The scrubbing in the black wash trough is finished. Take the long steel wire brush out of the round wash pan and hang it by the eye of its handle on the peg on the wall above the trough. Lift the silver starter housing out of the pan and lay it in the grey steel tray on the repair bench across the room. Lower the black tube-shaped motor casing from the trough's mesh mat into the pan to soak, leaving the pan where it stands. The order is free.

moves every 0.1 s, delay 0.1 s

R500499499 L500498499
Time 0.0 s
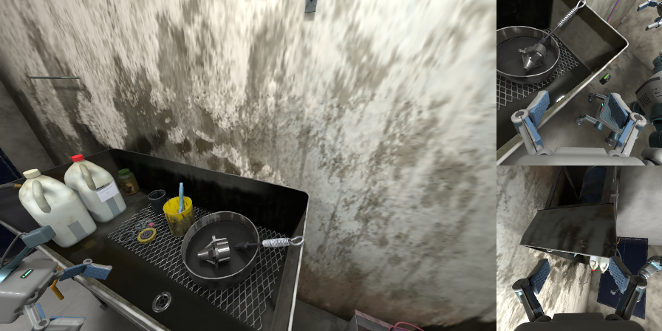C528 R555592256453561564434523429096e631587166 L429592290580559514535474410096e364624240 E507528

R500497498 L500497498
R501494498e499494499 L500494498e502497501
R501490498501500500500e498489497 L501490498501500500500e502493501
R500486497e498483496 L501485497e502489500
R500483497e497478496 L500483497e503485499
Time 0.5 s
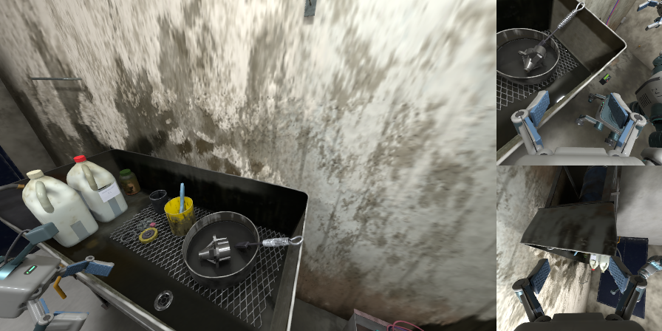C528 R555591258453561564434524429096e631587167 L429592292580558514535474410096e364625243 E507528

R501480498e497474494 L500480498e503481498
R501478498e496471494 L500477498501500500500e504479499
R500474498501500500500e495468494 L500473498e505477501
R500471498e494467494 L500471499e506475502
R501475498e495469495 L500475499e504476500
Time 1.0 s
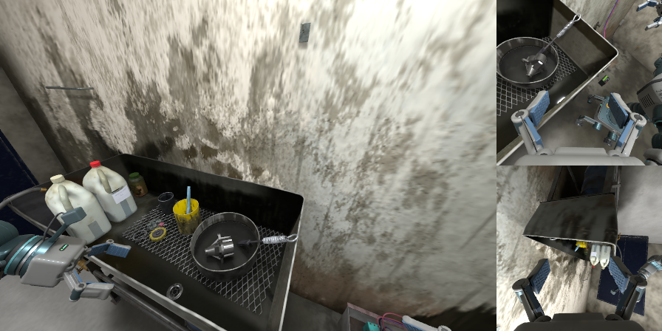C528 R557593271453560564434524429096e631587177 L431594305580558515535475410096e368628255 E507528

R501478499e496471496 L501478499e503478498
R501478499e496471496 L501478499e503478498
R501477498e496471496 L500476499e504477499
R501476499e496470497 L500476499e503477499
R500477499e496470497 L501476499e503477499
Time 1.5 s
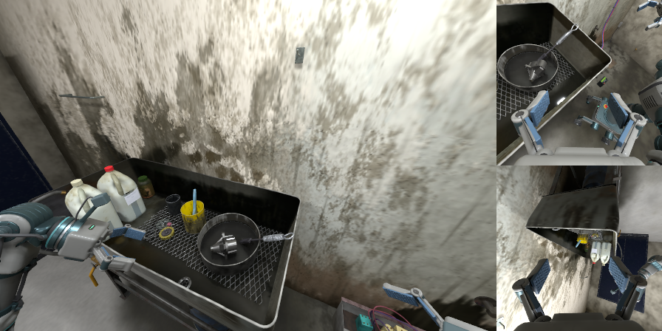C528 R558595284453560564434524429096e631586187 L432595318580558515535475410096e371629267 E507528

R500479499e496472498 L501479499e503479498
R501478499e497473498 L500478499e503479498
R501477499e497472498 L500476499e503477498
R501478498e497472498 L500477499e502477497
R501478498e497472498 L501478499e502478498
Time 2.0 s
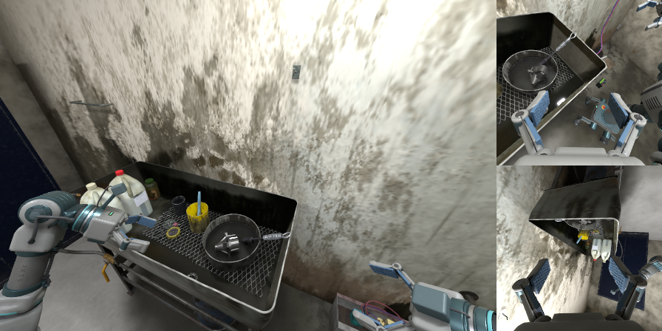C528 R560597296453560564434524429096e630584196 L434597330580558515535475410096e373630277 E507528

R500477499e496472499 L501477500e503477499
R500478500e496473500 L501478500e503478499
R501479499e497475500 L500479499e502480499
R501478499e497475500 L500478499e503479499
R501479499e497475500 L500478499e502479499
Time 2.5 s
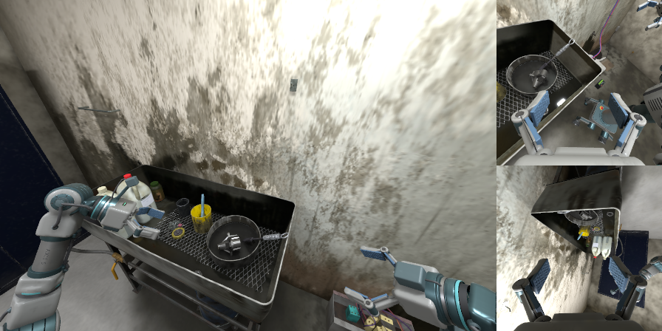C528 R561598305453560564434524429096e630582204 L435598340580558515535475410096e376630285 E507528

R501480499e498476501 L501480499e502480499
R501479499e498475501 L501479499e502479499
R500477499500500500500e497474501 L501477499e502477499
R500478499e497475501 L500477499e502478500
R501480499e498477501 L500479499499500500500e502479500
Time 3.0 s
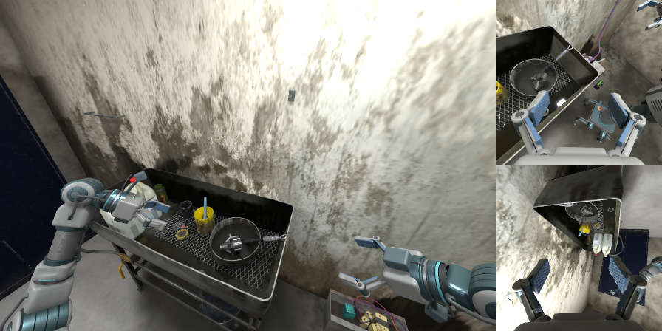C528 R562598313453560564434524429096e630580210 L436598347580558515535475410096e377630291 E507528

R501480499e499477501 L501481499e502480499
R501477499e498475501 L501477499e502478500
R501478499e498475501 L500478499e502478499
R501478499e498475501 L500478499e501478499
R500478499e498475502 L501478500e501478499
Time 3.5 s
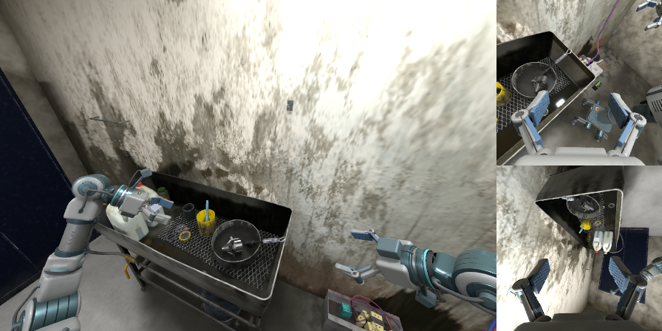C528 R563599319453560564434524429096e630579215 L437599353580558514535474410096e379629296 E507528

R500477499499500500500e498475502 L501477500e502478500
R501478499e498476502 L500477499e502479500
R501480499e499478501 L500480499e501480500
R501483499e500479501 L501483499e500482499
R501486499e500481501 L501485499e500484498
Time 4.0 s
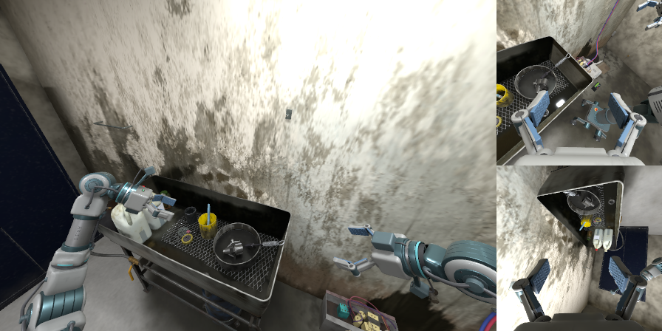C528 R564599322453561563434523428096e630578219 L438600357580558514535474410096e380629299 E507528

R500490499e500486501 L500489499e500489499
R500493499e499493502 L500493499e501494501
hold
hold
R501498498 L501498498
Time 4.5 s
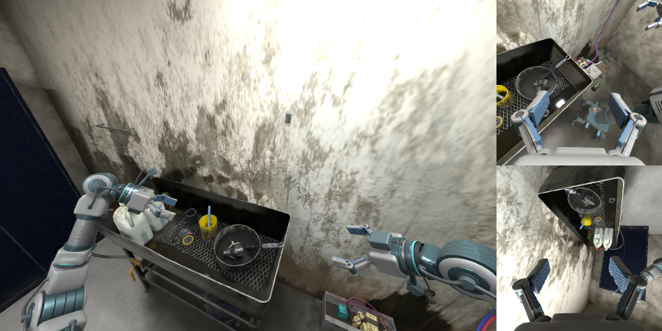C528 R564601324453561563434523428096e630577220 L438601358580558514535474410096e379628299 E507528

hold
hold
B500501500
B502505499
B505513498
B509523497
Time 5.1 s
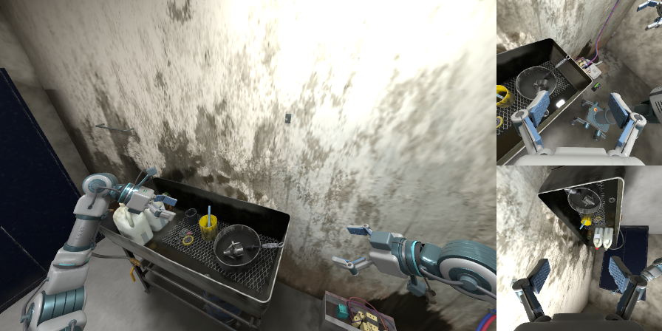C528 R564601324452561564434523428096e629577220 L437601358580559514535474410096e378629299 E507528

B512532496
B515539495
B518546494
B520552494
B522557493
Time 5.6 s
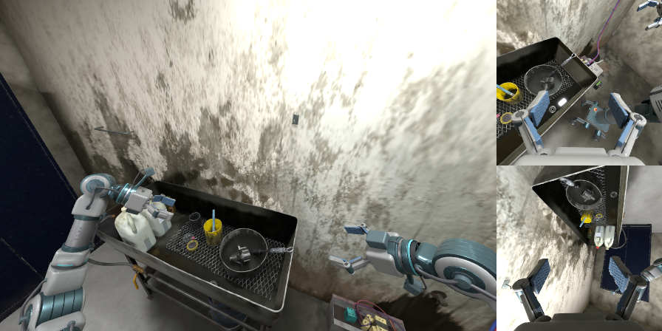C528 R561601324452561564434523428096e625575221 L435601358580559514535474410096e375629299 E507528

B523560492
B525562492
B525563492
B525563492
B524562492
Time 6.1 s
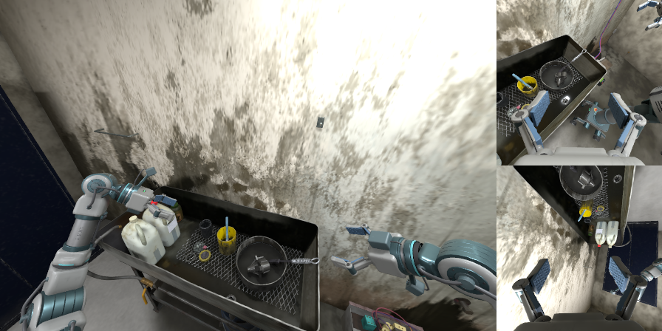C528 R563600324453561564434523428096e629576220 L437601358580558514535474410096e378629299 E507528

B523559493
B521556493
B519550494
B517543495
B515536495
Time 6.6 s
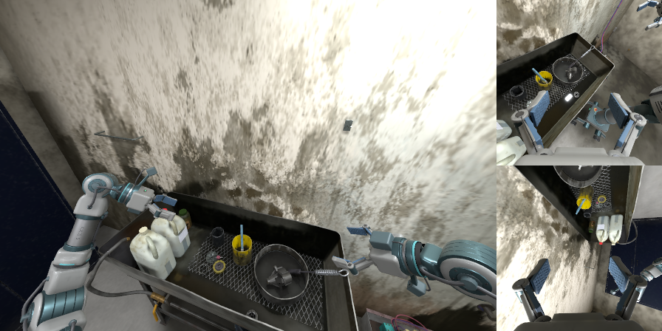C528 R564600323453561563434524428096e631577219 L438601358580558514535474410096e381628298 E507528

B511529496
B508520497
B504511499
B504504499
B514504495
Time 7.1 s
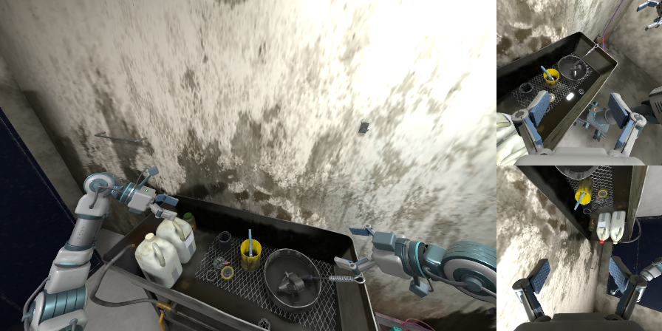C528 R566600323453561563434524428096e634578218 L440601357580558514535474410096e383628298 E508528

B529507489
B541511484
B548513482
B547513483
B539510486
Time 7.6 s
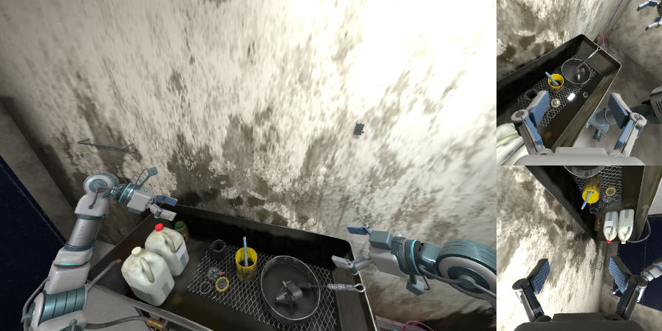C528 R563601324452561564434523428096e628577221 L437601359580559514535474410096e378629300 E507528

B525506490
B510501496
hold
hold
hold
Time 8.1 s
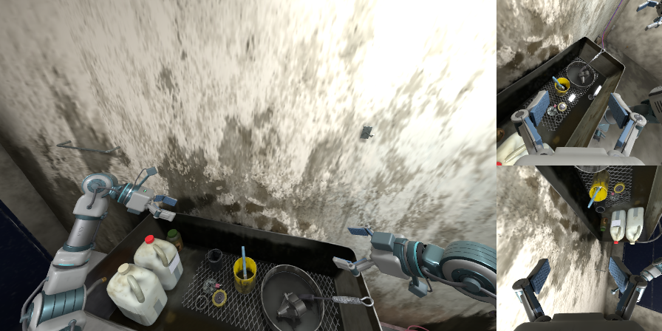C528 R565600323453561563434524428096e632578218 L439601357580558514535474410096e381628298 E508528

hold
hold
hold
hold
hold
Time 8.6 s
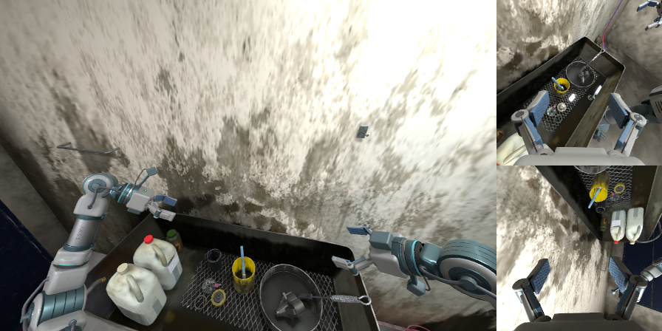C528 R564601323453561563434523428096e629577219 L438601358580559514535474410096e379629299 E507528

hold
E497504
E485522
E468547
E457564
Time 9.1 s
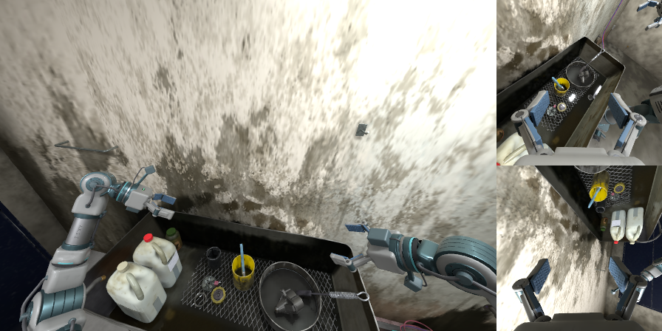C530 R562600325452561563435523427096e630576222 L435601357580558515536474411096e378628297 E507530

E458561
E473540
hold
hold
hold
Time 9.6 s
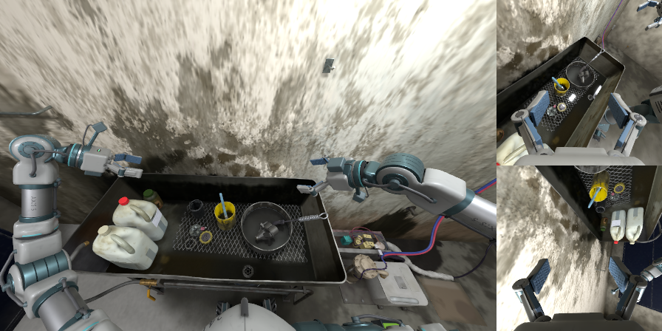C545 R544594337441561553449523417096e629571248 L413595346576558529552474418096e368622276 E496545

hold
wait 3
R503499499
R508501501500502500500
R515503502499503501500
R521505503498504502500
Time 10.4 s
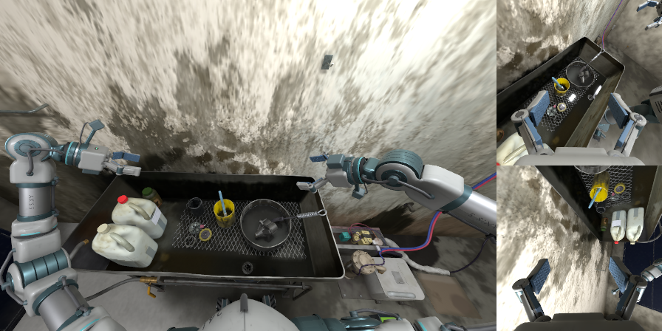C545 R545594337442561553449523417096e629571248 L413595345576558530552474419096e368622276 E496545

R527509505497505502500
R531512506497506502500
R535517506496507502500
R537522506494508502500
R537529506493508503500
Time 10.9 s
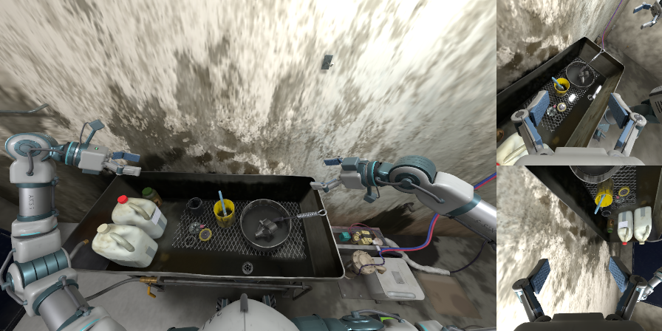C545 R559601341444562556440517422096e635581245 L413595345576558530552474419096e367622276 E496545

R535535505492507503500e512534503
R532541505490506502500e512537505
R527549505489505502500e509539510
R519555503488503502500e507541512
R509559501486501501500e505543517
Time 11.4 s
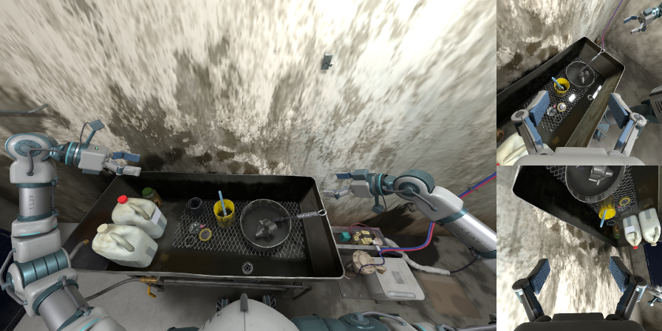C545 R577621344447567551431500428096e642601247 L413595345576558530552474419096e367622276 E496545

R499561500485499500500
R489564500485497498500e497547530 Le500500501
R480564498486494496500e493546534
R471559497486492494500e488539540
R465558495486490491500e483535545
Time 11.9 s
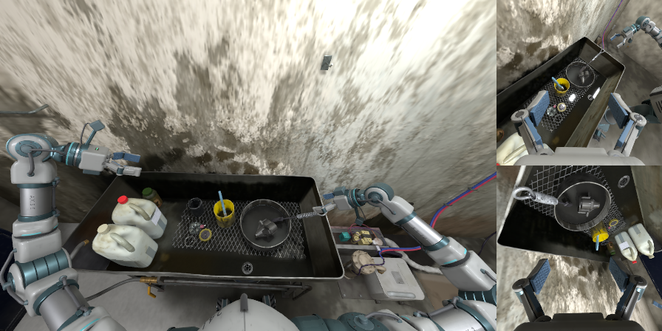C545 R574656345445578530434481427096e641624259 L413595345575559530552474419096e367623276 E496545

R461552493488487488500e478528548
R461548491490486486500e475522547
R464542491492486484500e472514547
R467538491494485481500e469507548
R473532492496484479500e466502547
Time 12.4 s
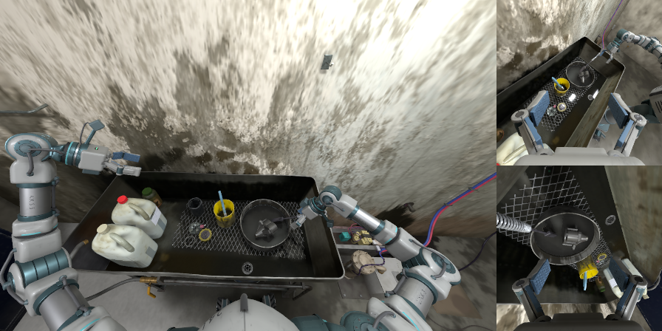C545 R555685342461592499447477418096e630638283 L413595345575559530552474419096e367622276 E496545

R481526494498485477500e465497543
R488520497501486476500e465491539
R494515501504486476500e465486536
R499509505505487476500e464483533
R504503508506489476500e466482528
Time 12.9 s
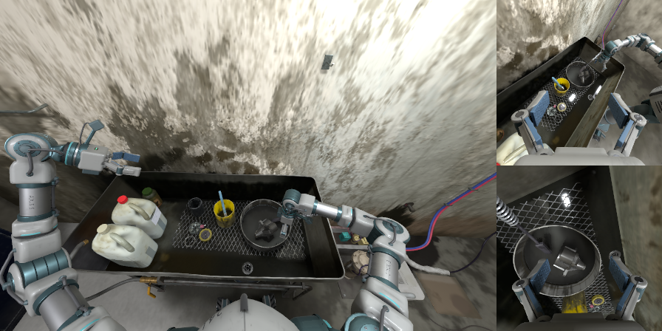C545 R546699340505600492467495406096e612635306 L413595345575558530552474419096e368622276 E496545

R507498511508490477500e467481524
R509495513509490478500e470480520
R510491514509492480500e471481517
R511489513508493482500e476481513
R510488513508494484500e479486510
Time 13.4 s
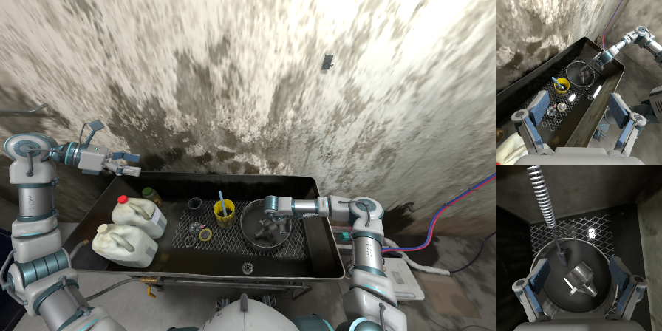C545 R549699347546588511488518403096e596624318 L413595345576558530552474419096e368622276 E496545

R508488512507496487500e481489508
R507489509506497490500e485488506
R505491506504497493500e489491504
R504494503502498495500e491496503
R502497501
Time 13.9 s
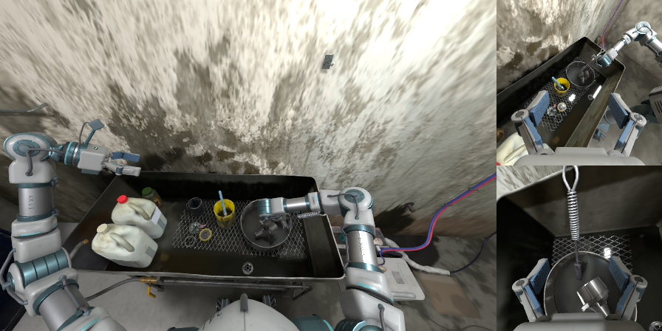C545 R553694353563574525501531405096e588617321 L413595345576558530552474419096e368622276 E496545

R501499499501500500500
R501499499
hold
hold
hold
hold
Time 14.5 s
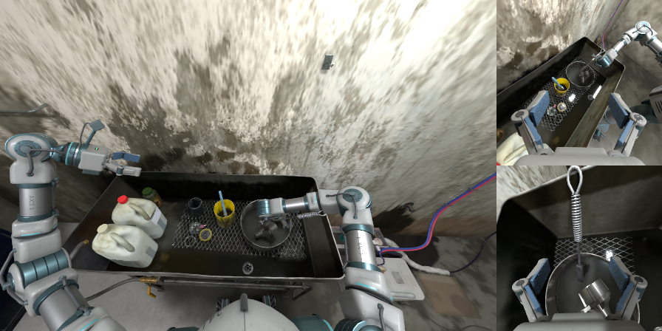C545 R553693354564572526502532405096e587616321 L413595345576558530552474419096e368622276 E496545

R502498498
hold
R501498498
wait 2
R515508504500500500486
R529518508500500501472
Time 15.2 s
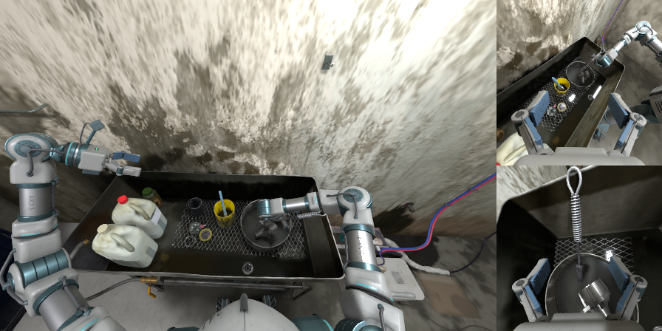C545 R554693354564572526502532405096e587616321 L413595345576558530552474419096e368622276 E496545

R535522509500499501500
R534521509501499501477
R529520509
R525519508
R520517506
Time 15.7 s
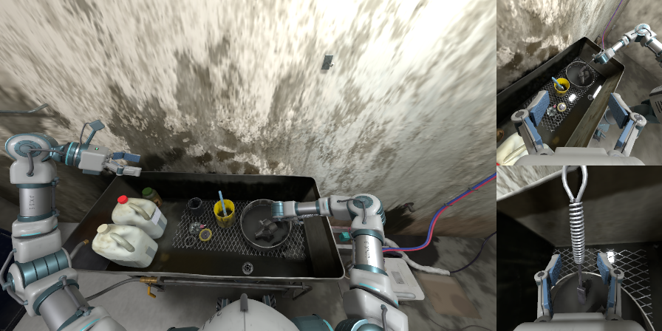C545 R570706359563573526502532405062e596621317 L413595345575558530552474419096e368622276 E496545

R517516505
R511511504
R507506502
R504502500
hold
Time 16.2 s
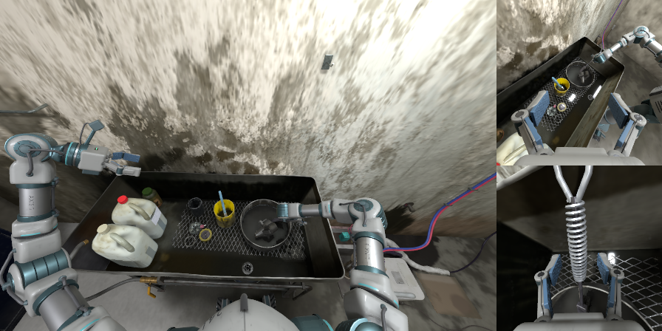C545 R577713362563573527502532405062e599625316 L413595345576558530552474419096e368622275 E496545

hold
R501499499500500500460
R501499499500500500460
R501499499500500500460
R501498499500500500460
R501498499500500501473
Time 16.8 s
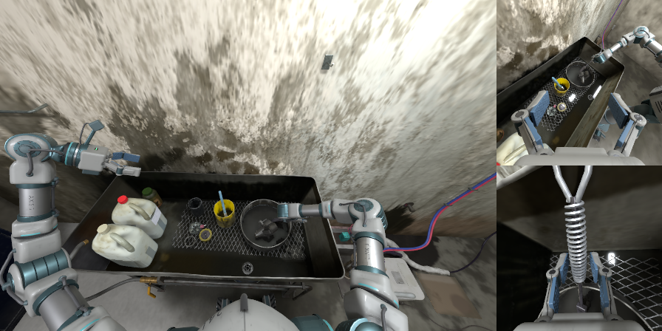C545 R577713362563573527503532405027e599625316 L413595345576558530552474419096e368622275 E496545

hold
R501489499
R501471499
R500457500500500500500
R499453500
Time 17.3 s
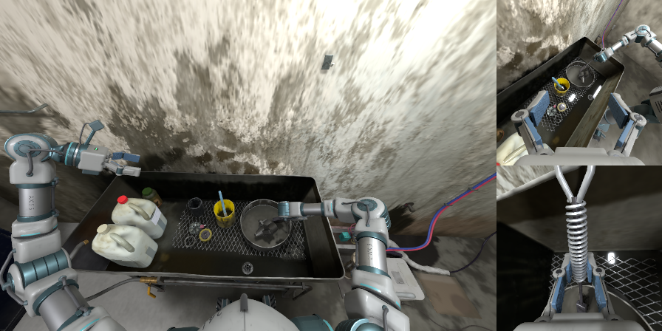C545 R577707361563573527503532405021e601622315 L413595345576558530552474419096e368622275 E496545

R499452501501498499500
R498451504501493497500e502471496
R496449506501490495500e501472496
R493447508502487493500e501473495
R493446509503485493500e500472494
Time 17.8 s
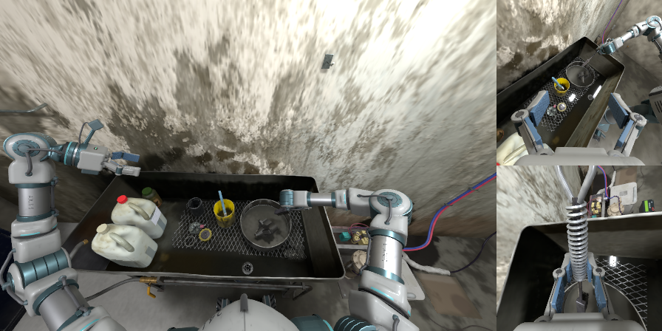C545 R575681364563570533513533406021e605607311 L413595345576558530552474419096e368622275 E496545

R493447509503484493500
R492446510503485493500
R492447510503485493500
R493447510502484493500
R493447509502484493500
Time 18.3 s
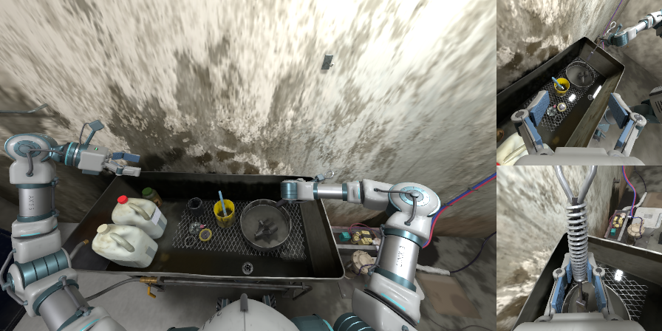C545 R571653370558560555544533417021e606592306 L413595345576558530552474419096e368622275 E496545

R492446509503485493500
R492447509503485493500e502479486
R492447510503485493500e503480485
R492447510503484494500e505484485
R493447509503484494500e505486485
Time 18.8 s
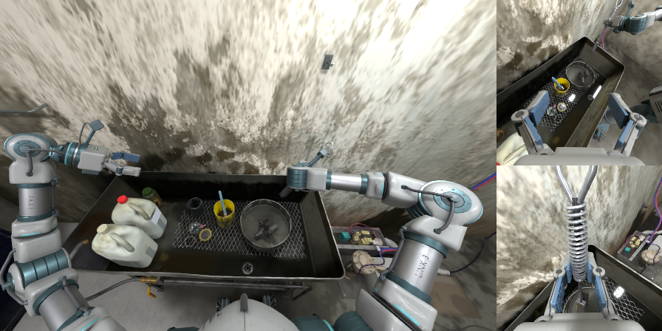C545 R566624375547550572571527435021e609580298 L413595345576558530552474419096e368622276 E496545

R493447508503484493500
R492446509503484493500
R492447509503485494500
R492447509503484494500
R492447508503484493500e500490490
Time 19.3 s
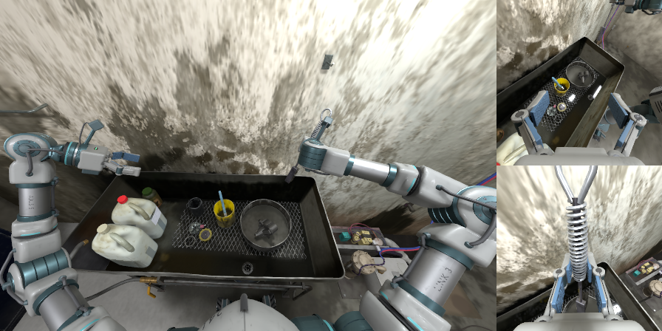C545 R561596381529542586590519460021e612573290 L413595345576558530552474419096e368622276 E496545

R492447508503484493500e498489492
R492447508503484493500e496491495
R492446508503484493500e495492498
R492447508503484493500e492492500
R493454506503486495500
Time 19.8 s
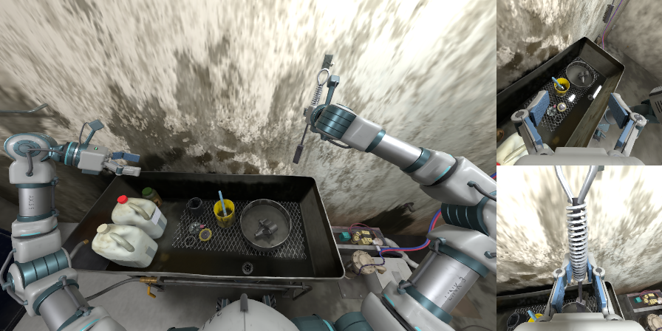C545 R556568387507537593599507490021e611568286 L413595345576558530552474419096e368622276 E496545

R496468504502491496500
R498483501502495498500
R499493499
R502498499
hold
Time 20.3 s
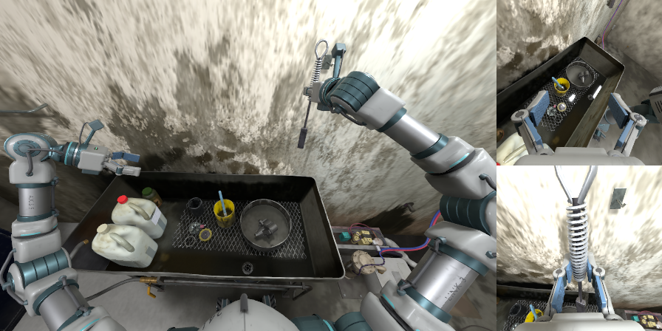C545 R553553390495533594600501505021e608566286 L413595345576558530552474419096e368622276 E496545

hold
hold
R515508511501498500500
R528517525503496500500
R535521531504496500500
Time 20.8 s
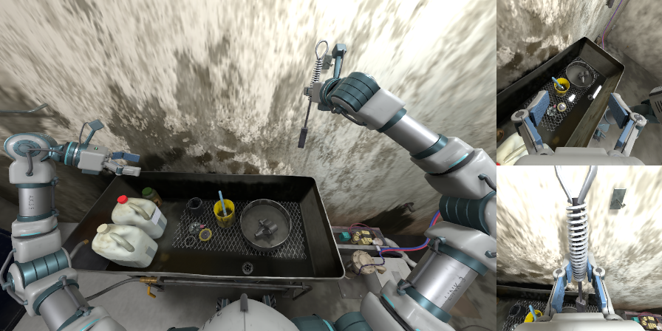C545 R555554392494533594600500506021e610567287 L413595345576558530552474419096e368622276 E496545

R537521531504496500500
R535520529504496500500
R533519528504496501500e506518508
R525514527504497501500
R517508525503498500500
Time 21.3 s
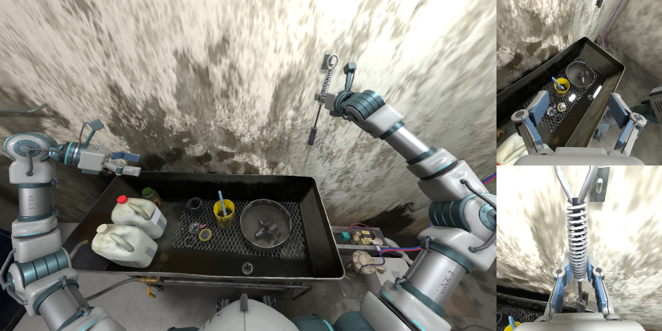C545 R572567409486526595599500514021e615579290 L413595345575558530552474419096e367622276 E496545

R508505522
R502504519
R499505515
R500507512
R501507511
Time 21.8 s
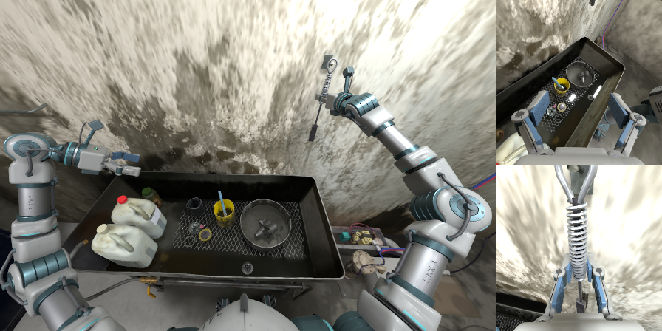C545 R577571421484524596599500516021e611582297 L413595345575559530552474419096e367622275 E496545

R501506510
R500504505
R500502500
hold
hold
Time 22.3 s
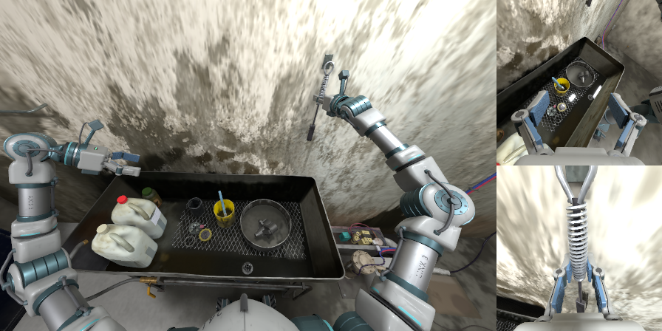C545 R577575426484524596599500516021e609584300 L413595345575558530552474419096e368622275 E496545

hold
hold
R501502498500500500538
hold
hold
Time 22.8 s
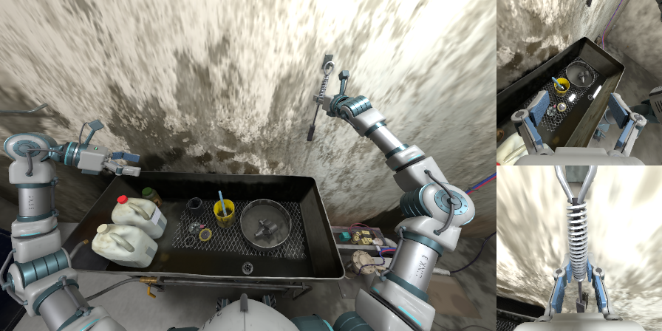C545 R577575426484523596599500516022e609584300 L413595345576558530552474419096e368622276 E496545

hold
hold
hold
R502496488500500500512
R505491471
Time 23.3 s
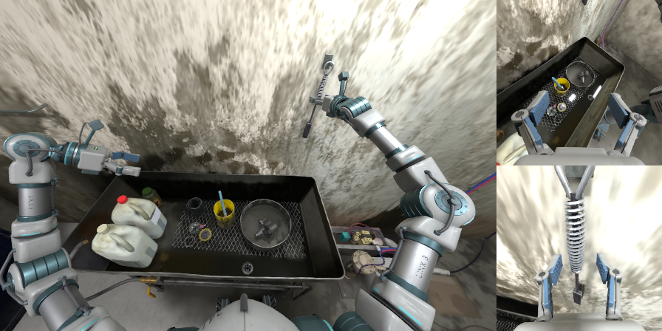C545 R577575426484524596599500516060e609584300 L413595345576558530552474419096e368622276 E496545

R508490457500500500523
R508493453e526500471
R504505457496501502505 L497505501496500501500
R498522465490503506500 L489517509489500503500
R493537473487504509500 L484526515484500505500e508493512
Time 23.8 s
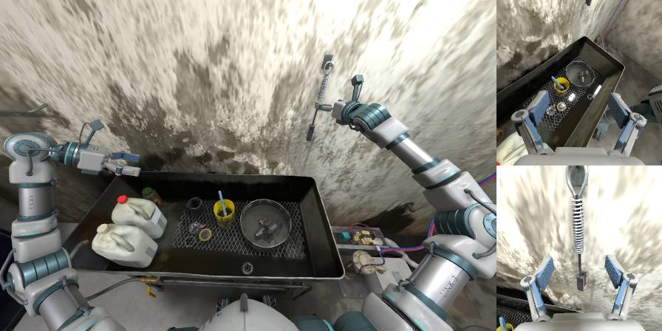C545 R580574407485525596599501515087e622585287 L412595346575559528552472419096e367622277 E496545

R490546479485504510500 L483529516482500506500e508487512
R489550480484504510503 L482529514482500506500e508484512
R489550479484505510500 L483528513483500505500e509484514
R489550478485505510500e500504502 L485528512483499506500e513484516
R489550478485504510500e503509501 L488529512483499506500e516482519
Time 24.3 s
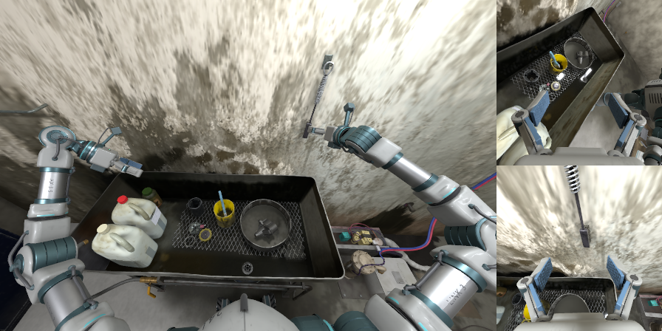C545 R575599394487547587598521503090e627590282 L403612353570572506555453431096e372616282 E496545

R490551479485504510503 L490532512485499506500e516485516
R489550480485505510500 L492534512490497507500e511490511
R489550479484505510500 L496540511497494507500
R489549478485504510500 L500545511505491507500
R489550477485504510503 L504550510509489507500
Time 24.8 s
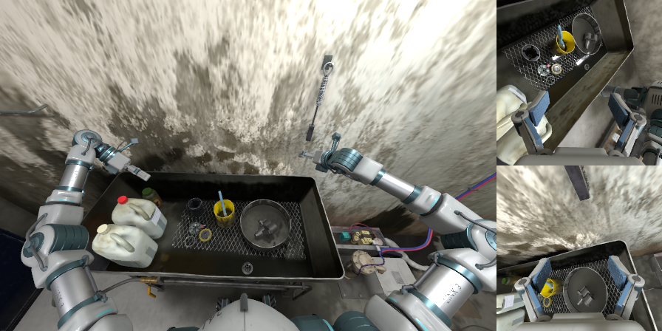C545 R568627383484566573591538486093e629595282 L397631360562578493563445446096e376612288 E496545

R488548478485505510500 L508549509511489507500
R488548479485505510500 L510549508511490507500
R489550479485504510500e498511507 L511550509511490507500
R489549479485504510500e497511508 L511549509511489507500
R489549479485505510500e497511508 L511549508511489506500
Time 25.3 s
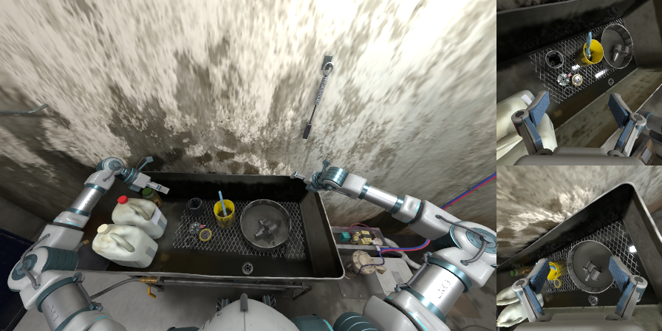C545 R562655372475580554581548466096e630602284 L402659366550585518579464451096e368624277 E496545

R489548479486505510500 L511549508511490506500e495512488
R489548479486504510500 L511549508511490507500e498512493
R489548478485504510500 L511548508511489507500e501515497
R489549478485505510500 L512550508511489506500e504518502
R489549479486505510500 L512549508511490506500
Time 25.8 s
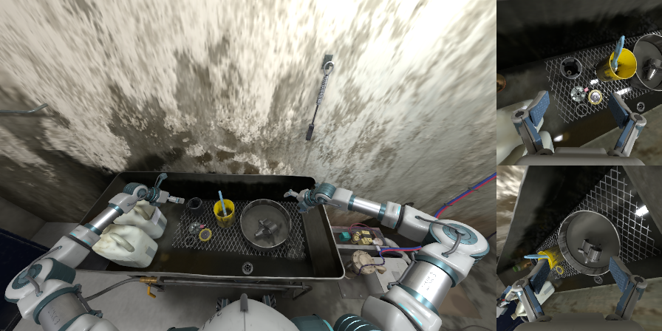C545 R555682361463587533567549445096e629609288 L407686371532585542591484462096e366631271 E496545

R488548479486505510500 L512549508511490507500
R490542482487504509500 L511541506510491506500
R492533485490503508500 L509528503507494504500
R495519490494502505500 L505513502505497502500
R499507494 L502504500
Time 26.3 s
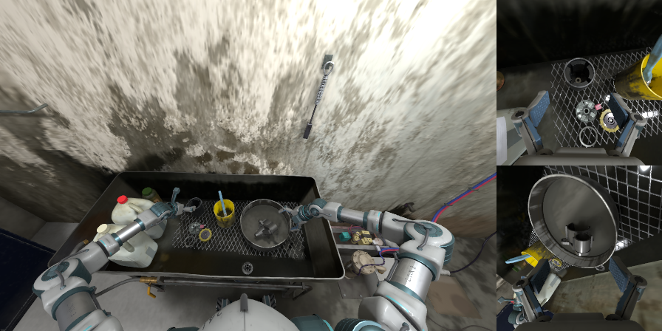C545 R549706351451586515554544428096e626620293 L412710375516579560597499476096e370641273 E496545

hold
hold
hold
hold
hold
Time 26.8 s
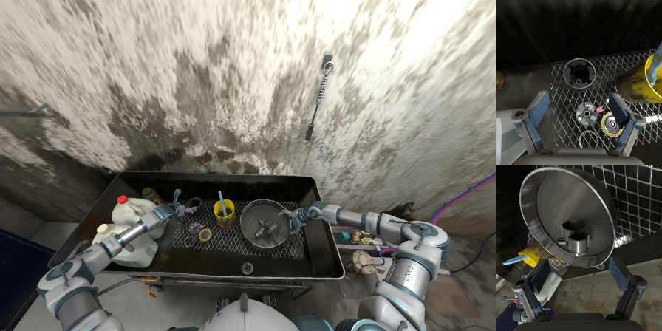C545 R549709350449585514553543427096e625622293 L412712376514577562597500477096e370643274 E496545

R499498499 L501497498
hold
hold
hold
hold
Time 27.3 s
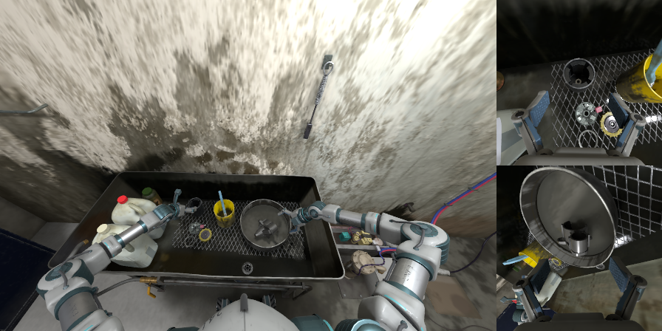C545 R549709350449585514553543427096e625622294 L413711375515577562597500477096e370643274 E496545

R490513501501500500492 L502514509
R480528503501500500486 L503529519
R477533505e476515525 L504534521
R480529505e478512521 L504529520500499500500
R484524502501500500500 L504523517
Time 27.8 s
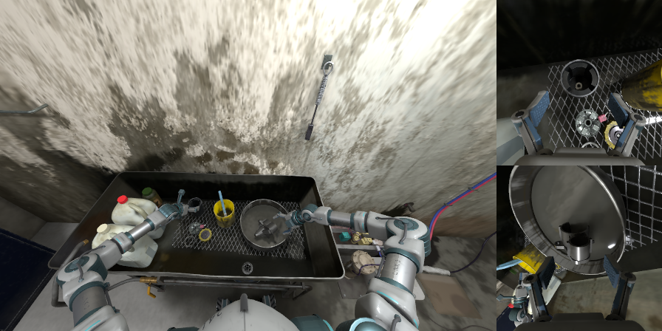C545 R542718352449585514553544427082e619626300 L414721382515578561597500477096e376648280 E496545

R487519501 L504519515
R488518501 L504519514
R489518502 L504519515
R492513502 L503515511
R495507500 L502508506
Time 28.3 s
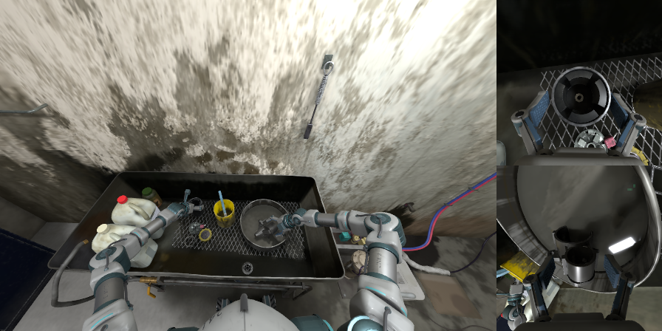C545 R535730353449585515553544427082e610633307 L416734391515578561597500477096e387655289 E496545

R497501499 L501502502
R499499498
hold
R500499499500500500460 L501498498500500500460
R500498499500500500460 L501498498500500500460
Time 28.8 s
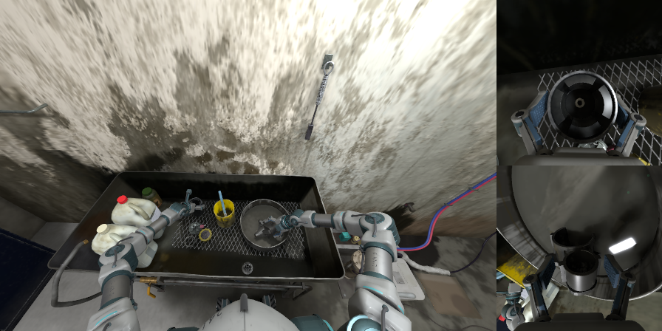C545 R533733354449585515553544427082e609634308 L416736393514578562597500477096e391656290 E496545

R500498499500500500460 L501498499500500500460
R500498499500500500460 L501498499500500500460
R500499498500500500460 L500499499500500500490
R500499498500500500490 L500499499500500500490
R500496499500500500490 L500495499500500500490e501496503
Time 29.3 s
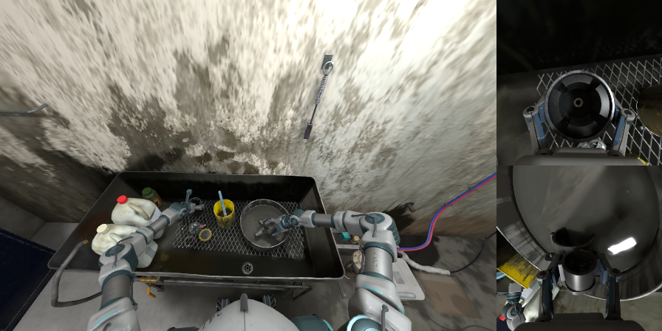C545 R533732354449585515553544428058e608634308 L416736393515578561597500477081e390656291 E496545

R500478501500500500490 L500478499e493487502
R500457503 L500456498
R500445503500500500500 L501440499
R501443502e508473496 L501437497
R501444503 L501438498
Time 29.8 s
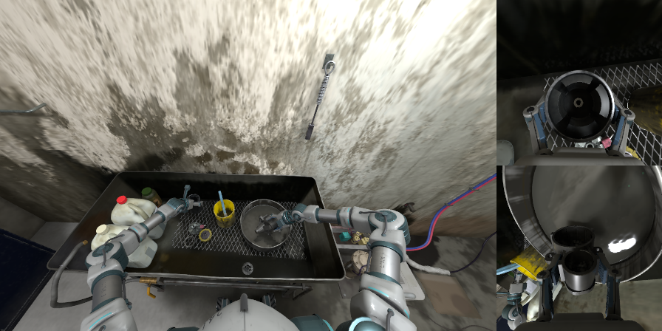C545 R534719354450585515553544427058e613626305 L416724392514578561597500477081e385649288 E496545

R503446503 L502441499
R509448503 L503444499
R514447503501501501500 L504442499
R521449501500505501500e515481482 L509442498
R528451501500509501500 L515443496e499479506
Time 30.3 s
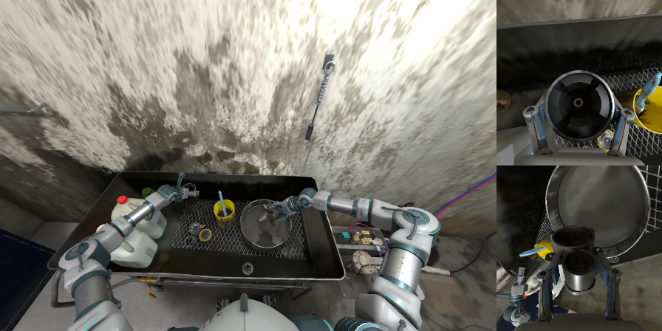C545 R538692357450585515553544427058e620614299 L417696392514578561597500477081e378637285 E496545

R535454500500512501500 L525449493501502500500e502480507
R539457499501513501500 L535453492501504500500e506484510
R543462498500513501500 L545466488500505500500e509491512
R546463499500513501500 L551473488501506499500e513494516
R546463499500513500500 L554483487501506499500e515499516
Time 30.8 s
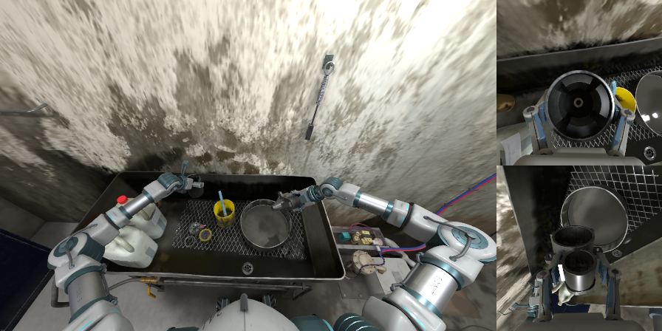C545 R556669358454585525536544418058e631606283 L431674389517578560596500473081e378629288 E496545

R545465498500512500500 L554490486501506500500e518500518
R545464498501512501500 L554493485501505500500e520501519
R544465497501512501500 L553494484500505500500e523503520
R537468497501511500500 L554494484500506499500e526502521
R527475498500508500500 L553494485501506499500e527502520
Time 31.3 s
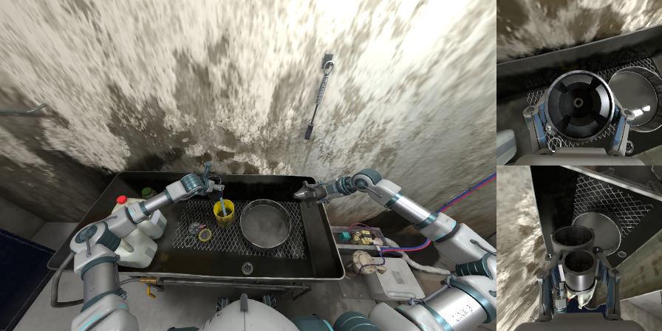C545 R580652357460585535516544412058e638608267 L460671382522578558593500464081e386629297 E496545

R514485498500505500500 L551496485500505500500e529501520
R503492498 L551496484500505500500e530501519
L551495485500505499500e533500519
L551494484500505499500e536502518
L551494484501506500500e536501516
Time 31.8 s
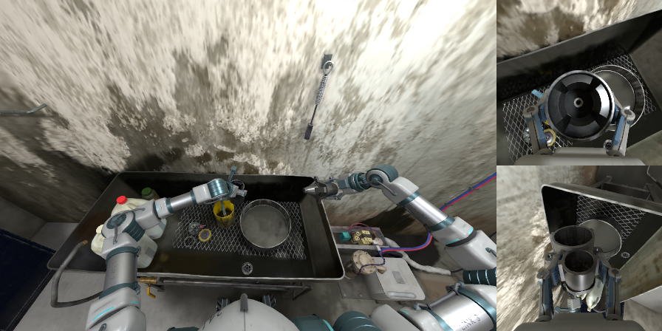C545 R587646357464585538509544410058e639609264 L489671375528578556589500455081e401630307 E496545

L551496484501506500500e539500515
L549503485500506500500e538504512
L546511486500506499500e537509509
R499496498501500501500 L533526489500506499500e528516504
R498496498 L519539492500506500500e518523499
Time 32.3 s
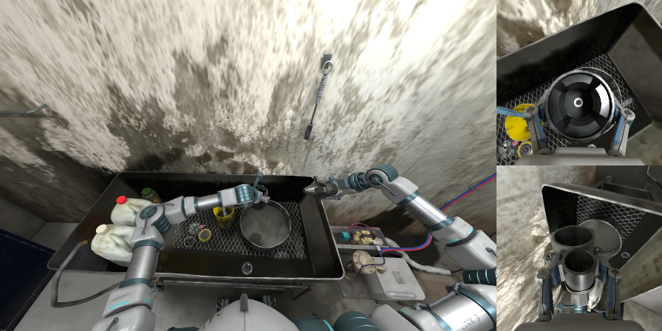C545 R587646357464585538509544410058e638609264 L517674369534578553584500446081e421632314 E496545

L506548494500506500500e508528495
L499547496500505499500e504527494
L496535497500504499500e503519495
L496520497e504511497
L496506497501501500500e504504500
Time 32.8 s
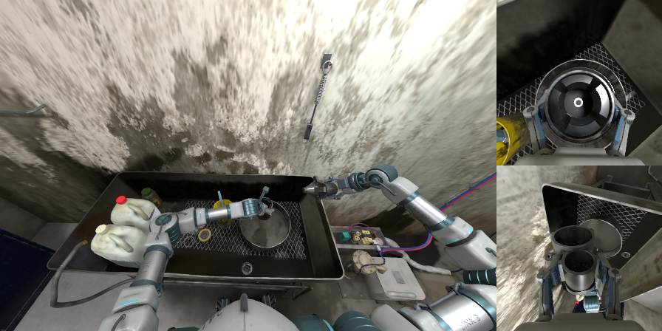C545 R586646357463585538509544411058e638609263 L523699367540578549578499437081e425645312 E496545

Le503501501
L498495498500500500500
L498495498
hold
hold
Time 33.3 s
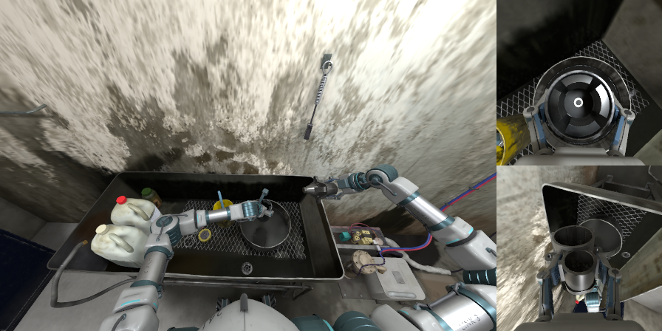C545 R586646357463585538509544411058e638609264 L522701367540578549578500437081e425646312 E496545

R498496497 L498495497
R497496496 L497495496
hold
hold
hold
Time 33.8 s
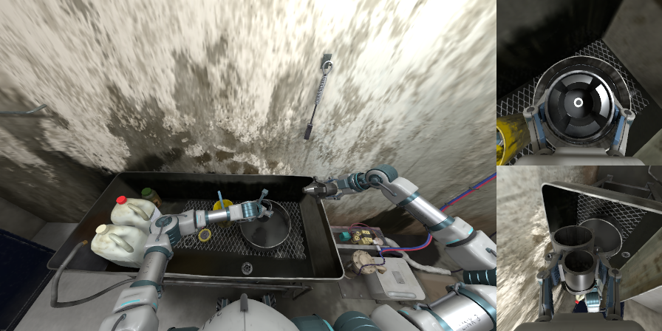C545 R586646357463585538509544411058e638609264 L522701366540578549578500437081e425647312 E496545

L499515498
L499534498
L498543497
L498540498e513521493
L498540497e515520493
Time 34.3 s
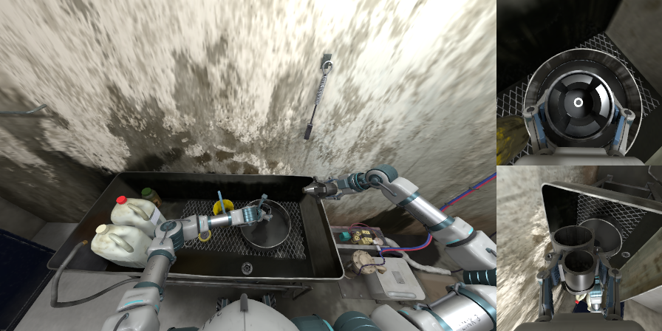C545 R586646357463585538509544411058e638609264 L522715367540578549577500437081e427654309 E496545

L498538497e516519493
L498526496e513514495
L498514496e509508497
L499506497e508504499
L499506498500500500515e507503499
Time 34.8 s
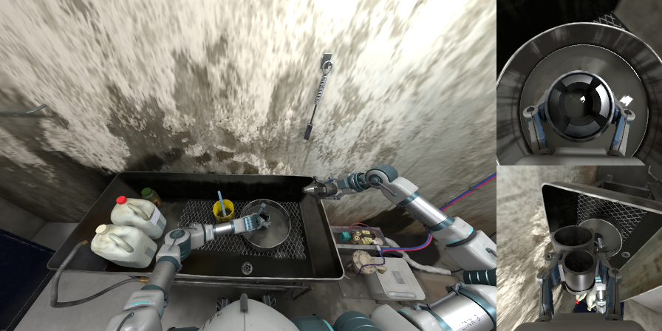C545 R586646357463585538509544411058e638609263 L522734367540578549577500437081e432663305 E496545

L498503498e506501500
hold
hold
L498497497
L495486493
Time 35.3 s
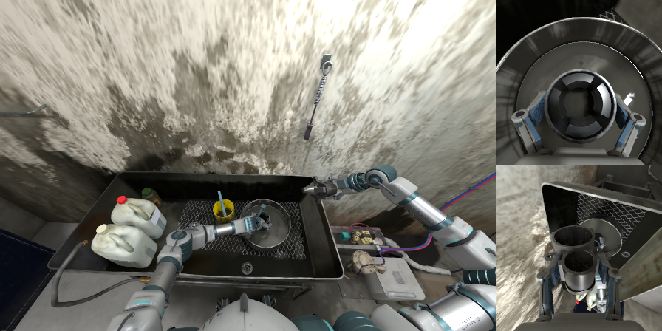C545 R586646358463585538509544411058e638609264 L522736367540578549577500437096e433663305 E496545

L490474489
L488469487
L488467487
L487465489500499500500
L484462492501497500500e481482504
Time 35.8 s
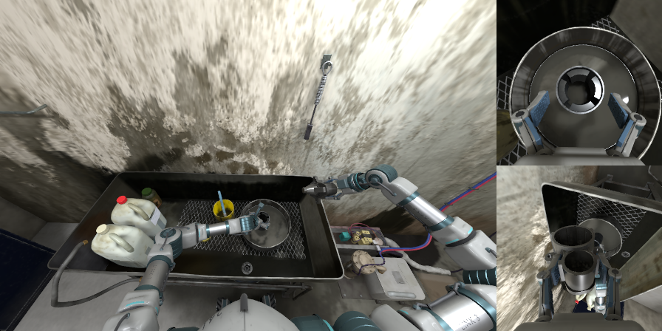C545 R586646358463585538509544411058e638609264 L518723362540577549578500437096e423659306 E496545

L480457495501495500500e479479504
L476452499501493499500e479479503
L474451501501492499500e479479502
L473450502502491499500e481478501
L473450503502491499500e483477501
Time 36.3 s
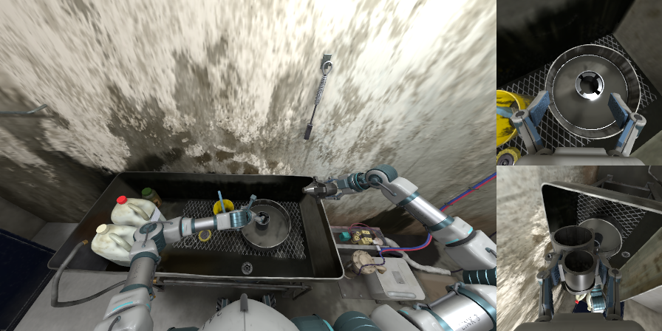C545 R586646358463585538509544411058e638609264 L507700361536576555584500445096e411649307 E496545

L474449503502491499500
L474449503502491500500
L474449502502491500500
L474450502502492499500
L473451503502492499500e488474498
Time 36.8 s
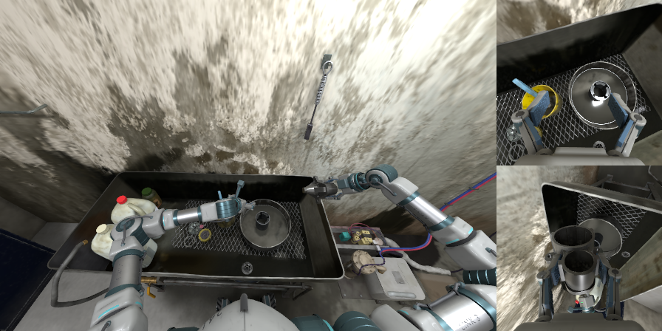C545 R586646358463585538509544411058e639609264 L493673363527573563592501460096e401636306 E496545

L477458502501492499500e492476499
L482466501501494499500
L489481500501497500500
L496492499
hold
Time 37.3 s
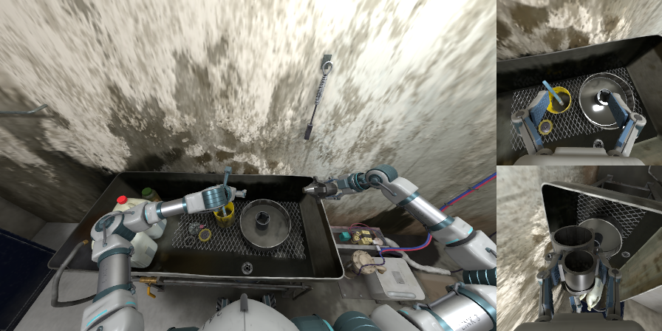C545 R586646358463585538509544411058e639609264 L483654365521570568595500470096e395627305 E496545

L499498499
hold
hold
B497500498
B487500491
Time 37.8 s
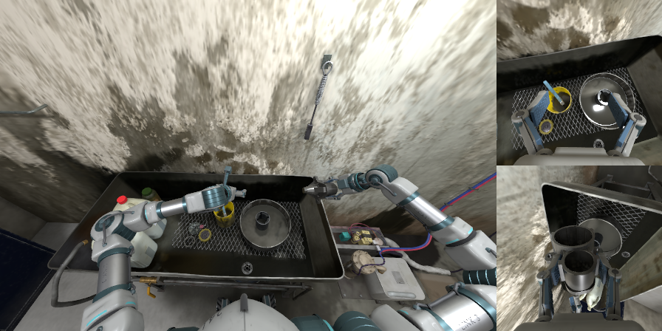C545 R586646358463585538509544411058e639609264 L483654365521571568595500470096e395627305 E496545

B474500483
B461500474
B451500467
B443500462
B439500460
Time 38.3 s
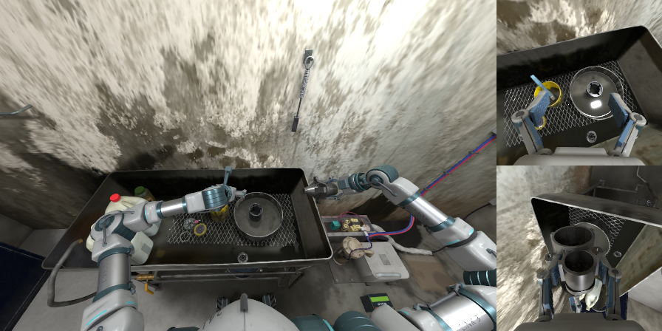C545 R587646357463585538509544411058e639609263 L484654364521571568595500470096e395626304 E496545

B439500460
B442500462
B449500466
B459500473
B471500481
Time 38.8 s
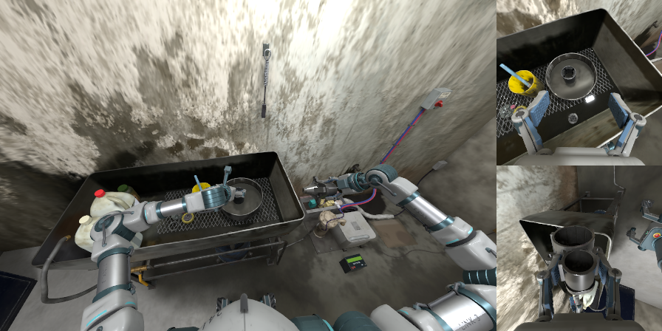C545 R586646358463584539509545411058e637609266 L482654365521570568596500470096e394627306 E496545

B485500490
B496500495
B501499495
B501498492
B501498488
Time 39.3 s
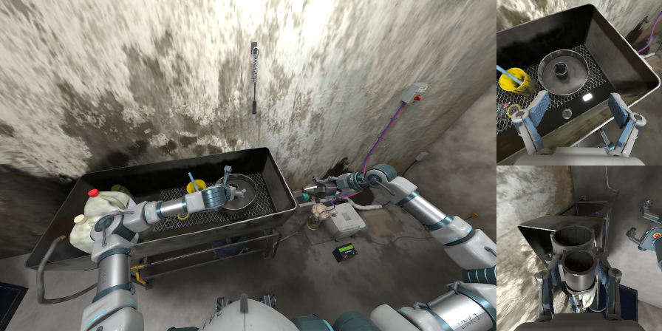C545 R586646358463585538509544411058e639609265 L483654365521571568596500470096e395627305 E496545

B500497483
B500496479
B500496474
B500495470
B499494466
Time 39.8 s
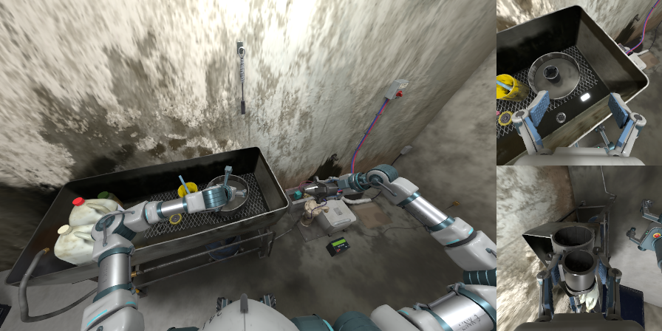C545 R587646358463585538509544411058e639609264 L484654365521570568595500470096e396626305 E496545

B499494462
B499494458
B499493454
B499492450
B499491447
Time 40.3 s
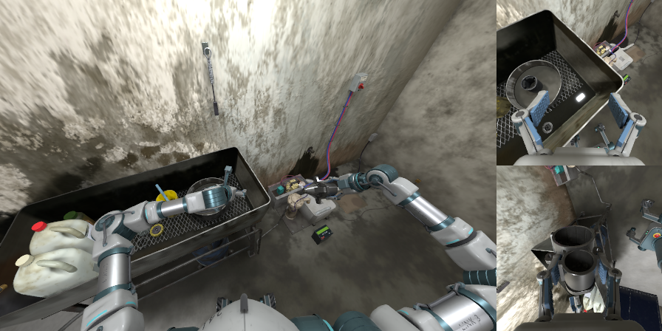C545 R587646358463585538509544411058e639609264 L484654365521571568596500470096e396626305 E496545

B499490444
B498490440
B498490437
B499489434
B499489431
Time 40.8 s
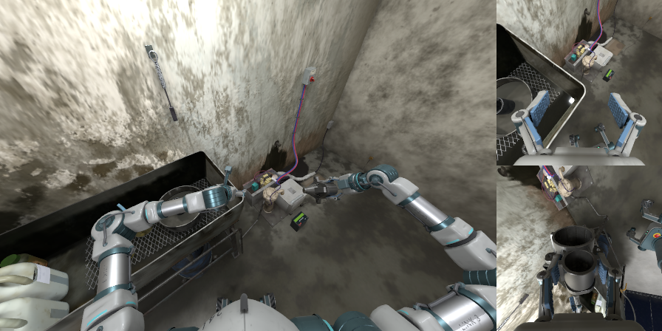C545 R587646357463585538509544411058e639609264 L483654365521571568596500470096e395626305 E496545

B498489429
B498488427
B498487424
L499498498 B498487422
B498487421
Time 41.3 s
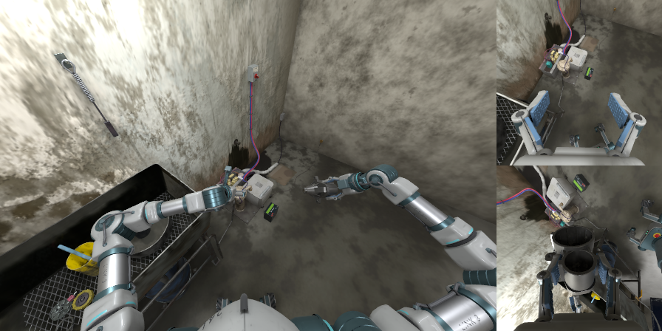C545 R587646357463585538509544411058e639609264 L484654365521571568595500470096e396626305 E496545

B498487419
B498487417
B498487417
B497486414
B497486413
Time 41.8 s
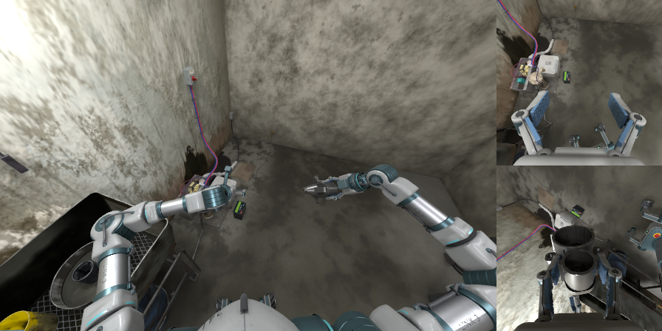C545 R586646357463585538509544411058e639609264 L483654365521571568596500470096e395626305 E496545

B498486414
B498486414
B498486414
B498486413
B498485413
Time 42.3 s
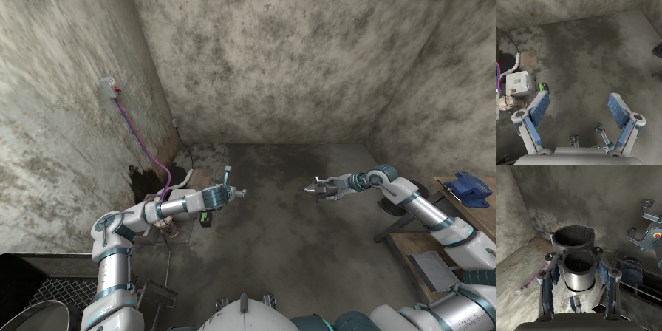C545 R586646357463585538509544411058e639609264 L483654365521571568596500470096e395626305 E496545

B497486415
B497486415
B498487417
B498487417
B498487418
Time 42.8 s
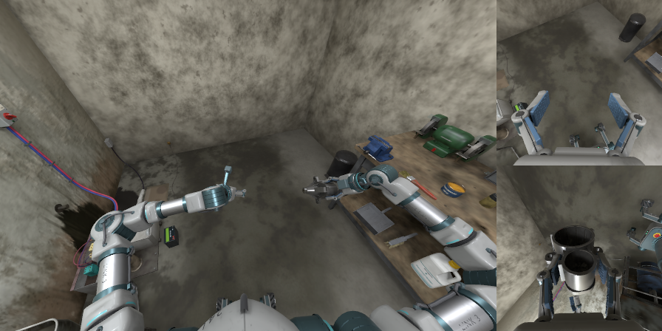C545 R586646357463585538509544411058e638609264 L483654365521571568596500470096e395626305 E496545

B498487420
R499497498500500500500 B498487423
B498487426
B498488426
B498489429
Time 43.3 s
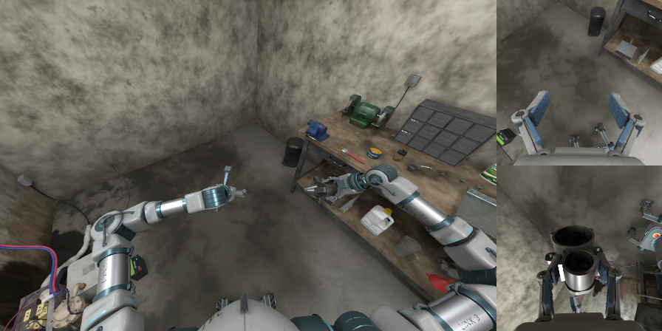C545 R586646358463585538509544411058e639609264 L483654365521571568596500470096e395626305 E496545

B498489431
B499489435
R498496498 B499490438
B499491441
B498491444
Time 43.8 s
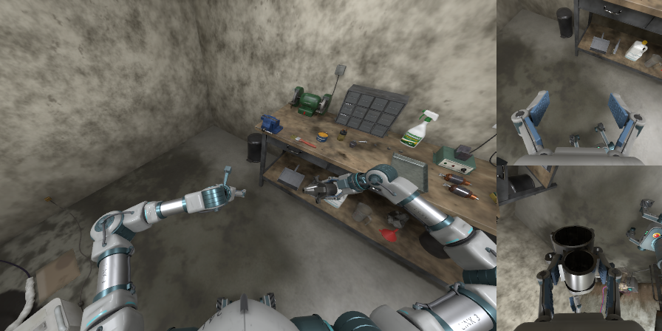C545 R586646358463585538509544411058e638609264 L483654365521571568596500470096e395626305 E496545

B499491447
B499492451
B499493455
B499493459
B499494463
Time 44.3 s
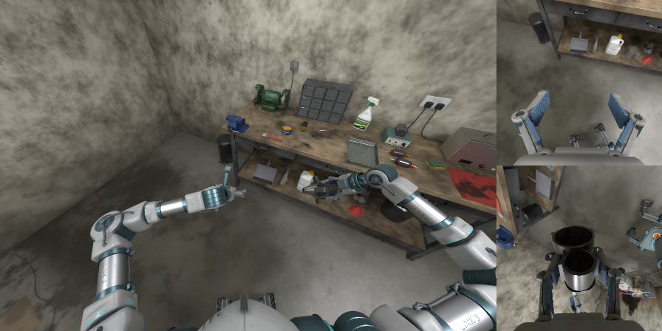C545 R586646358463585538509544411058e638609264 L483654365521571568596500470096e395627305 E496545

B499495466
B500495471
B500495475
B500497479
B500498484
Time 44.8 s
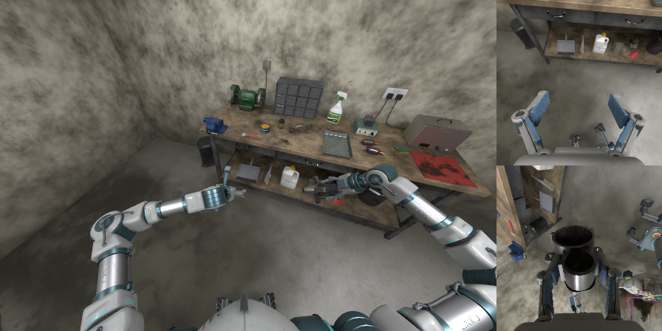C545 R586646358463585538509544411058e638609265 L483654365521571568596500470096e395627305 E496545

B500498488
B499498492
hold
hold
hold
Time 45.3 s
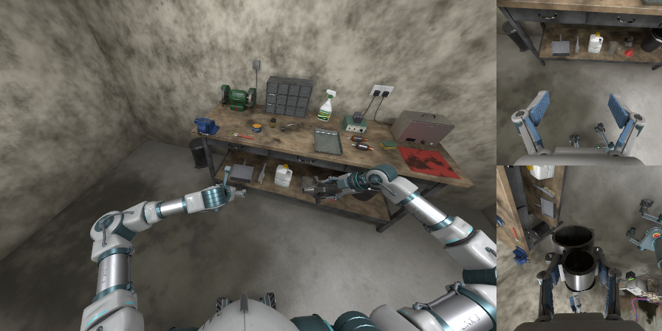C545 R586646358463585538509544411058e638609265 L483654365521571568596500470096e395627305 E496545

hold
B502500499
B508499498
B514499496
B521498494
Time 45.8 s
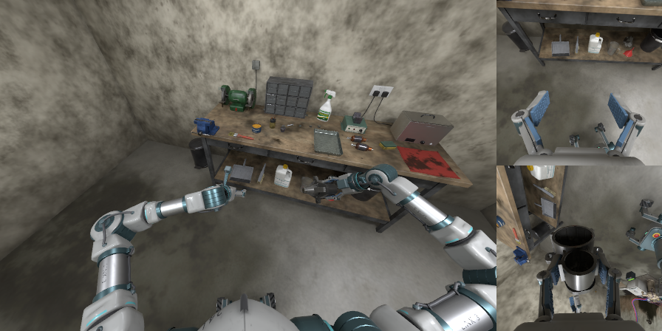C545 R586646358463585538509544411058e639609266 L483654365521570568595500470096e395627306 E496545

B527497492
B533497491
B538497489
B544496487
B549495486
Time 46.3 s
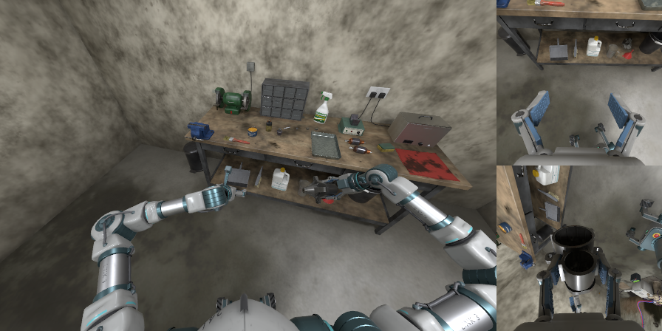C545 R586646358463585538509544411058e639609265 L483654365521570568596500470096e395627306 E496545

B554495485
B558494483
B562493482
B564493482
B567493481
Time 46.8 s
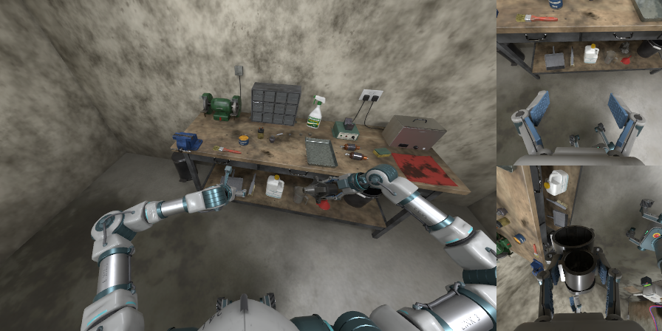C545 R587646358463585538509544411058e639609265 L484654365521570568596500470096e396627305 E496545

B569493479
B571493479
B572493479
B572492479
B572492479
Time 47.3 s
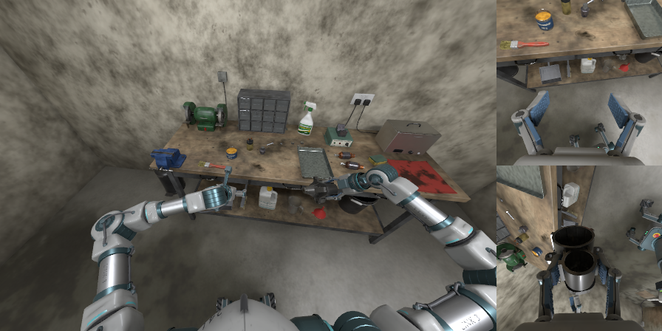C545 R587646358463585538509544411058e639609264 L483654365521571568596500470096e396626305 E496545

B571493480
B570493480
B569493480
B566493481
B562493482
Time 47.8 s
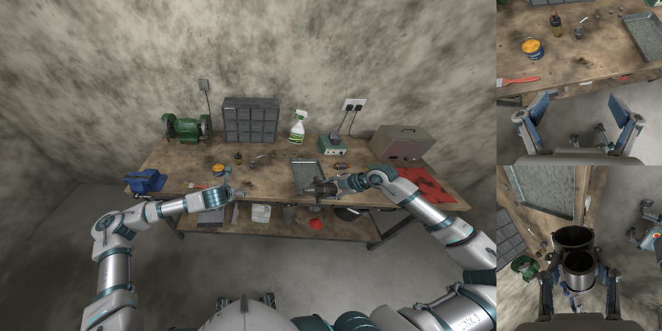C545 R587646357463585538509544411058e639609264 L484654365521571568596500470096e396626305 E496545

B558494483
B555495484
B551495485
B545495487
B540496489
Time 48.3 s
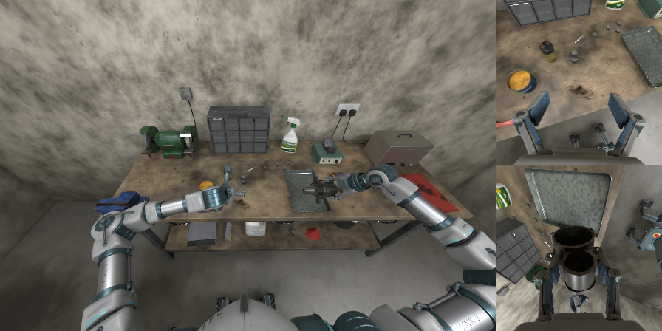C545 R586646357463585538509544411058e639609264 L483654365521571568596500470096e395626304 E496545

B535497490
B529498491
B522498494
B516498496
B510499497
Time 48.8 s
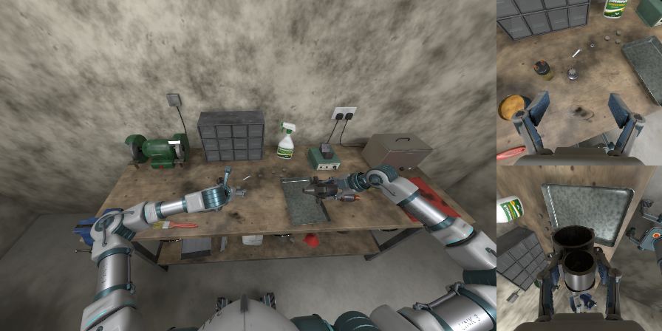C545 R586646357463585538509544410058e638609263 L483654364521571568596500470096e395626304 E496545

hold
hold
R498499499
R497515509501500500500
R496533519502500499500
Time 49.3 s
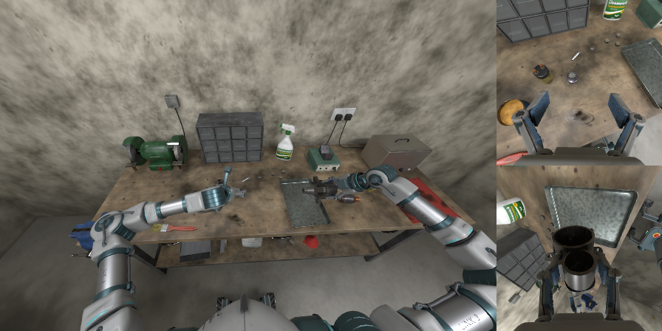C545 R586646358463585538509544411058e638609265 L483654365521570568595500470096e395626305 E496545

R496541524502500498500
R495540523502500499500
R496539519502500499500
R497536514502500499500e490501522
R498531507
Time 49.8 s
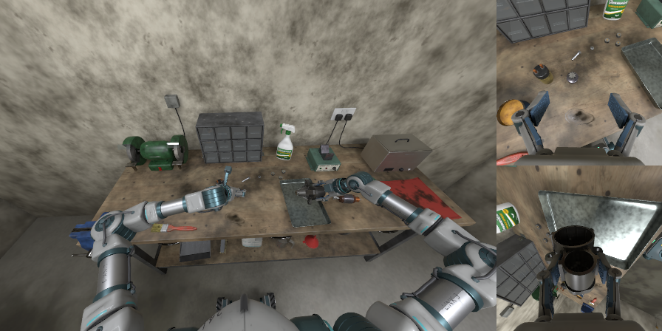C545 R584668370465585540510545411058e635610275 L483654365521571568596500470096e395627305 E496545

R499525501
R499519498e499510504
R499512498e499510504
R499505498
R499502498
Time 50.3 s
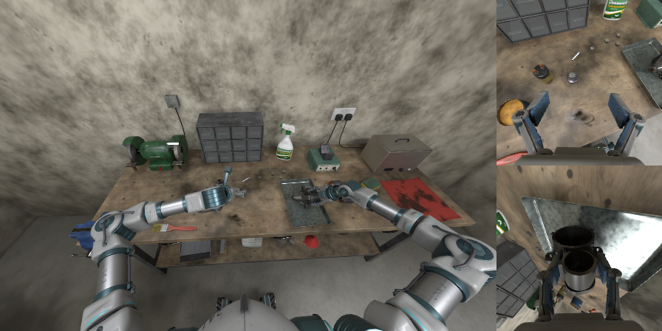C545 R584683372466585540510546412058e633613280 L483654365521570568595500470096e395626305 E496545

R499499498501500500500
hold
hold
R499499498500500500524
hold
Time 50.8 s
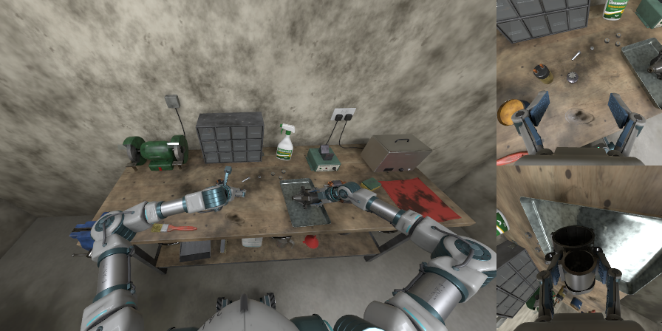C545 R584684372466584541510547412058e633613280 L483654365521570568596500470096e395627305 E496545

hold
R499499499
R500497498
R503487494
R507477490
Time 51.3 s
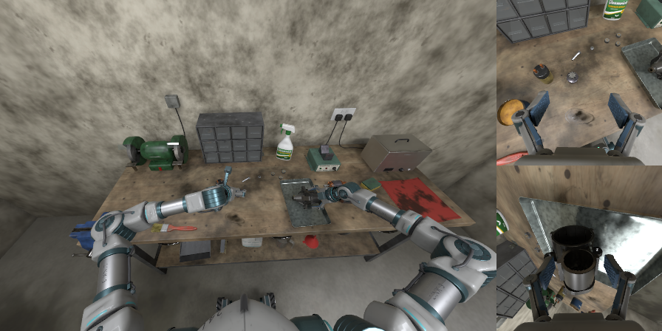C545 R584684372466584541510547412082e633614279 L483654365521570568596500470096e395627305 E496545

R508472488
R508471488500500500505
R507466488
R508461488499500499509
R507456488
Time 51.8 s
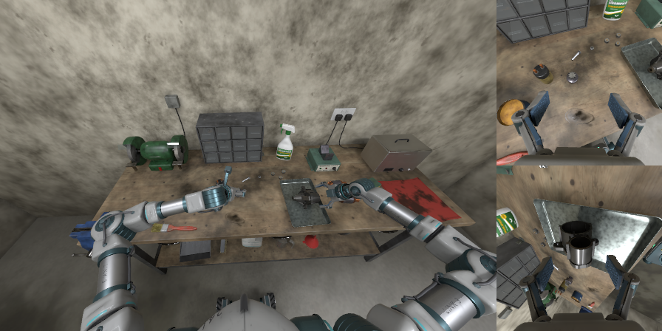C545 R589670367466584542510547412087e637613270 L483654365521570568595500470096e395627305 E496545

R506456489500500500503
R504465492
R502477495
R500489497
hold
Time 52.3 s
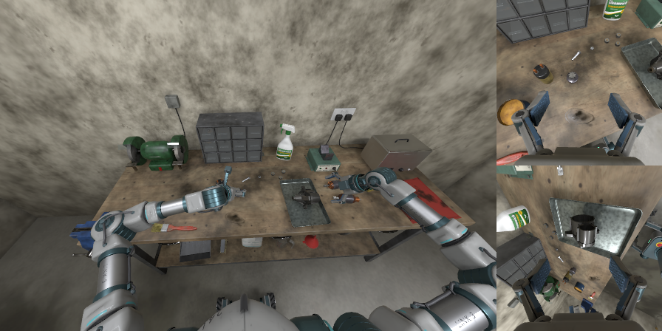C545 R592651362466585541510547412096e639612265 L483654365521570568595500470096e395627305 E496545

R499498499
hold
hold
hold
hold
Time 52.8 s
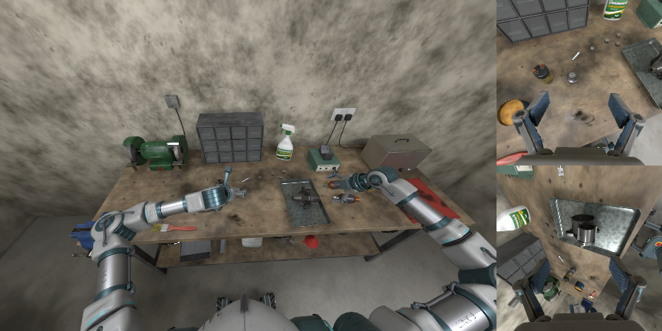C545 R593650362466585541510547412096e639612265 L483654365521570568596500470096e395627305 E496545

R499499500
hold
hold
hold
hold
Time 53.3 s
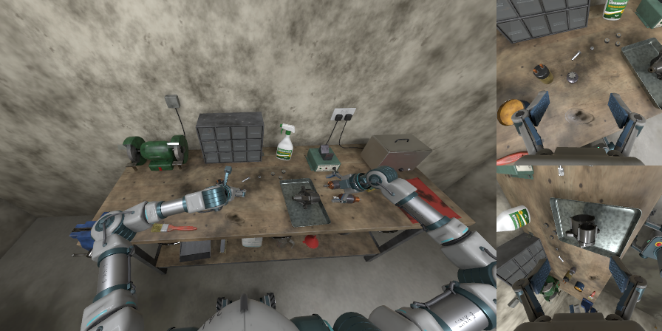C545 R593651362466585541510547412096e639612265 L483654365521570568596500470096e395627305 E496545

hold
hold
hold
hold
hold
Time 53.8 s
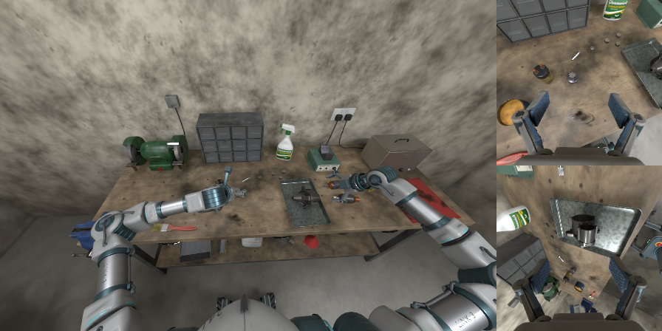C545 R593651362466585541510547412096e639612265 L483654365521570568595500470096e395627305 E496545

hold
hold
R499498499
hold
hold
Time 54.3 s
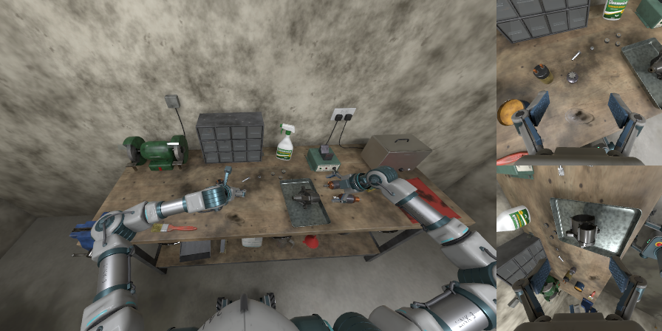C545 R593651362466585541510547412096e639612265 L483654365521570568595500470096e395627305 E496545

hold
hold
hold
hold
hold
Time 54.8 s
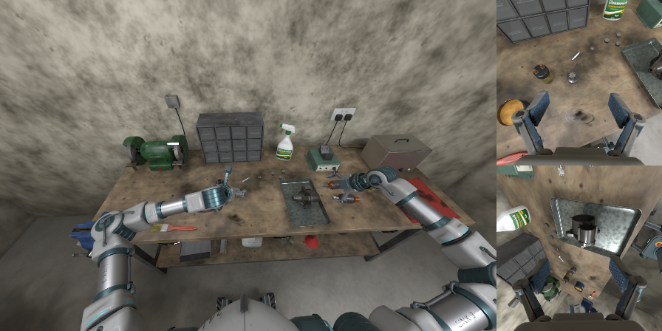C545 R593651362466585541510547412096e639612265 L483654365521570568596500470096e395627305 E496545

done
